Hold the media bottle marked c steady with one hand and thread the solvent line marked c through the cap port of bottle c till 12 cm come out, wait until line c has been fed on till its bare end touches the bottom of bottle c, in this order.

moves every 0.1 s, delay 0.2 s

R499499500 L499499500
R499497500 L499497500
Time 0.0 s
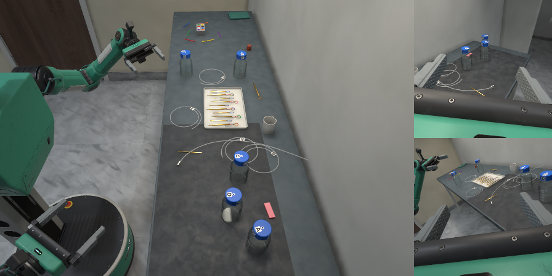C547 R427655330549510586585515450110e350727269 L448651484557507418419516444110e350711543

R499492500e500492500 L499492500e500492500
R499485499e499485501 L499484500e500485499
R498478499e500479500 L498477500e500478500
R498473500e504475497 L498473499e502475502
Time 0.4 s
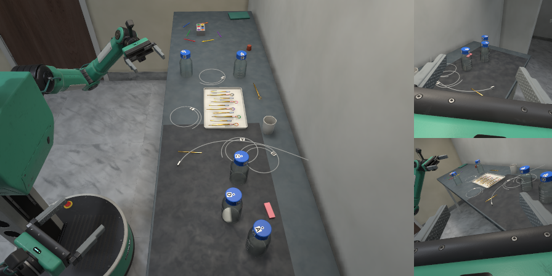C547 R427653330549510586585515450110e351726268 L448649484557507418419516444110e350710543

R499473500e504475497 L499473499e502475502
R500475500e502476498 L500475500e502476501
R499478499e500478500 L499478500e500478500
R498479500e499480501 L498479500e500480499
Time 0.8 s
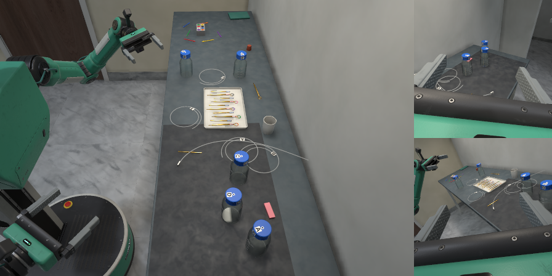C547 R427642330549510586585515450110e351716268 L448638484557507418419516444110e351700543

R498479500e500480501 L498479500e500480499
R499479500e500479500 L499478500e500479500
R499478499e500479499 L499478500e501478501
R499479499e500479500 L499479499e501479500
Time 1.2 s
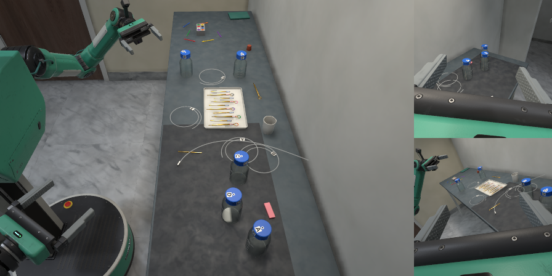C547 R427633330549510586585515450110e351707268 L447629484557507418419516444110e351691543

R499483500e498482503 L499483499e499482498
R499490500e496489505 L499489500e498488497
hold
L499499500
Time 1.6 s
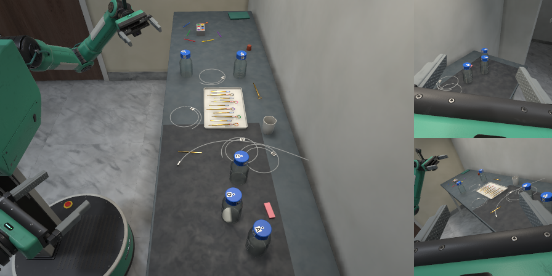C547 R427626330549510586585515450110e351698268 L448622484557507418419516444110e350682543

hold
hold
hold
B501502497
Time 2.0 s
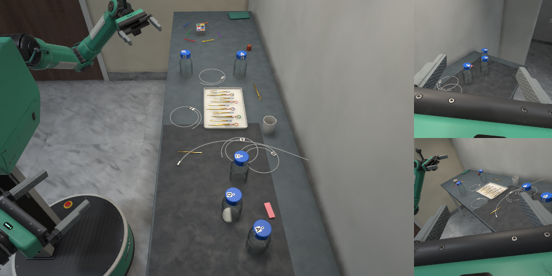C547 R427625330549510586585515450110e350697269 L448621484557507418419516444110e350681543

B503507486
B506515471
B509523457
B513529445
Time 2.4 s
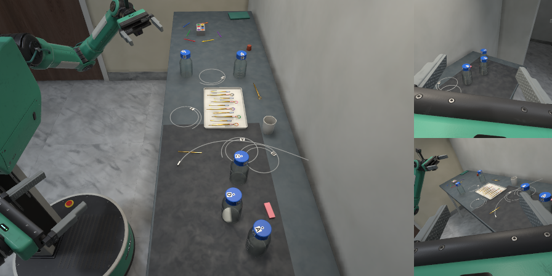C547 R426625328552510585584515447110e349697270 L450621482555507417417517447110e353681543

B515534436
B517537429
B518538425
B517537427
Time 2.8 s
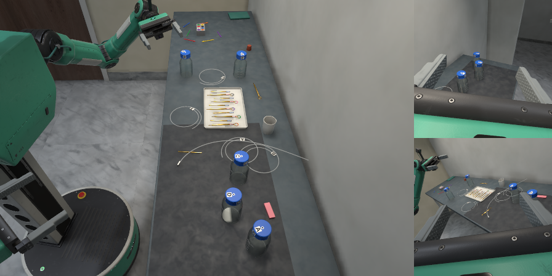C547 R419625326565510575573515434110e334697279 L469621473540507409409516461110e380681549

L498499499 B516535431
B514532439
B511526450
B508519463
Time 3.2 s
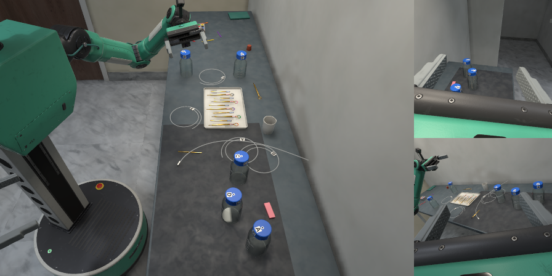C547 R409625323580510560558515420110e316697295 L489621456520507402403516481110e419681549

B505511478
hold
hold
hold
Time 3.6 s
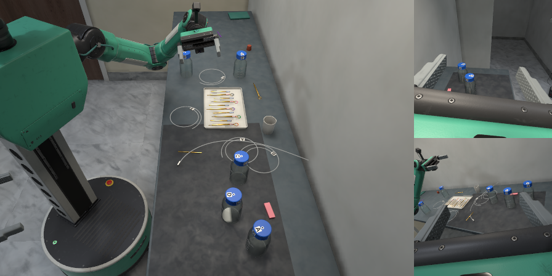C547 R405625322585510552550515415110e308697305 L497622448511507401402516490110e439681546

hold
hold
hold
hold
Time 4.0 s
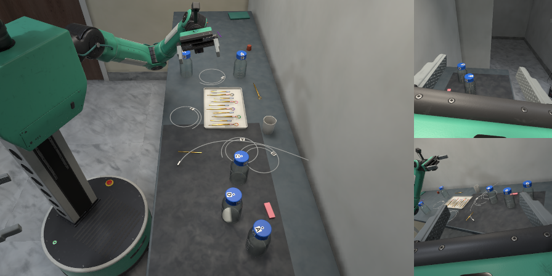C547 R405625322585510552550515415110e308697305 L496621447511507401402516490110e439681546

hold
L500503499502502497460
L503507497504505495460
L506512496507508492460
L508515495508510490460
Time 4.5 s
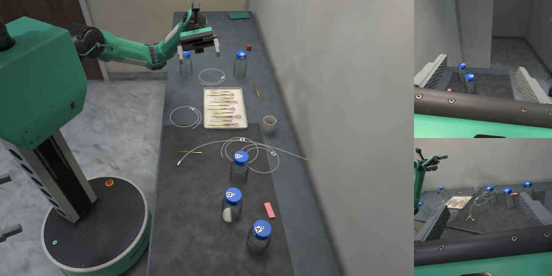C547 R405625322585510552550515415110e308697305 L497622447510508401402518491098e439681546

L508517494509511489460
L508518494510512488460
L508518495510512488469
L509518496510511488500
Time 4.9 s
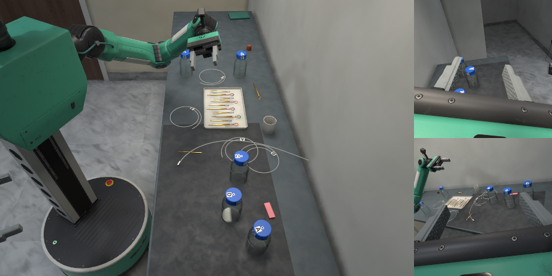C547 R405625322585510552550515415110e308697305 L500628445498518402405531507054e446677544

L511520497510511488500
L512522498510511488500
L512522498509511489500
L513523499509511489500
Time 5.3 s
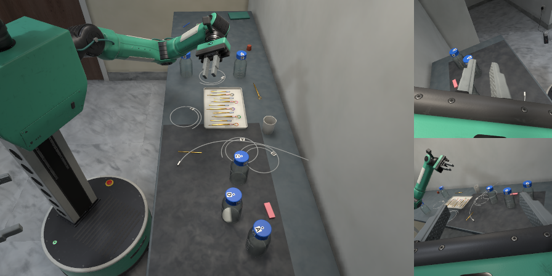C547 R405625322585510552550515415110e308697305 L505637443486534407415544529023e454671542

L513523499510511488500
L514523500510511488500
L515523500510511488500
L516525501510511488500
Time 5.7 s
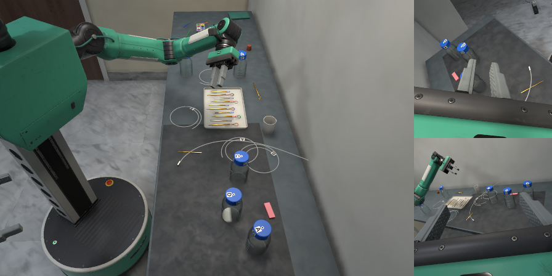C547 R405625322585510552550515415110e308697305 L511647442478550416430552549023e460668537

L517525501509510488500
L518526502509511488500
L519526502510511488500
L519526502510511488500
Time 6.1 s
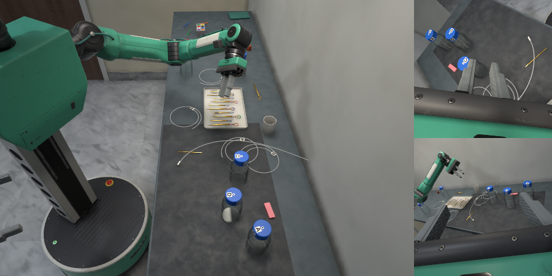C547 R405625322585510552550515415110e308697305 L518658442475565428448554566023e466666531

L520526502510511488500
L521526503510511488500
L522526503510511488500
L523527503510511488500
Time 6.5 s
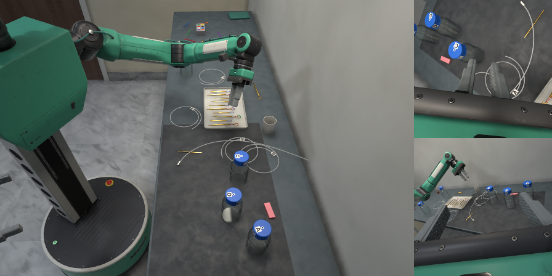C547 R405625322585510552550515415110e308697305 L526670443476578443470550581023e471665525

L525527503510511488500
L525527503509511488500
L525526503509511488500
L525526503510511487500
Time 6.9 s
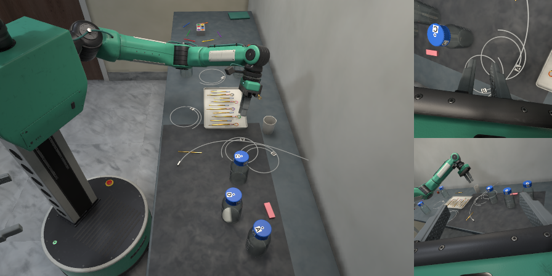C547 R405625322585510552550515415110e308697305 L537682444482589459492541591023e475663519

L526527502510511487500
L528526502509510488500
L528526502509510488500
L528526502510511488500
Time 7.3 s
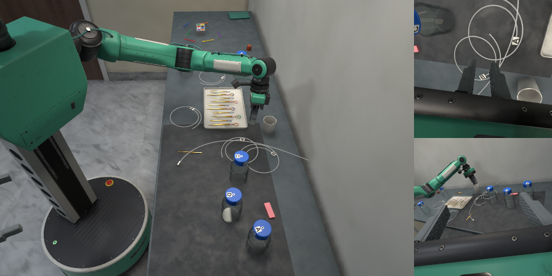C547 R405625322585510552550515415110e308697305 L548694445493596474514527595023e478662513

L528526501509511488500
L526523501508510488500
L519517501506507491500
L512510501504504494500
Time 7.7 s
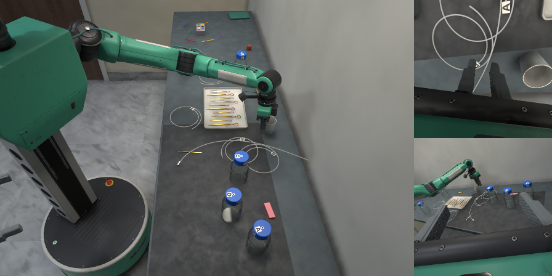C547 R405625322585510552550515415110e308697305 L560705446505599488533510594023e481662506

L506504501502502497500
L501501500
hold
hold
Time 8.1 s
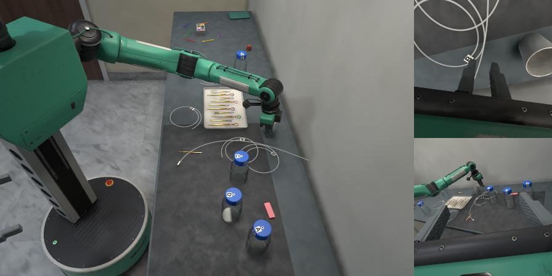C547 R405625322585510552550515415110e308697305 L566711447513599494541500591023e482662502

hold
hold
L499498500
L498498500
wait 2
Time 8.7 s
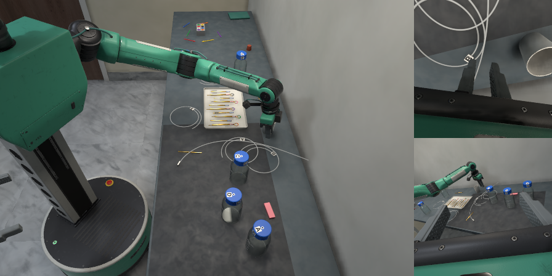C547 R405625322585510552550515415110e308697305 L566711446514599494541500591023e482663502

hold
L501504500501500501496
L503509499502501503500
L505516497503501506500
L506520497503501507500
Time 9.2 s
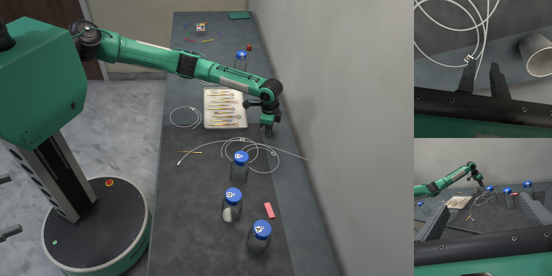C547 R405625322585510552550515415110e308697305 L566711446513599494541500591019e482663502

L505522497503501505500
L503521499502501503500
L501519500501500502500
L500515501
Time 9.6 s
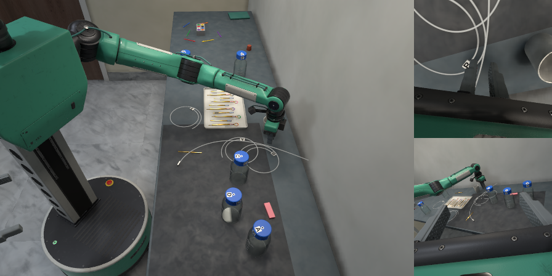C547 R405625322585510552550515415110e308697305 L569720445504600498542500591019e485662491

L500510501
L499506501
L499502500
L499500500
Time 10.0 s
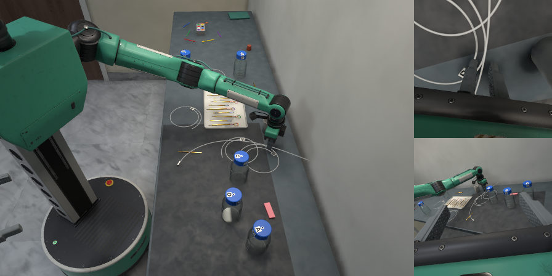C547 R405625322585510552550515415110e308697305 L570727445502600499542500591019e485663486

hold
hold
L499499501500500500482
hold
hold
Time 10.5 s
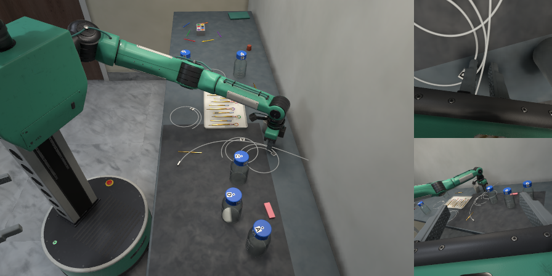C547 R405625322585510552550515415110e308697305 L570728445502600499542500591019e485663486

hold
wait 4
L498496501
L497493501
L496488502
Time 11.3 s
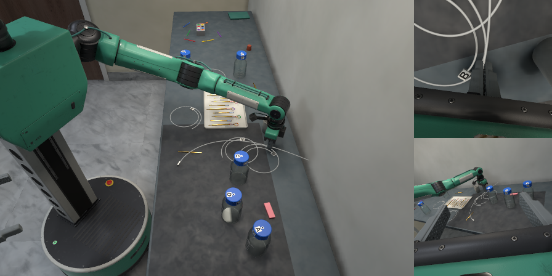C547 R405625322585510552550515415110e308697305 L570728445502600499542500591002e485663485

L496484502
L495481502
L495480502e502492509
L496485502e501493507
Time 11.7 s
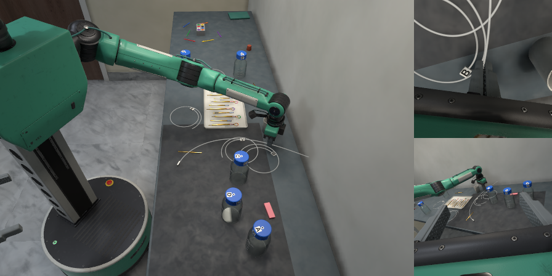C547 R405625322585510552550515415110e308697305 L569724445502600499542500591002e484663488

L498492502
hold
L499499500
hold
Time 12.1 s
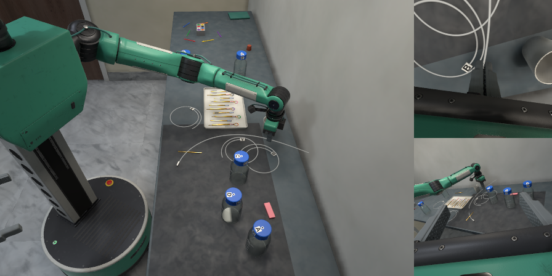C547 R405625322585510552550515415110e308697306 L567718446502600499542500591002e485661492

R503500501500500500490 L499495500
R510502502 L500488498499499500500
R522506503499501499500 L498477495498497502500
R536509505 L493466491496493506500
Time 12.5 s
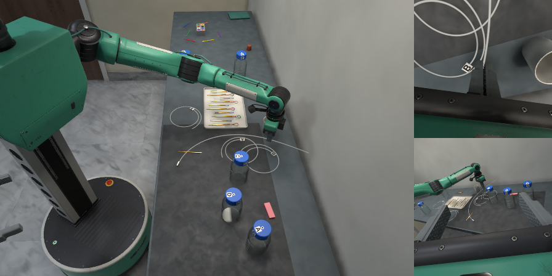C547 R405625322585510552550515415100e308697305 L567717446502600499542500591002e485660492

R546512507499501499500 L487462488493490508500
R551513508499502499500 L482466486492488510500
R552515512499502498500e536505498 L479470487492487511500
R549516518499502498500e538509504 L478471487492487511500
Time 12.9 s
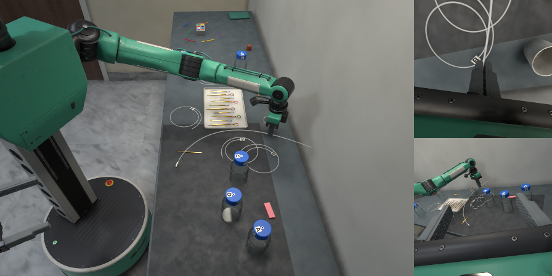C547 R419629324585509551550514414100e315696302 L565705442496600493533508594002e486657492

R544517525499502498500e536512509 L479471487492486511500
R539517533499502499500e534514514 L479472487491486511500
R536518538499502499500 L480472486491487511500
R534518541499502498500 L481473486492487511500e500497504
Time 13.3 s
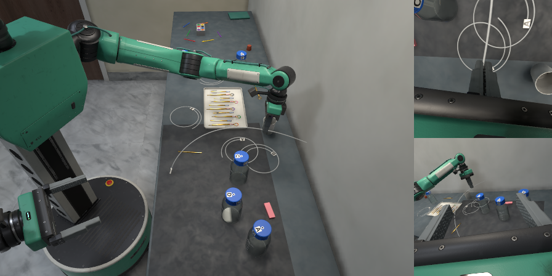C547 R440636331587508549548511413100e329700303 L557693436483596479512523597002e486657493

R533520541499502498500 L483474485492487511500e501495505
R532521541499502498500 L483474485492486511500e500495509
R532521539499502499500 L483475485491486511500e500497509
R532522539499502499500 L484474485491486511500e498501507
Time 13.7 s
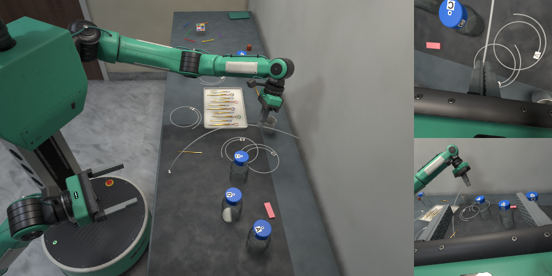C547 R456644347588506547546509412100e342707313 L549682430474590463488535593002e486657496

R532523538499502498500 L485475485491487511500
R533525536499502498500 L486477484491487510500
R534526533499502499500 L487479485492487510500
R535528531499502499500 L489478485492487511500
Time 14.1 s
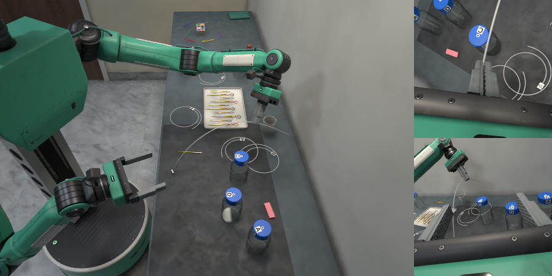C547 R470654363590505544544507410100e352713328 L543671423470579447464542583002e485657500

R536528528499502498500 L489479486491487511500
R538529527 L489479485491486511500
R538529526499501499500 L490480486492486511500
R537530526499502499500 L491481486492487510500
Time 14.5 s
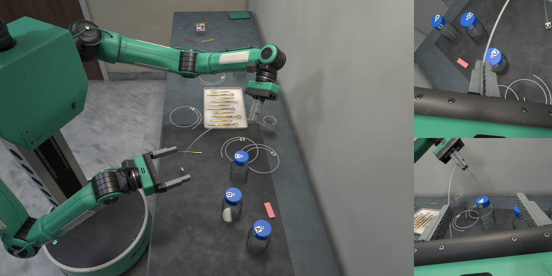C547 R485666377591503541541504409100e360717342 L539663417471567432442544569002e483661501

R536530525499502498500 L492483487491487510500
R535531525499502498500 L493485488491486511500e492517500
R534531523 L494486489492486511500e491518498
R532528521499501499500 L494486489492487510500e491516499
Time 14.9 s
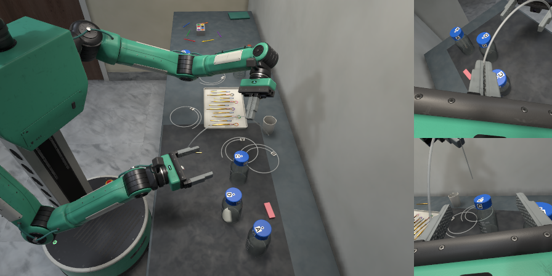C547 R502678388592502539539502408100e368716352 L536655411477554419424541550002e480666503

R527523518 L495486489491487510500e491514501
R521520515500501499500 L495488490491487510500
R515515510 L496489491491486510500
R510509506500501500500 L497491492492486511500
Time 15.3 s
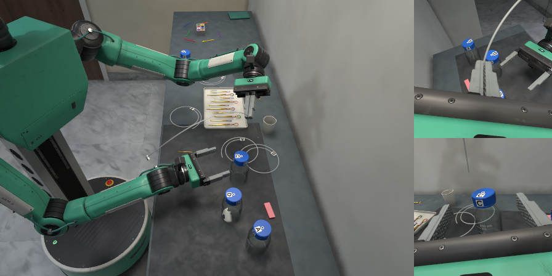C547 R516691398592501538538500408100e377713357 L534650407486540410410533528002e476673504

R505504503 L498493492492487511500
L498495493492487510500
L498496494492487510500
L498495495492488509500
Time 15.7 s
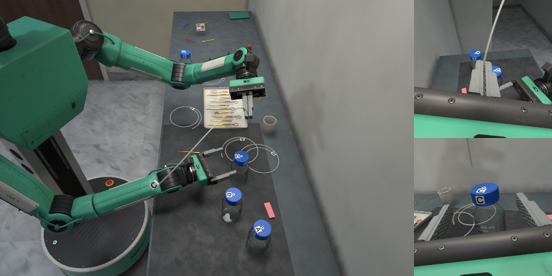C547 R521696401593500537537500407100e381711359 L534646404500528404402520506002e471679505

L499496496493489508500
L499497497495491506500
L499498497496494505500
L499498498497496503500
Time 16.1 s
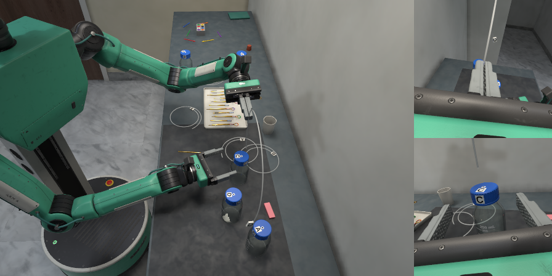C547 R521696401593500537537500407100e381711359 L534645402514518403401506486002e467685507

hold
hold
L498499499500500500500
hold
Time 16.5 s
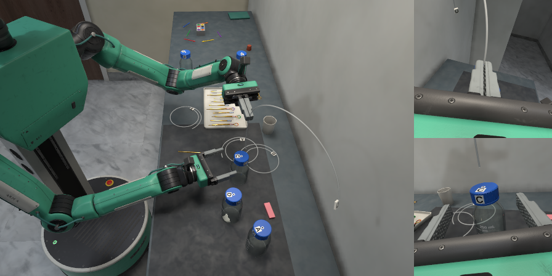C547 R521696401593500537537500407100e381711359 L534645401520515403402500480001e465687507

hold
hold
R498498500
R497497500
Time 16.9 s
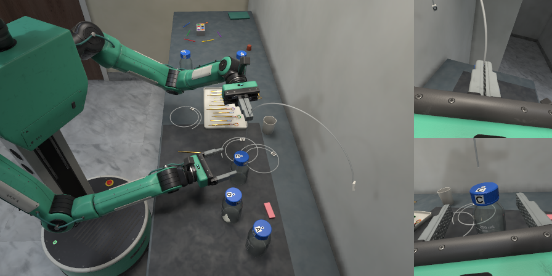C547 R521696401593500537537500407100e381711359 L534645401520515403402500480001e465687507

hold
hold
L498498499
hold
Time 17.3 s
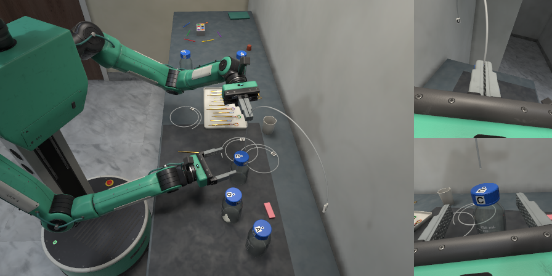C547 R521695401593500537537500407100e381711359 L534645401520515403402500480001e465687507

hold
L498499500
hold
hold
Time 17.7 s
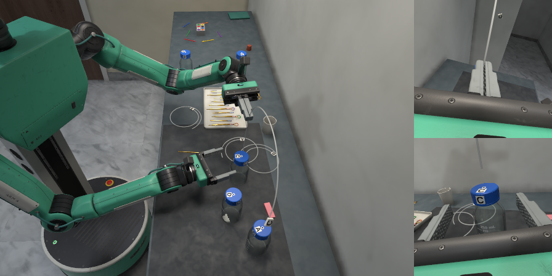C547 R521695401593500537537500407100e381711359 L534644401520515403402500480001e465687507

hold
hold
hold
hold
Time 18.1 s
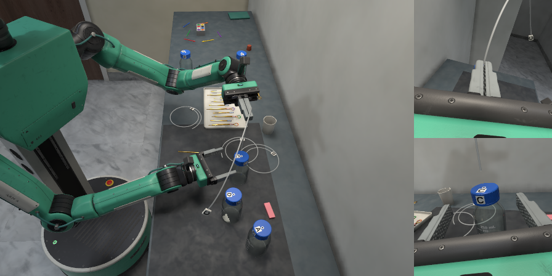C547 R521695401593500537537500407100e381711359 L534645401520515403402500480001e465687507

hold
hold
hold
hold
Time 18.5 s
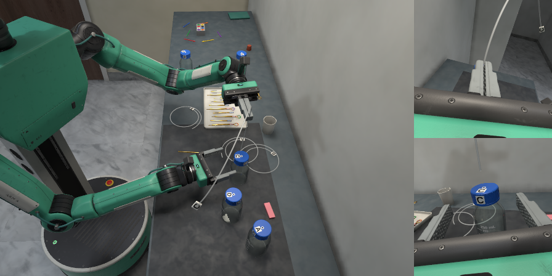C547 R521695401593500537537500407100e381711359 L534645401520515403402500480001e465687507

hold
hold
hold
hold
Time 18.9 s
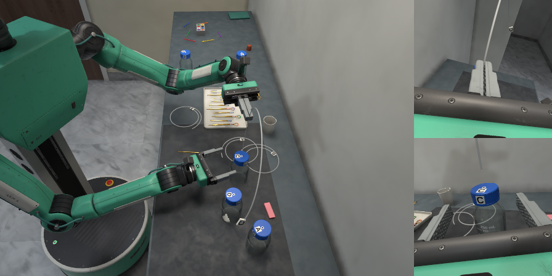C547 R521695401593500537537500407100e381711359 L534645401520515403402500480001e465687507

hold
hold
hold
hold
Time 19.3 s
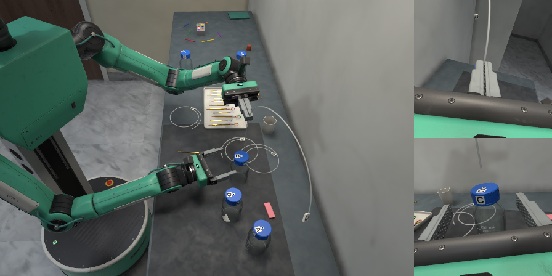C547 R521695401593500537537500407100e381711359 L534645401520515403402500480001e465687507

hold
hold
hold
hold
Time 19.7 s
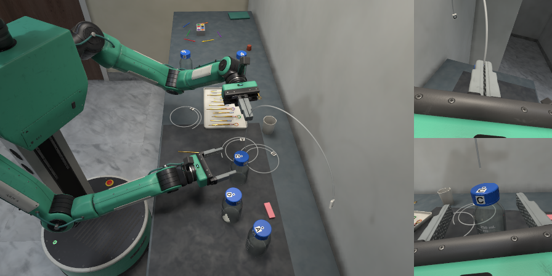C547 R521695401593500537537500407100e381711359 L534645401520515403402500480001e465687507

hold
hold
hold
hold
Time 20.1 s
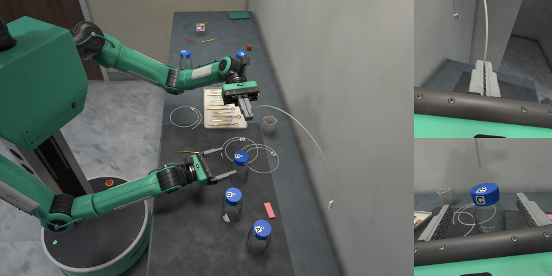C547 R521695401593500537537500407100e381711359 L534645401520515403402500480001e465687507

hold
hold
hold
hold
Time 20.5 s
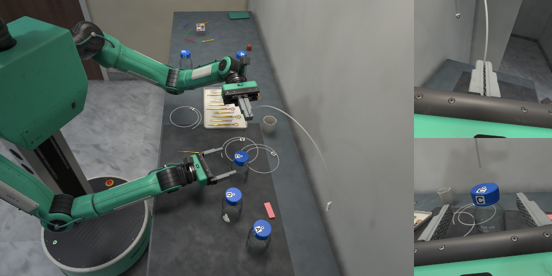C547 R521695401593500537537500407100e381711359 L534645401520515403402500480001e465687507

hold
hold
hold
hold
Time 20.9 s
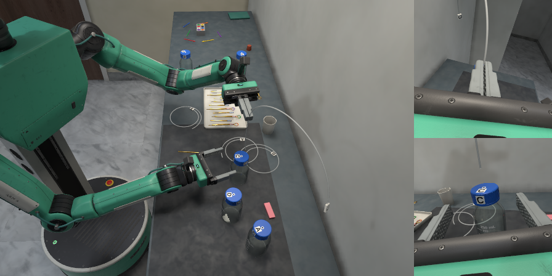C547 R521695401593500537537500407100e381711359 L534645401520515403402500480001e465687507

hold
hold
hold
hold
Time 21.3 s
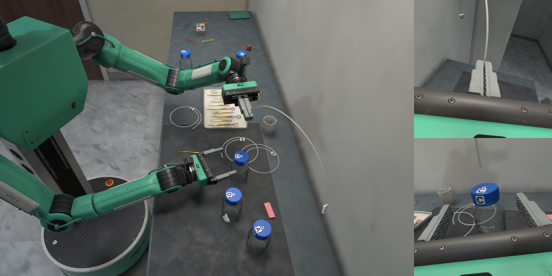C547 R521695401593500537537500407100e381711359 L534645401520515403402500480001e465687507

hold
hold
hold
hold
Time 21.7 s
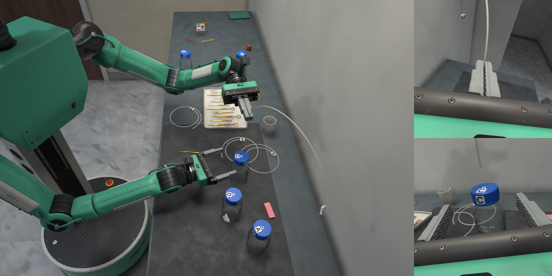C547 R521695401593500537537500407100e381711359 L534645401520515403402500480001e465687507

hold
hold
hold
hold
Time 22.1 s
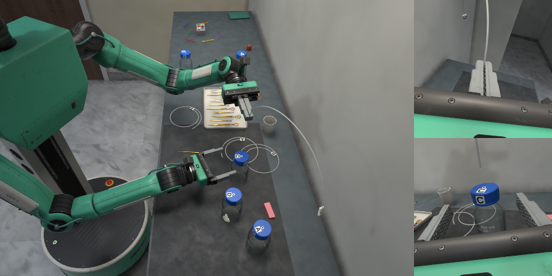C547 R521695401593500537537500407100e381711359 L534645401520515403402500480001e465687507

hold
hold
hold
hold
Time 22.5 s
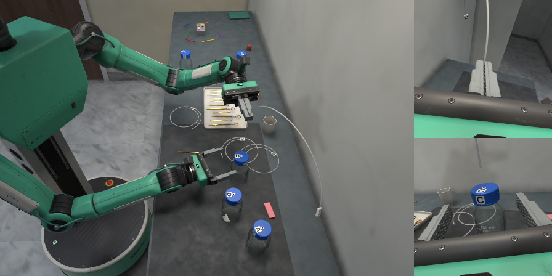C547 R521695401593500537537500407100e381711359 L534645401520515403402500480001e465687507

hold
hold
hold
hold
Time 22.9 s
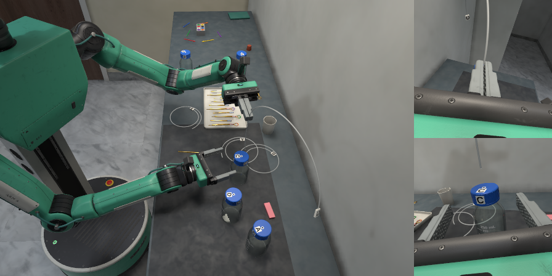C547 R521695401593500537537500407100e381711359 L534645401520515403402500480001e465687507

hold
hold
hold
hold
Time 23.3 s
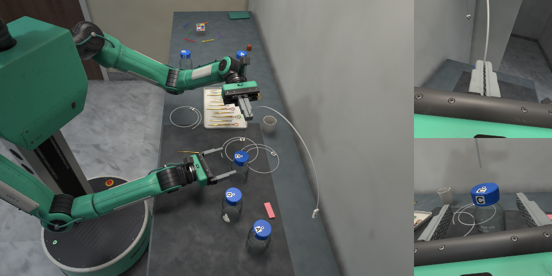C547 R521695401593500537537500407100e381711359 L534645401520515403402500480001e465687507

hold
hold
hold
hold
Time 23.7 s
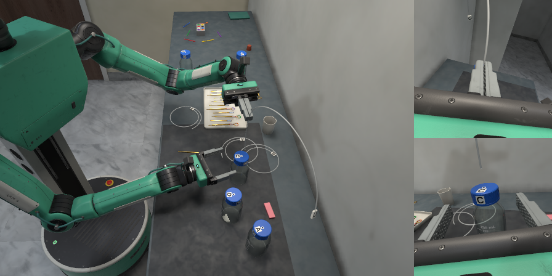C547 R521695401593500537537500407100e381711359 L534645401520515403402500480001e465687507

hold
hold
hold
hold
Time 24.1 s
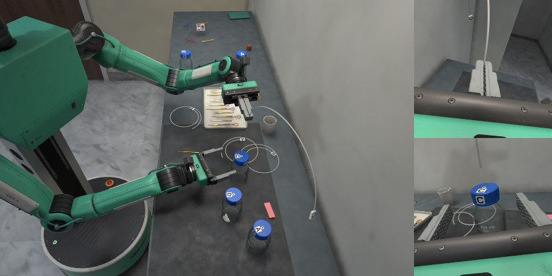C547 R521695401593500537537500407100e381711359 L534645401520515403402500480001e465687507

hold
hold
hold
hold
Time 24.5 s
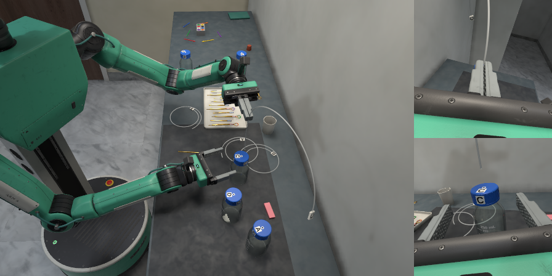C547 R521695401593500537537500407100e381711359 L534645401520515403402500480001e465687507

hold
hold
hold
hold
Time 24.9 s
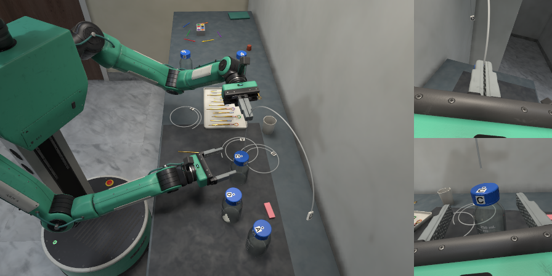C547 R521695401593500537537500407100e381711359 L534645401520515403402500480001e465687507

hold
hold
hold
hold
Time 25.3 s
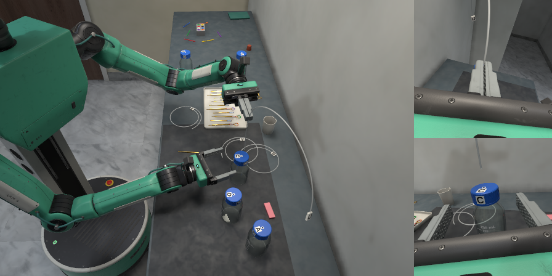C547 R521695401593500537537500407100e381711359 L534645401520515403402500480001e465687507

hold
hold
hold
hold
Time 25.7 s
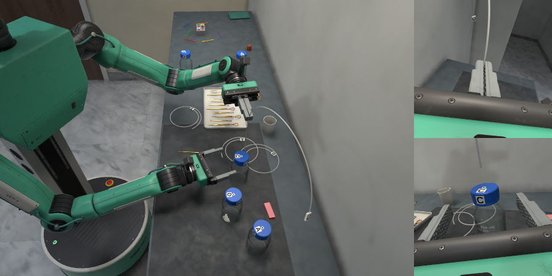C547 R521695401593500537537500407100e381711359 L534645401520515403402500480001e465687507

hold
hold
hold
hold
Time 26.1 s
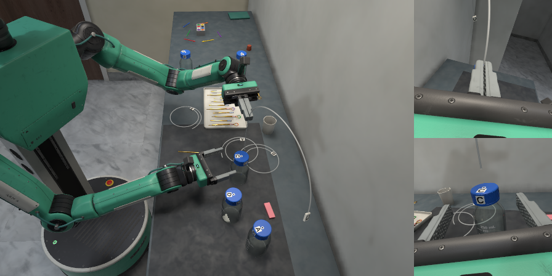C547 R521695401593500537537500407100e381711359 L534645401520515403402500480001e465687507

hold
hold
hold
hold
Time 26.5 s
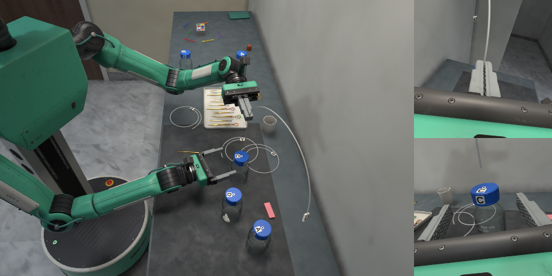C547 R521695401593500537537500407100e381711359 L534645401520515403402500480001e465687507

hold
hold
hold
hold
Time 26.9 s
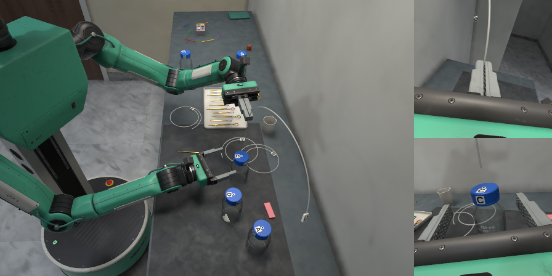C547 R521695401593500537537500407100e381711359 L534645401520515403402500480001e465687507

hold
hold
hold
R502503501 L496503499
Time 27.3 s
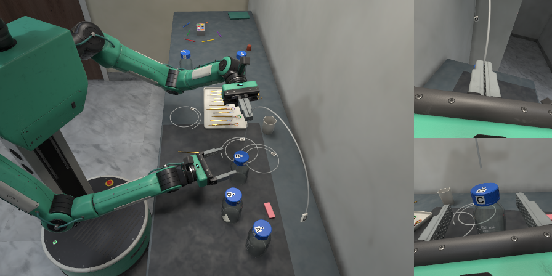C547 R521695401593500537537500407100e381711359 L534645401520515403402500480001e465687507

R506508502 L494507498
R511513503 L494511498
R514516503 L495511499
R516517504 L496509499
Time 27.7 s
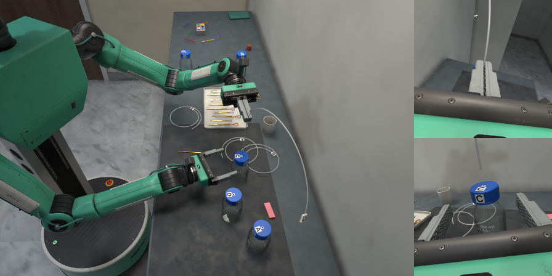C547 R522697402593500537537500407100e382710358 L533646401520515403402500480001e464688507

R517516505500500499500 L497505499
R519511506
R519507506
R517503507 L498499500
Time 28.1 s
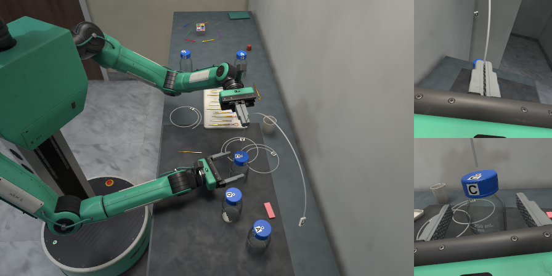C547 R530705404593500537537500407100e391704354 L532650401520515403402500480001e462690507

R514501505
R509499504
R505499502
hold
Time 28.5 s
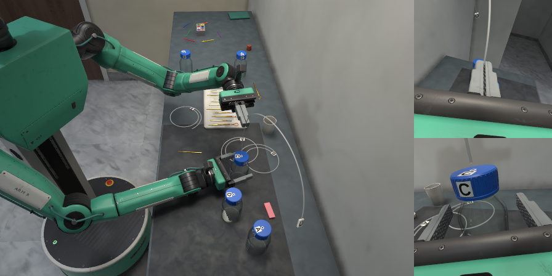C547 R538707406593499537537500407100e401696352 L532651401520515403402500480001e462690508

R499498500
hold
hold
hold
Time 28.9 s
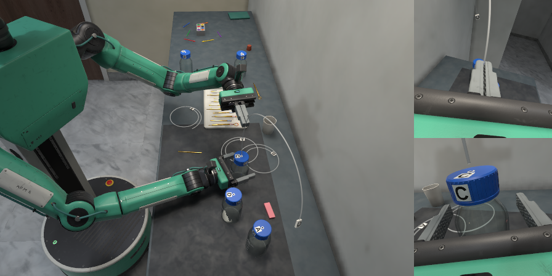C547 R539708407593499537537500407100e403693352 L532651401520515403402500480001e462690508

R498498500500501500500
hold
hold
hold
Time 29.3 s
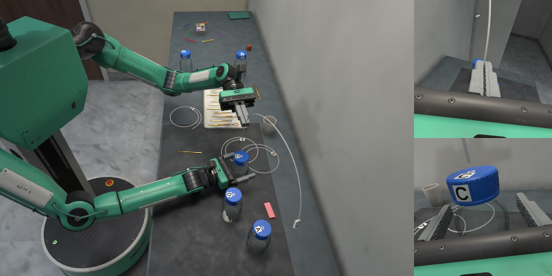C547 R539707407593500536536500407100e403694353 L532651401520515403402500480001e462690508

hold
hold
hold
hold
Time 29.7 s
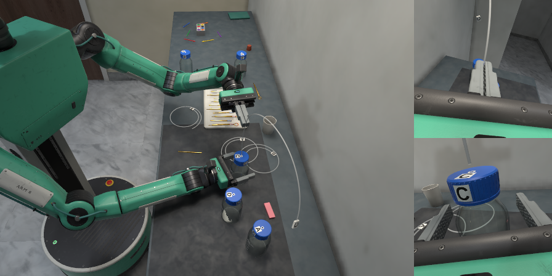C547 R539707407593500536536500407100e402694353 L532651401520515403402500480001e462690508

hold
hold
hold
R498499500500500500460 L498500499
R498499500500500500460 L498501499
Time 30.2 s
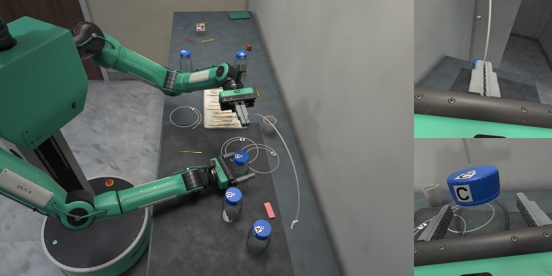C547 R539707407593500536536500407100e402694354 L532651401520515403402500480001e462690508

R498498500500500500460 L498501499
R498498500500500500460 L499501500
R498498500500500500490
R498498500500500500490
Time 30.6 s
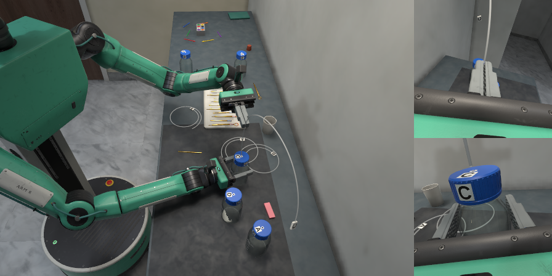C547 R539708407593500536536500407069e402695354 L532651400520515403402500480001e461690507

R498498500500500500490
hold
hold
hold
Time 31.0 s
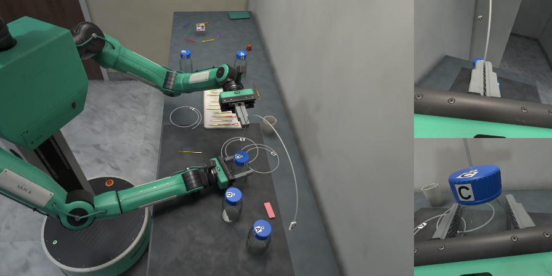C547 R539708407593500536536500407069e402695354 L532652401520515403402500480001e461690508

L498499499
L499500498
hold
L499501500
hold
L500501501499500501500
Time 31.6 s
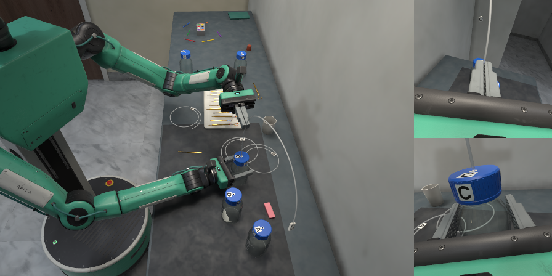C547 R539708407593500536536500407069e402695354 L532652400520515403402500480001e461690507

L503500502498500503500
L505500502498500505500
L505499503498500505500
L504499503498500505500
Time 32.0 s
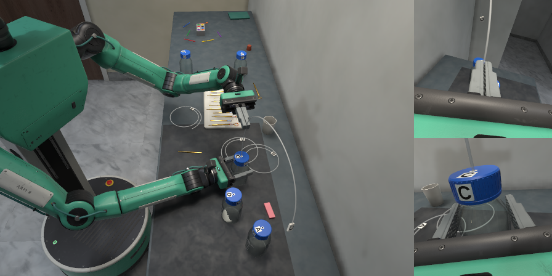C547 R539708407593500536536500407069e402695354 L533653401520514403402498480001e461691507

L502501502
L500503500
L499505499
L499505500
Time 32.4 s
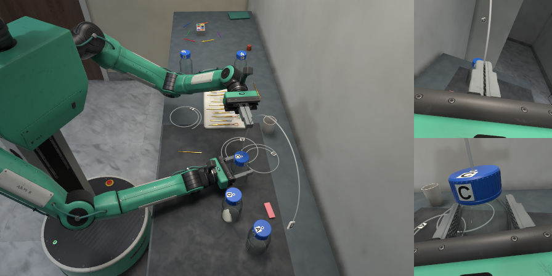C547 R539708407593500536536500407069e402695354 L535654402519512403402491480001e461691506

L498503500
hold
hold
hold
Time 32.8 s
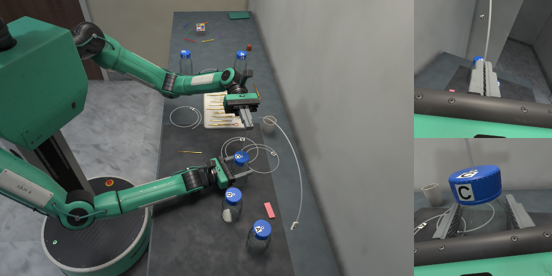C547 R539708407593500536536500407069e402695354 L535656402519512403402491480001e460692506

hold
hold
hold
hold
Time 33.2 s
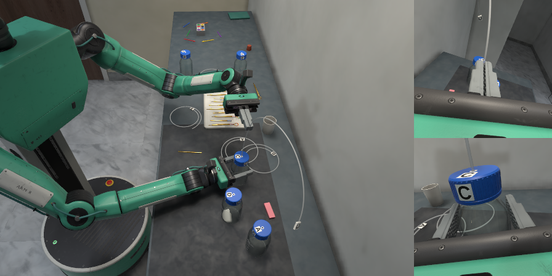C547 R539708407593500536536500407069e402695354 L535656402519512403402491480001e460692506

hold
hold
hold
L499504500
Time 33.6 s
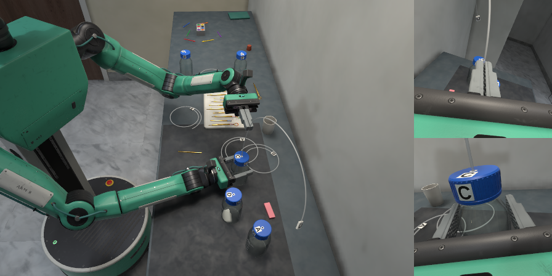C547 R539708407593500536536500407069e402695354 L535656402519512403402491480001e460692506

L499510500499500500500
L499516499
L498520499
L497522499
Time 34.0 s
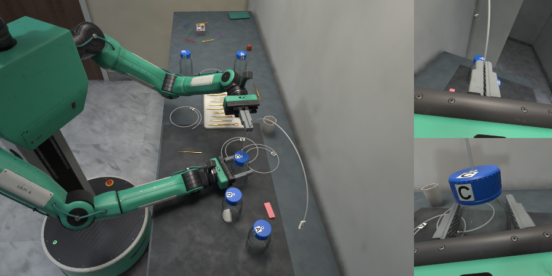C547 R539708407593500536536500407069e402695354 L536658402519512403402491480001e459693506

L497522500
L498522500501500501500
L498521500
L497522500
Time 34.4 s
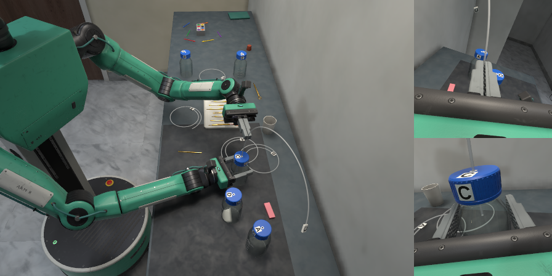C547 R539708407593500536536500407069e402695354 L535668402519512402402491480001e455697506

L496522500
L497522500
L497521500
L496518500
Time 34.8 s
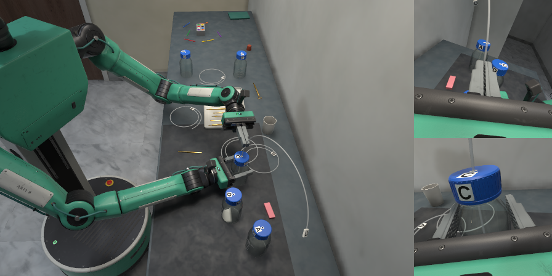C547 R539708407593500536536500407069e402695354 L535678402519513403403490480001e451700505

L496516501499500499500
L497513501
R499498500 L498510500500500499500
L498507499
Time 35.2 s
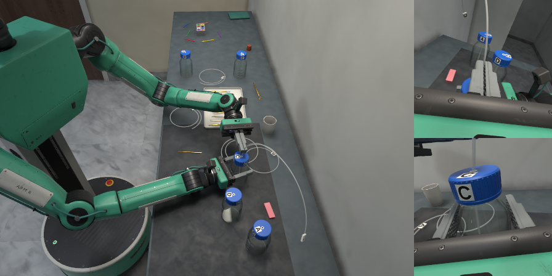C547 R539708407593500536536500407069e402695354 L534685402519511402402490480001e448703504

hold
hold
hold
hold
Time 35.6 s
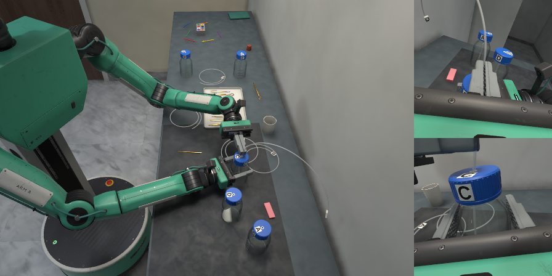C547 R539708407593500536536500407069e402694354 L534687403519510402402491480001e446704504

hold
hold
hold
hold
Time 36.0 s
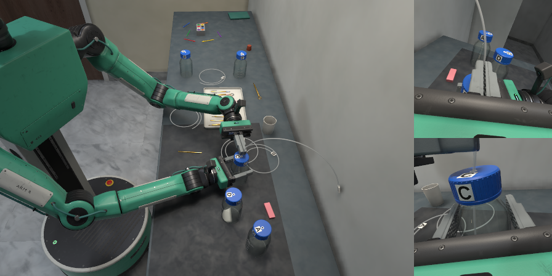C547 R539708407593500536536500407069e402694354 L534687403519510402402491480001e446704503

hold
hold
hold
hold
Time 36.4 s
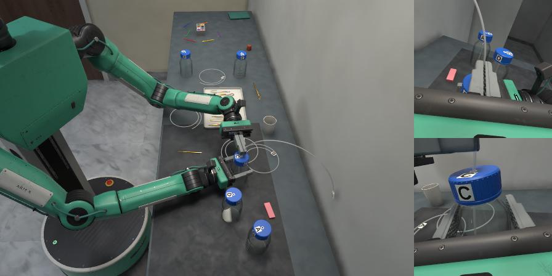C547 R539708407593500536536500407069e402694354 L534687403519510402402491480001e446704503

hold
hold
hold
hold
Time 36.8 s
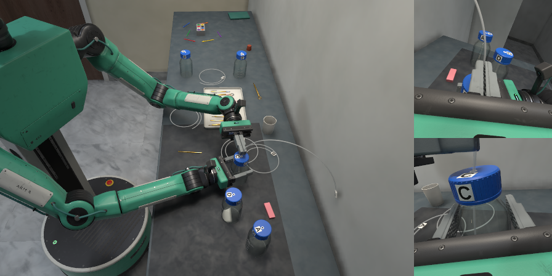C547 R539708407593500536536500407069e402694354 L534687403519510402402491480001e446704503

hold
hold
hold
hold
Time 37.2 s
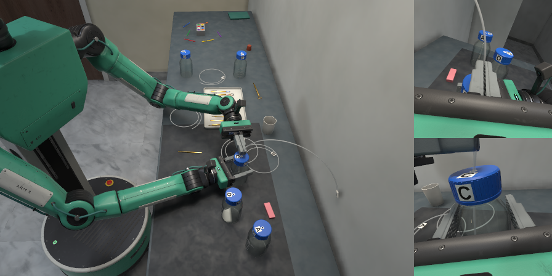C547 R539708407593500536536500407069e402694354 L534687403519510402402491480001e446704503

hold
hold
hold
hold
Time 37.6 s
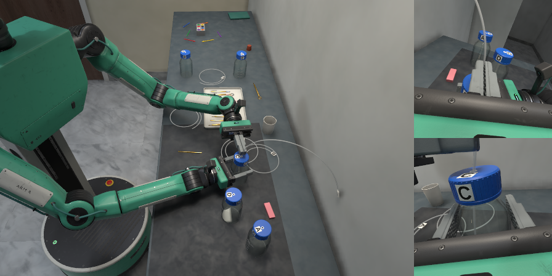C547 R539708407593500536536500407069e402694354 L534687403519510402402491480001e446704503

hold
hold
hold
hold
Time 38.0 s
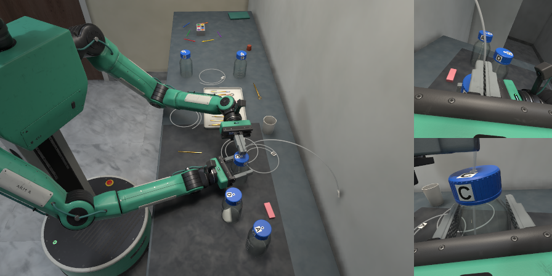C547 R539708407593500536536500407069e402694354 L534687403519510402402491480001e446704503

hold
hold
R499498500500500500536 L498504499502500500529
hold
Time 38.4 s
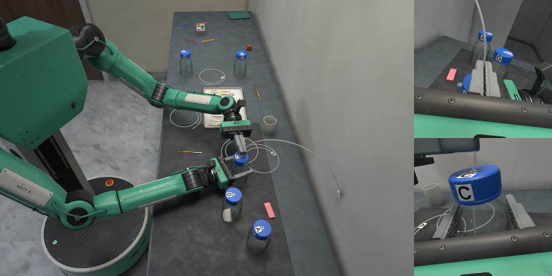C547 R539708407593500536536500407069e402694354 L534687403519510402402491480001e446704503

R498499499500500500500
hold
L498498500500500500500
hold
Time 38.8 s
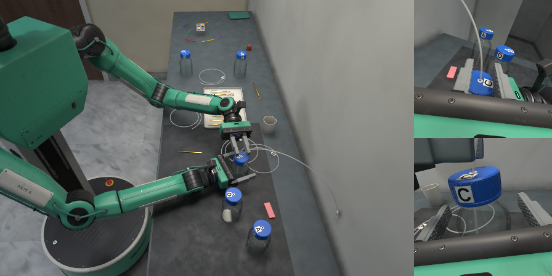C547 R540707407593500536536500407105e402694354 L534689403519512403402491480030e446704504

L498498502
L497497509
R496499500 L495496518
R490499498 L493494528
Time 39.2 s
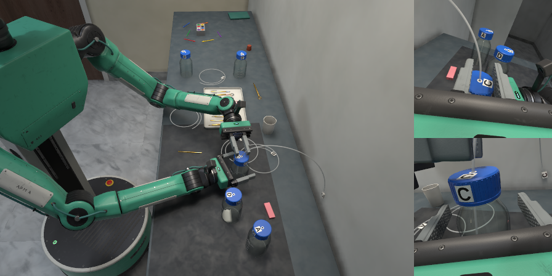C547 R539707407593500536536500407105e402694353 L533688403519512402402491480030e446704504

R482498495 L492490534
R473498491 L492484534
R468496488 L493479531
R466493487 L493477529
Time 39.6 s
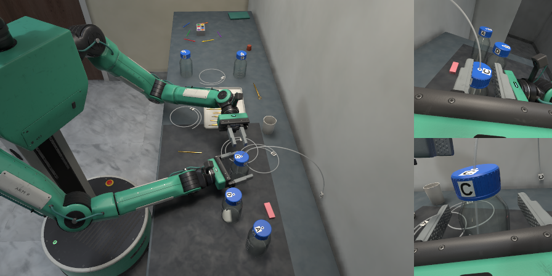C547 R536707406593500536536500407105e398698353 L531686414519512403402491480030e443703512

R468488488 L494478525
R471483490e473516500 L495484518
R476482490e479512499 L497490511
R483485492e486507501
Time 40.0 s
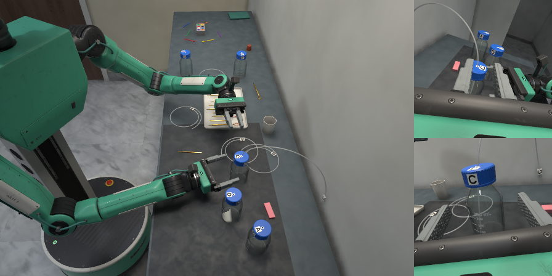C547 R523705401593500536536500407105e382710355 L529678426519512403402491480030e440700522

R489490496e492504502 L498498500
Re498501500
hold
R499498500
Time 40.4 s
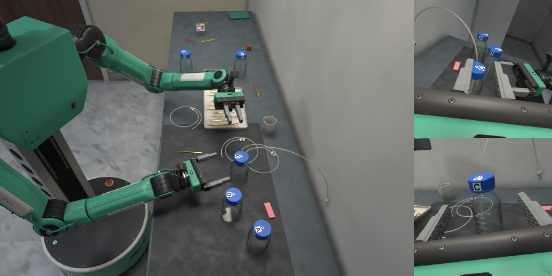C547 R515699397593500536536500407105e375714356 L528675429519512403402491480030e440699524

hold
hold
hold
hold
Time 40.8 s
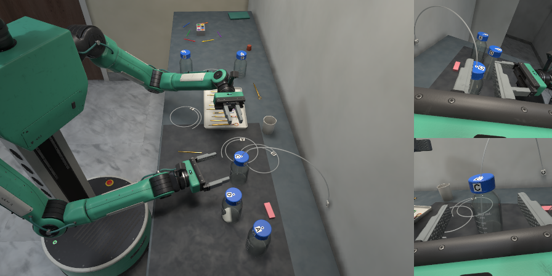C547 R515699397593500536536500407105e375714356 L528675429519511403402491480030e440699524

hold
hold
hold
hold
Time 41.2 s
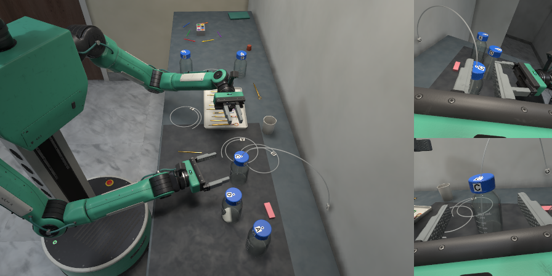C547 R515699397593500536536500407105e375714356 L528675429519511403402491480030e440699524

hold
hold
hold
hold
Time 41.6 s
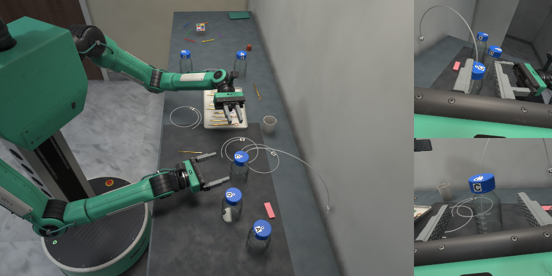C547 R515699397593500536536500407105e375714356 L528675429519511403402491480030e440699524

hold
hold
hold
hold
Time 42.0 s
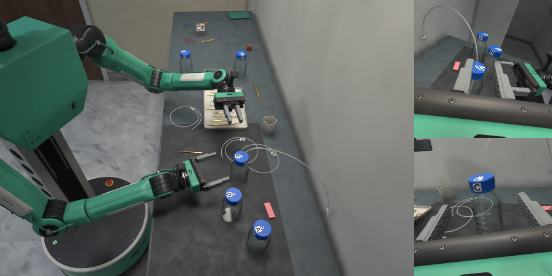C547 R515699397593500536536500407105e375714356 L528675429519511403402491480030e440699524

hold
hold
hold
hold
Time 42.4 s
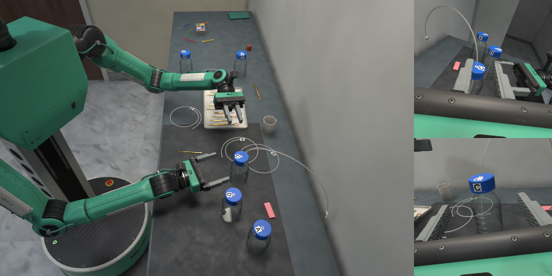C547 R515699397593500536536500407105e375714356 L528675429519511403402491480030e440699524

hold
hold
hold
hold
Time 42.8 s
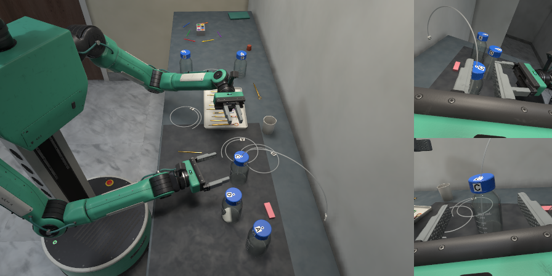C547 R515699397593500536536500407105e375714356 L528675429519511403402491480030e440699524

hold
hold
hold
hold
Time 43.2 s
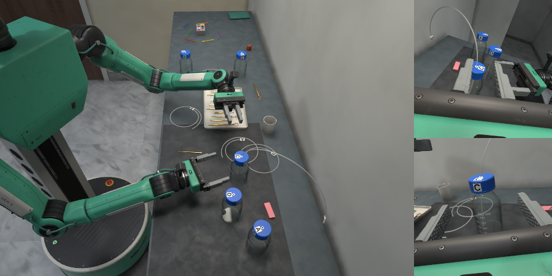C547 R515699397593500536536500407105e375714356 L528675429519511403402491480030e440699524

hold
hold
hold
hold
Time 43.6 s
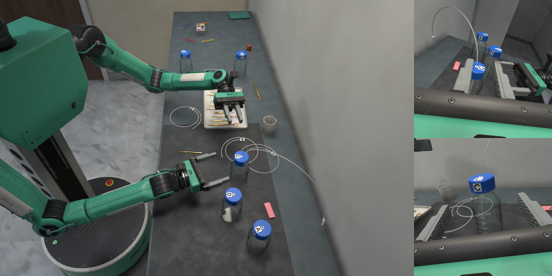C547 R515699397593500536536500407105e375714356 L528675429519511403402491480030e440699524

hold
hold
hold
hold
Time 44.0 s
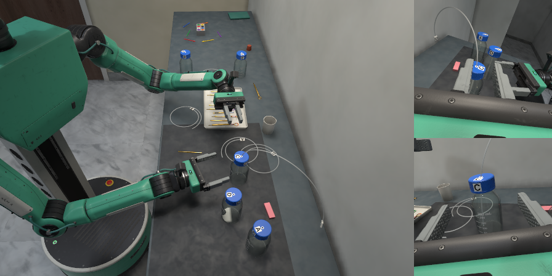C547 R515699397593500536536500407105e375714356 L528675429519511403402491480030e440699524

hold
hold
hold
hold
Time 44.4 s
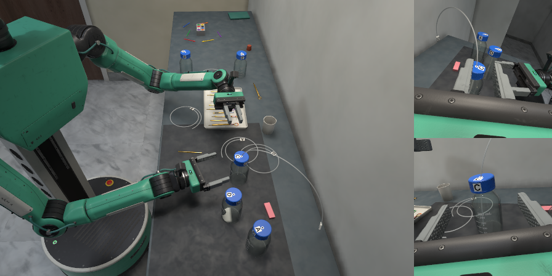C547 R515699397593500536536500407105e375714356 L528675429519511403402491480030e440699524

hold
hold
hold
hold
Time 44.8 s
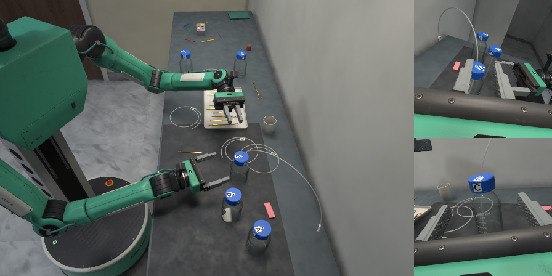C547 R515699397593500536536500407105e375714356 L528675429519511403402491480030e440699524

hold
hold
hold
hold
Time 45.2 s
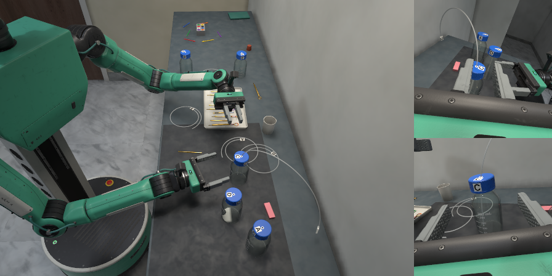C547 R515699397593500536536500407105e375714356 L528675429519511403402491480030e440699524

hold
hold
hold
hold
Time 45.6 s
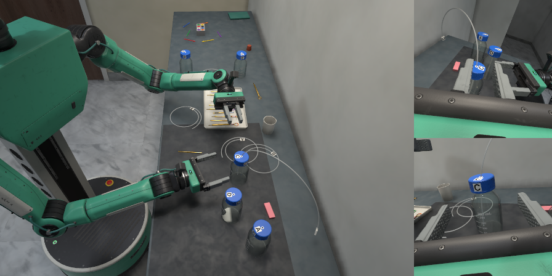C547 R515699397593500536536500407105e375714356 L528675429519511403402491480030e440699524

hold
hold
hold
hold
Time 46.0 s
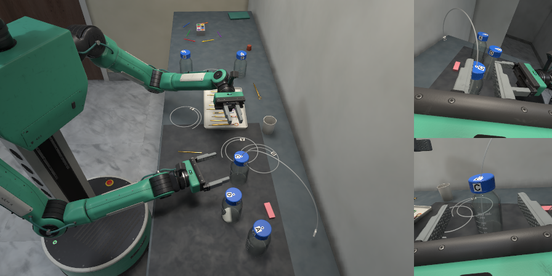C547 R515699397593500536536500407105e375714356 L528675429519511403402491480030e440699524

hold
hold
hold
hold
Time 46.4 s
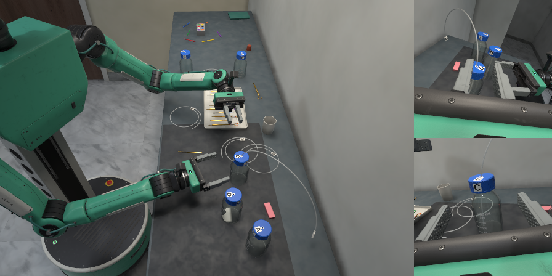C547 R515699397593500536536500407105e375714356 L528675429519511403402491480030e440699524

hold
hold
hold
hold
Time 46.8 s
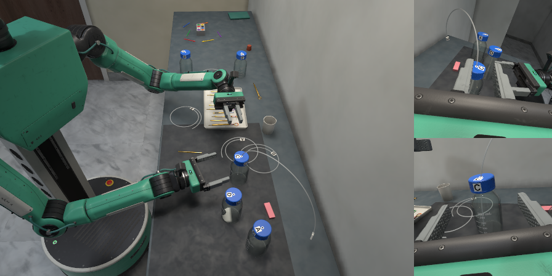C547 R515699397593500536536500407105e375714356 L528675429519511403402491480030e440699524

hold
hold
hold
hold
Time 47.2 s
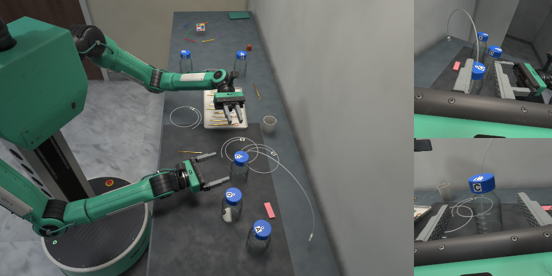C547 R515699397593500536536500407105e375714356 L528675429519511403402491480030e440699524

hold
hold
hold
hold
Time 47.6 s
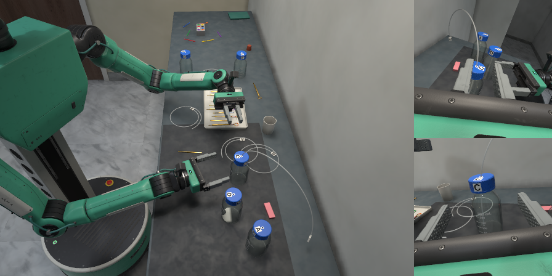C547 R515699397593500536536500407105e375714356 L528675429519511403402491480030e440699524

hold
hold
hold
hold
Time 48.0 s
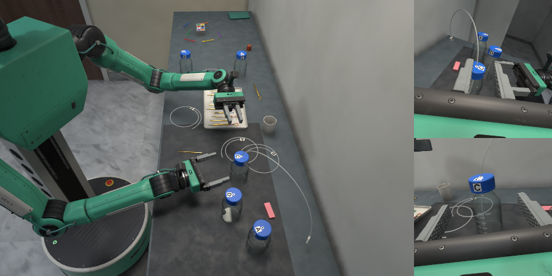C547 R515699397593500536536500407105e375714356 L528675429519511403402491480030e440699524

hold
hold
hold
hold
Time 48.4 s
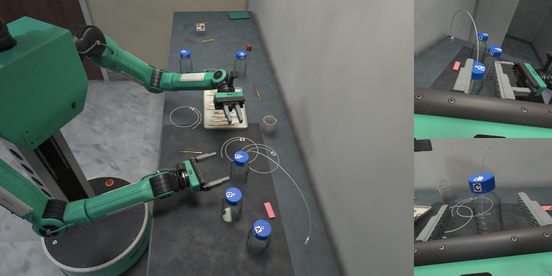C547 R515699397593500536536500407105e375714356 L528675429519511403402491480030e440699524

hold
hold
hold
hold
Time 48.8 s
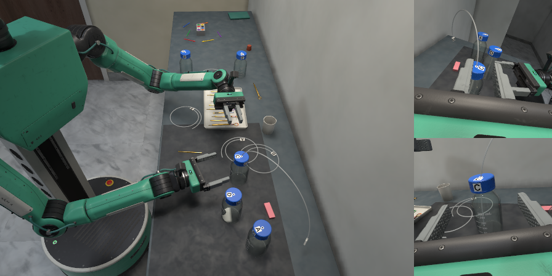C547 R515699397593500536536500407105e375714356 L528675429519511403402491480030e440699524

hold
hold
hold
hold
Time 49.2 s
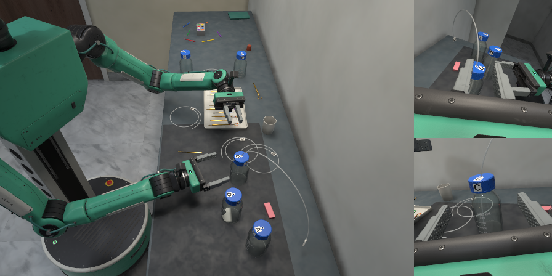C547 R515699397593500536536500407105e375714356 L528675429519511403402491480030e440699524

hold
hold
hold
hold
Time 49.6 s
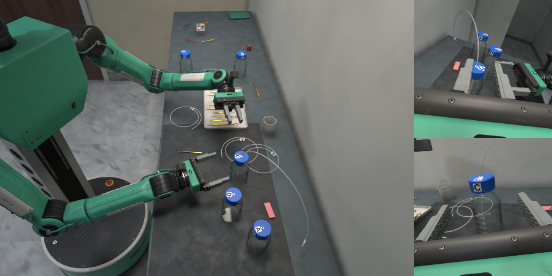C547 R515699397593500536536500407105e375714356 L528675429519511403402491480030e440699524

hold
hold
hold
hold
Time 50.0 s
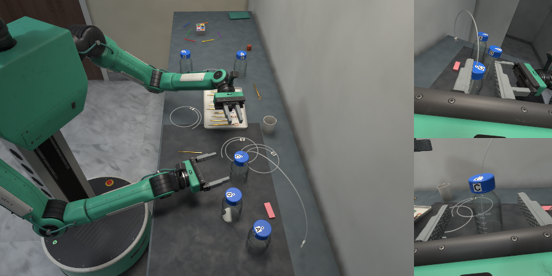C547 R515699397593500536536500407105e375714356 L528675429519511403402491480030e440699524

hold
hold
hold
hold
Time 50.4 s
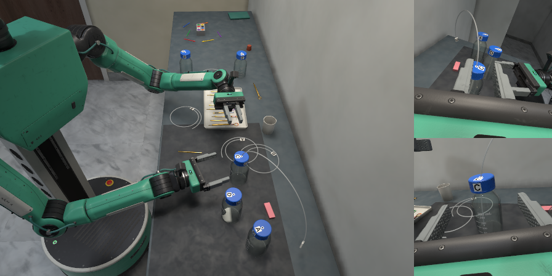C547 R515699397593500536536500407105e375714356 L528675429519511403402491480030e440699524

hold
hold
hold
hold
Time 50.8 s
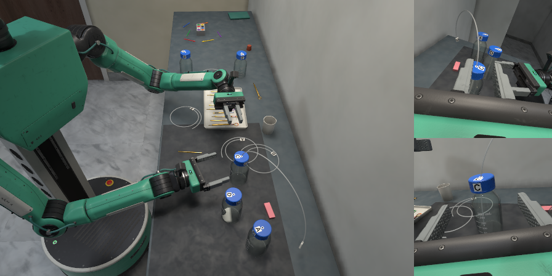C547 R515699397593500536536500407105e375714356 L528675429519511403402491480030e440699524

hold
hold
hold
hold
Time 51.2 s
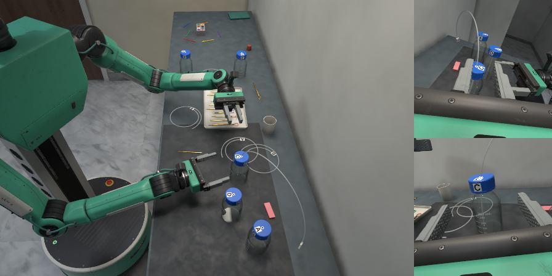C547 R515699397593500536536500407105e375714356 L528675429519511403402491480030e440699524

hold
hold
hold
hold
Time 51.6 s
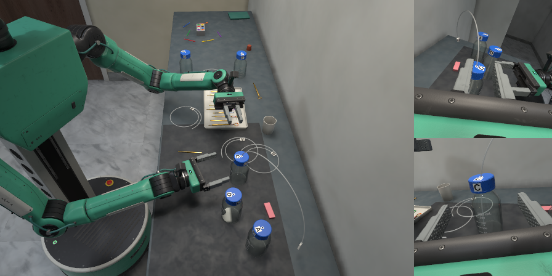C547 R515699397593500536536500407105e375714356 L528675429519511403402491480030e440699524

hold
hold
hold
hold
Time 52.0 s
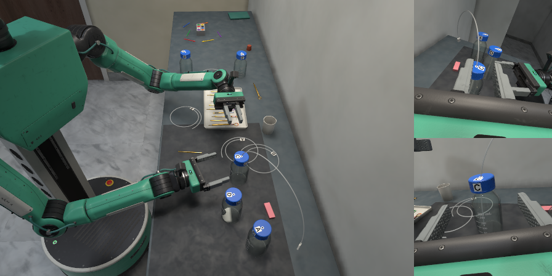C547 R515699397593500536536500407105e375714356 L528675429519511403402491480030e440699524

hold
hold
hold
hold
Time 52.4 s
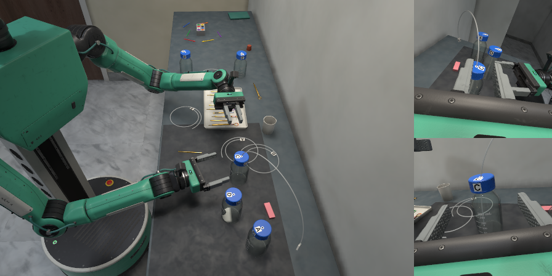C547 R515699397593500536536500407105e375714356 L528675429519511403402491480030e440699524

hold
hold
hold
hold
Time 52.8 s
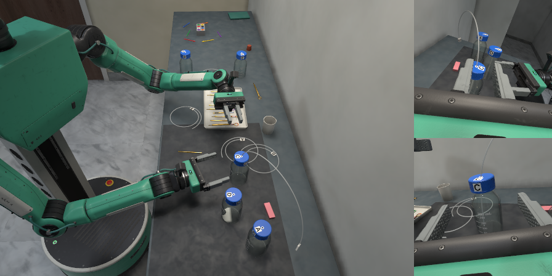C547 R515699397593500536536500407105e375714356 L528675429519511403402491480030e440699524

hold
R504501502 L500501494
R510504504 L502504488
R517508507 L503507480
R522510509 L504509475
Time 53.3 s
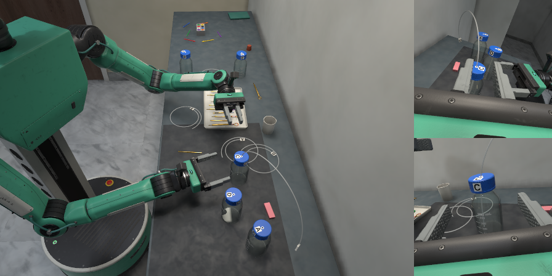C547 R516699398593500536536499407105e375714356 L528676428519511402402491480030e440699524

R524510510500499500500 L504511473
R524510510 L504510474
R524508509 L504510474
R524505510 L504509473
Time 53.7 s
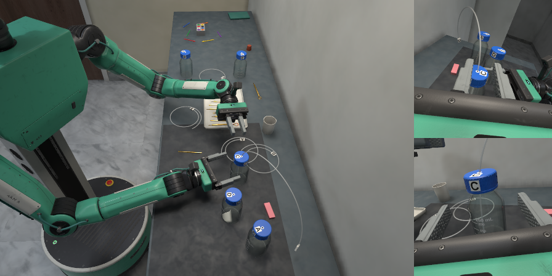C547 R526704402593500537537500407105e385708354 L531681418519511402402491480030e443701517

R521503508 L504508473
R516502506 L504504473
R510500504 L502503476
R506499502 L501501481
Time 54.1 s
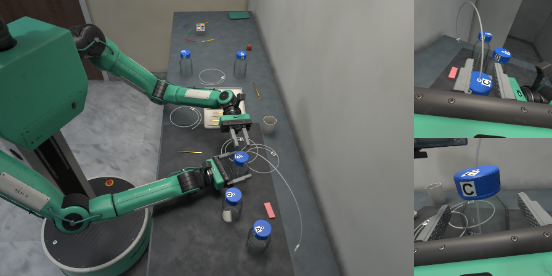C547 R537707406593500537537500407105e398698352 L533685406519511402402491480030e446703508

L501500488
L500499492
hold
hold
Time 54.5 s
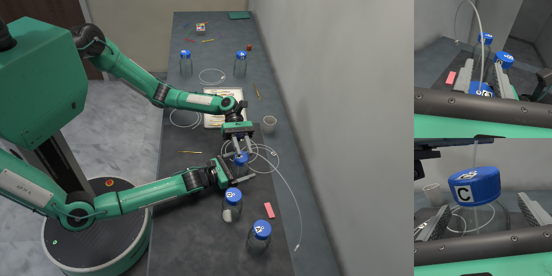C547 R539707407593500537537500407105e403694352 L535686399519511402402491480030e449703502

hold
R498498500500500500460 L499499500500500500470
R498498500500500500460
R498499500500500500460
R499498500500500500460
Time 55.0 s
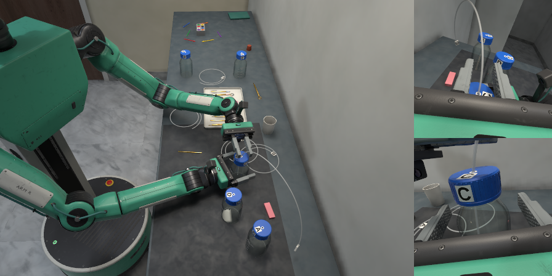C547 R539707407593500537537500407104e403694353 L535686398519511402402491480027e449703501

R499498500500500500490
R498499500500500500490
R498498500500500500490
hold
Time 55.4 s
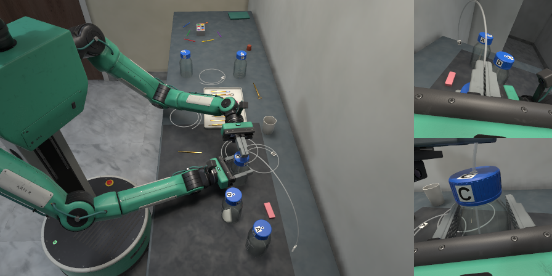C547 R539707407593500537537500407069e403694353 L535686398519511402402491480001e449703501

hold
hold
hold
hold
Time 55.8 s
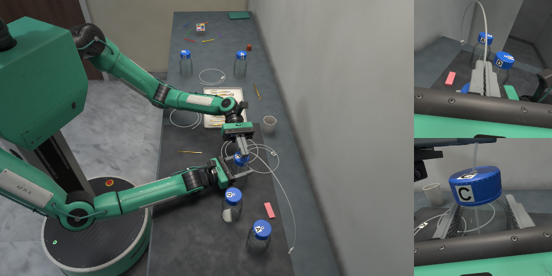C547 R539707407593500537537500407069e403694353 L535686398519511402402491480001e449703501

L498500500
L498502501
L498504502
L498507503
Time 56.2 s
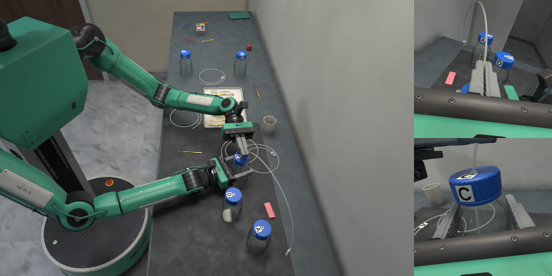C547 R539707407593500537537500407069e403694353 L535686398519511402402491480001e449703501

L498507503
L498507502
R499499500501500500500 L498506502
hold
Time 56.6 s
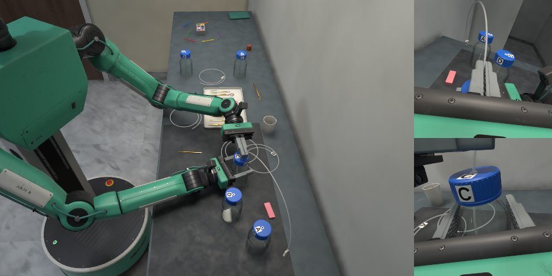C547 R539707407593500537537500407069e403694353 L535687399519511402402491480001e448704501

hold
hold
hold
hold
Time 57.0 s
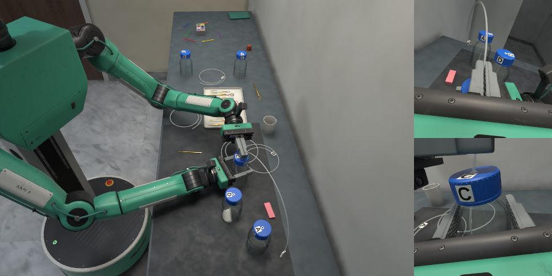C547 R539707407593500537537500407069e403694353 L534688399519510402402491480001e448704501

hold
hold
hold
hold
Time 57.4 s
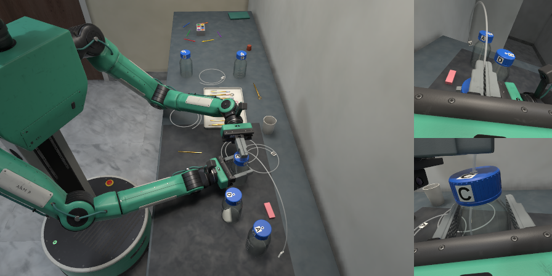C547 R539707407593500537537500407069e403694353 L534688399519510402402491480001e448704501

hold
hold
L498502500
L499500500
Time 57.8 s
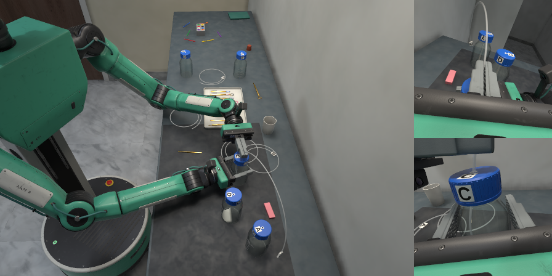C547 R539707407593500537537500407069e403694353 L534688399519510402402491480001e448704501

L499499500
L499498499
hold
hold
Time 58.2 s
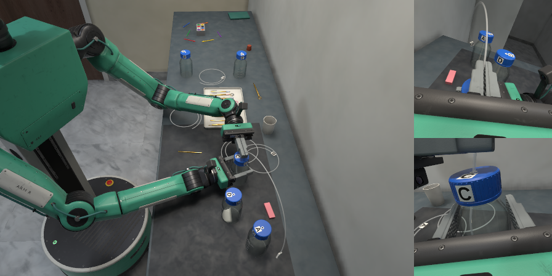C547 R539707407593500537537500407069e403694353 L535688399519511402402491480001e448704501

R498499500 L498498500
hold
hold
hold
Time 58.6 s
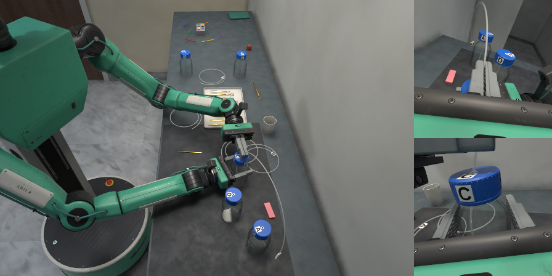C547 R539707407593500537537500407069e403694353 L535687399519511402402491480001e448704502

hold
hold
hold
hold
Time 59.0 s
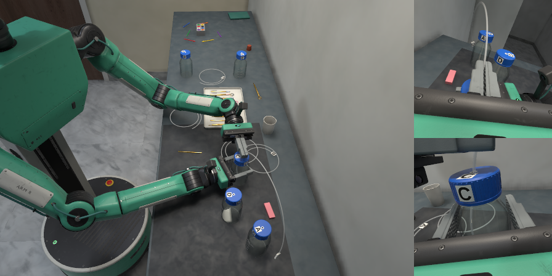C547 R539707407593500537537500407069e403694353 L535687399519511402402491480001e448704502

R498499499500500500536 L499498500500500500529
hold
hold
hold
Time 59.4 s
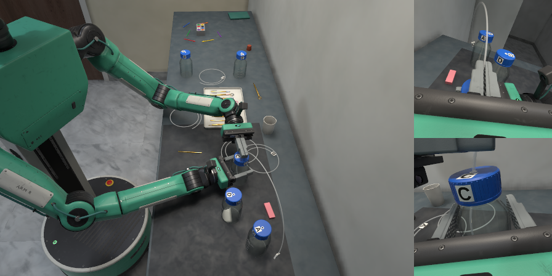C547 R539708407593500537537500407081e403694352 L535687399519511402402491480010e448704502

hold
hold
hold
L497498505
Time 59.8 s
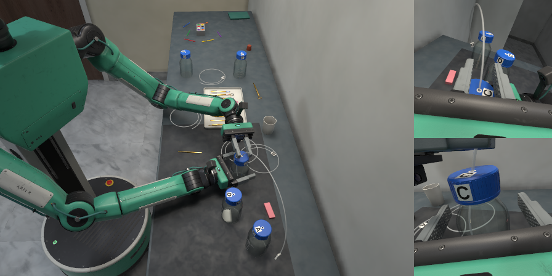C547 R539708407593500537537500407105e403694352 L535687399519511402402491480030e448703502

L496497513
R493498499 L494495523
R486498497 L493492532
R477498493 L491487535
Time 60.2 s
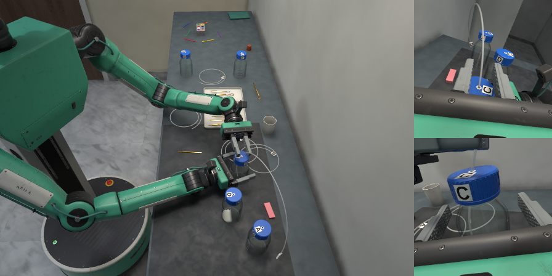C547 R539707407593500537537500407105e403694352 L534687402519512402402491480030e448703504

R470497489 L492481532
R466494487 L493478530
R466490487 L493478528
R470485489 L494481522
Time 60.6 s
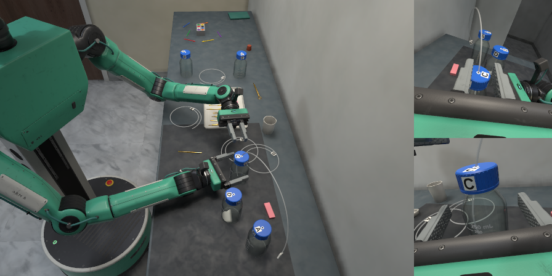C547 R531707404593500537537500407105e393703352 L531682416519511403402491480030e444702514

R473482490 L496486514
R479483492 L498492507
R486488494
R493493496
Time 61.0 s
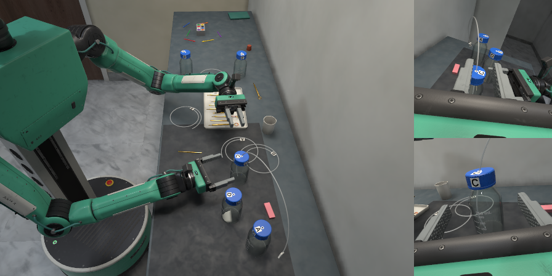C547 R518702399593500537537500407105e378712356 L529675425519512403402491480030e442699522

hold
hold
R498498500
R498498500
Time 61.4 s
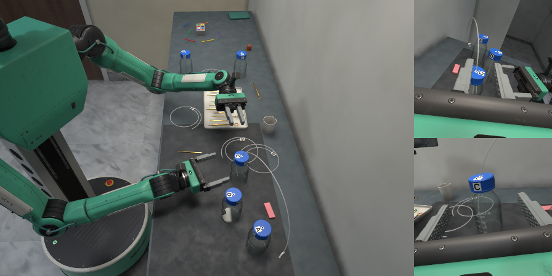C547 R515699397593500537537500407105e375714356 L529674426519511402402491480030e442699522

hold
hold
hold
hold
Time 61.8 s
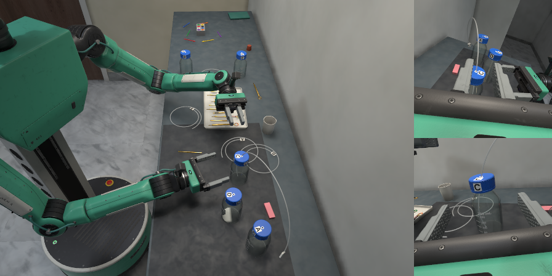C547 R515699397593500537537500407105e374714357 L529674426519511402402491480030e442699522

hold
hold
hold
hold
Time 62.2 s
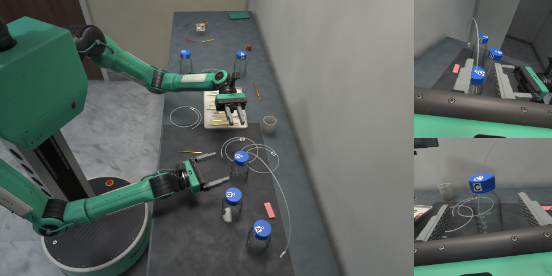C547 R515699397593500537537500407105e375714357 L529674426519511402402491480030e442699522

hold
hold
hold
hold
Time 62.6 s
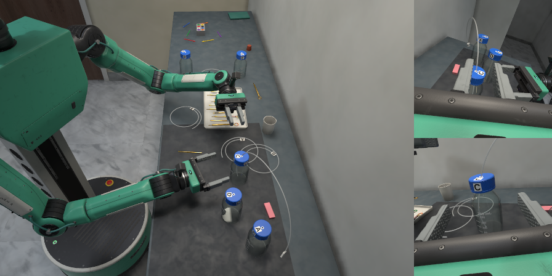C547 R515699397593500537537500407105e375714357 L529674426519511402402491480030e442699522

hold
hold
hold
hold
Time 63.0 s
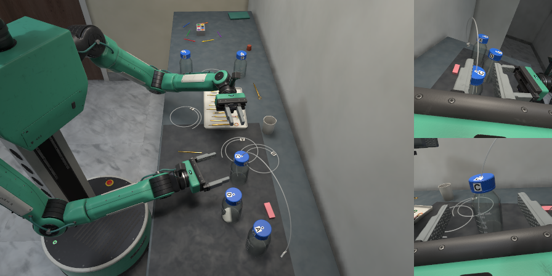C547 R515699397593500537537500407105e375714357 L529674426519511402402491480030e442699522

done
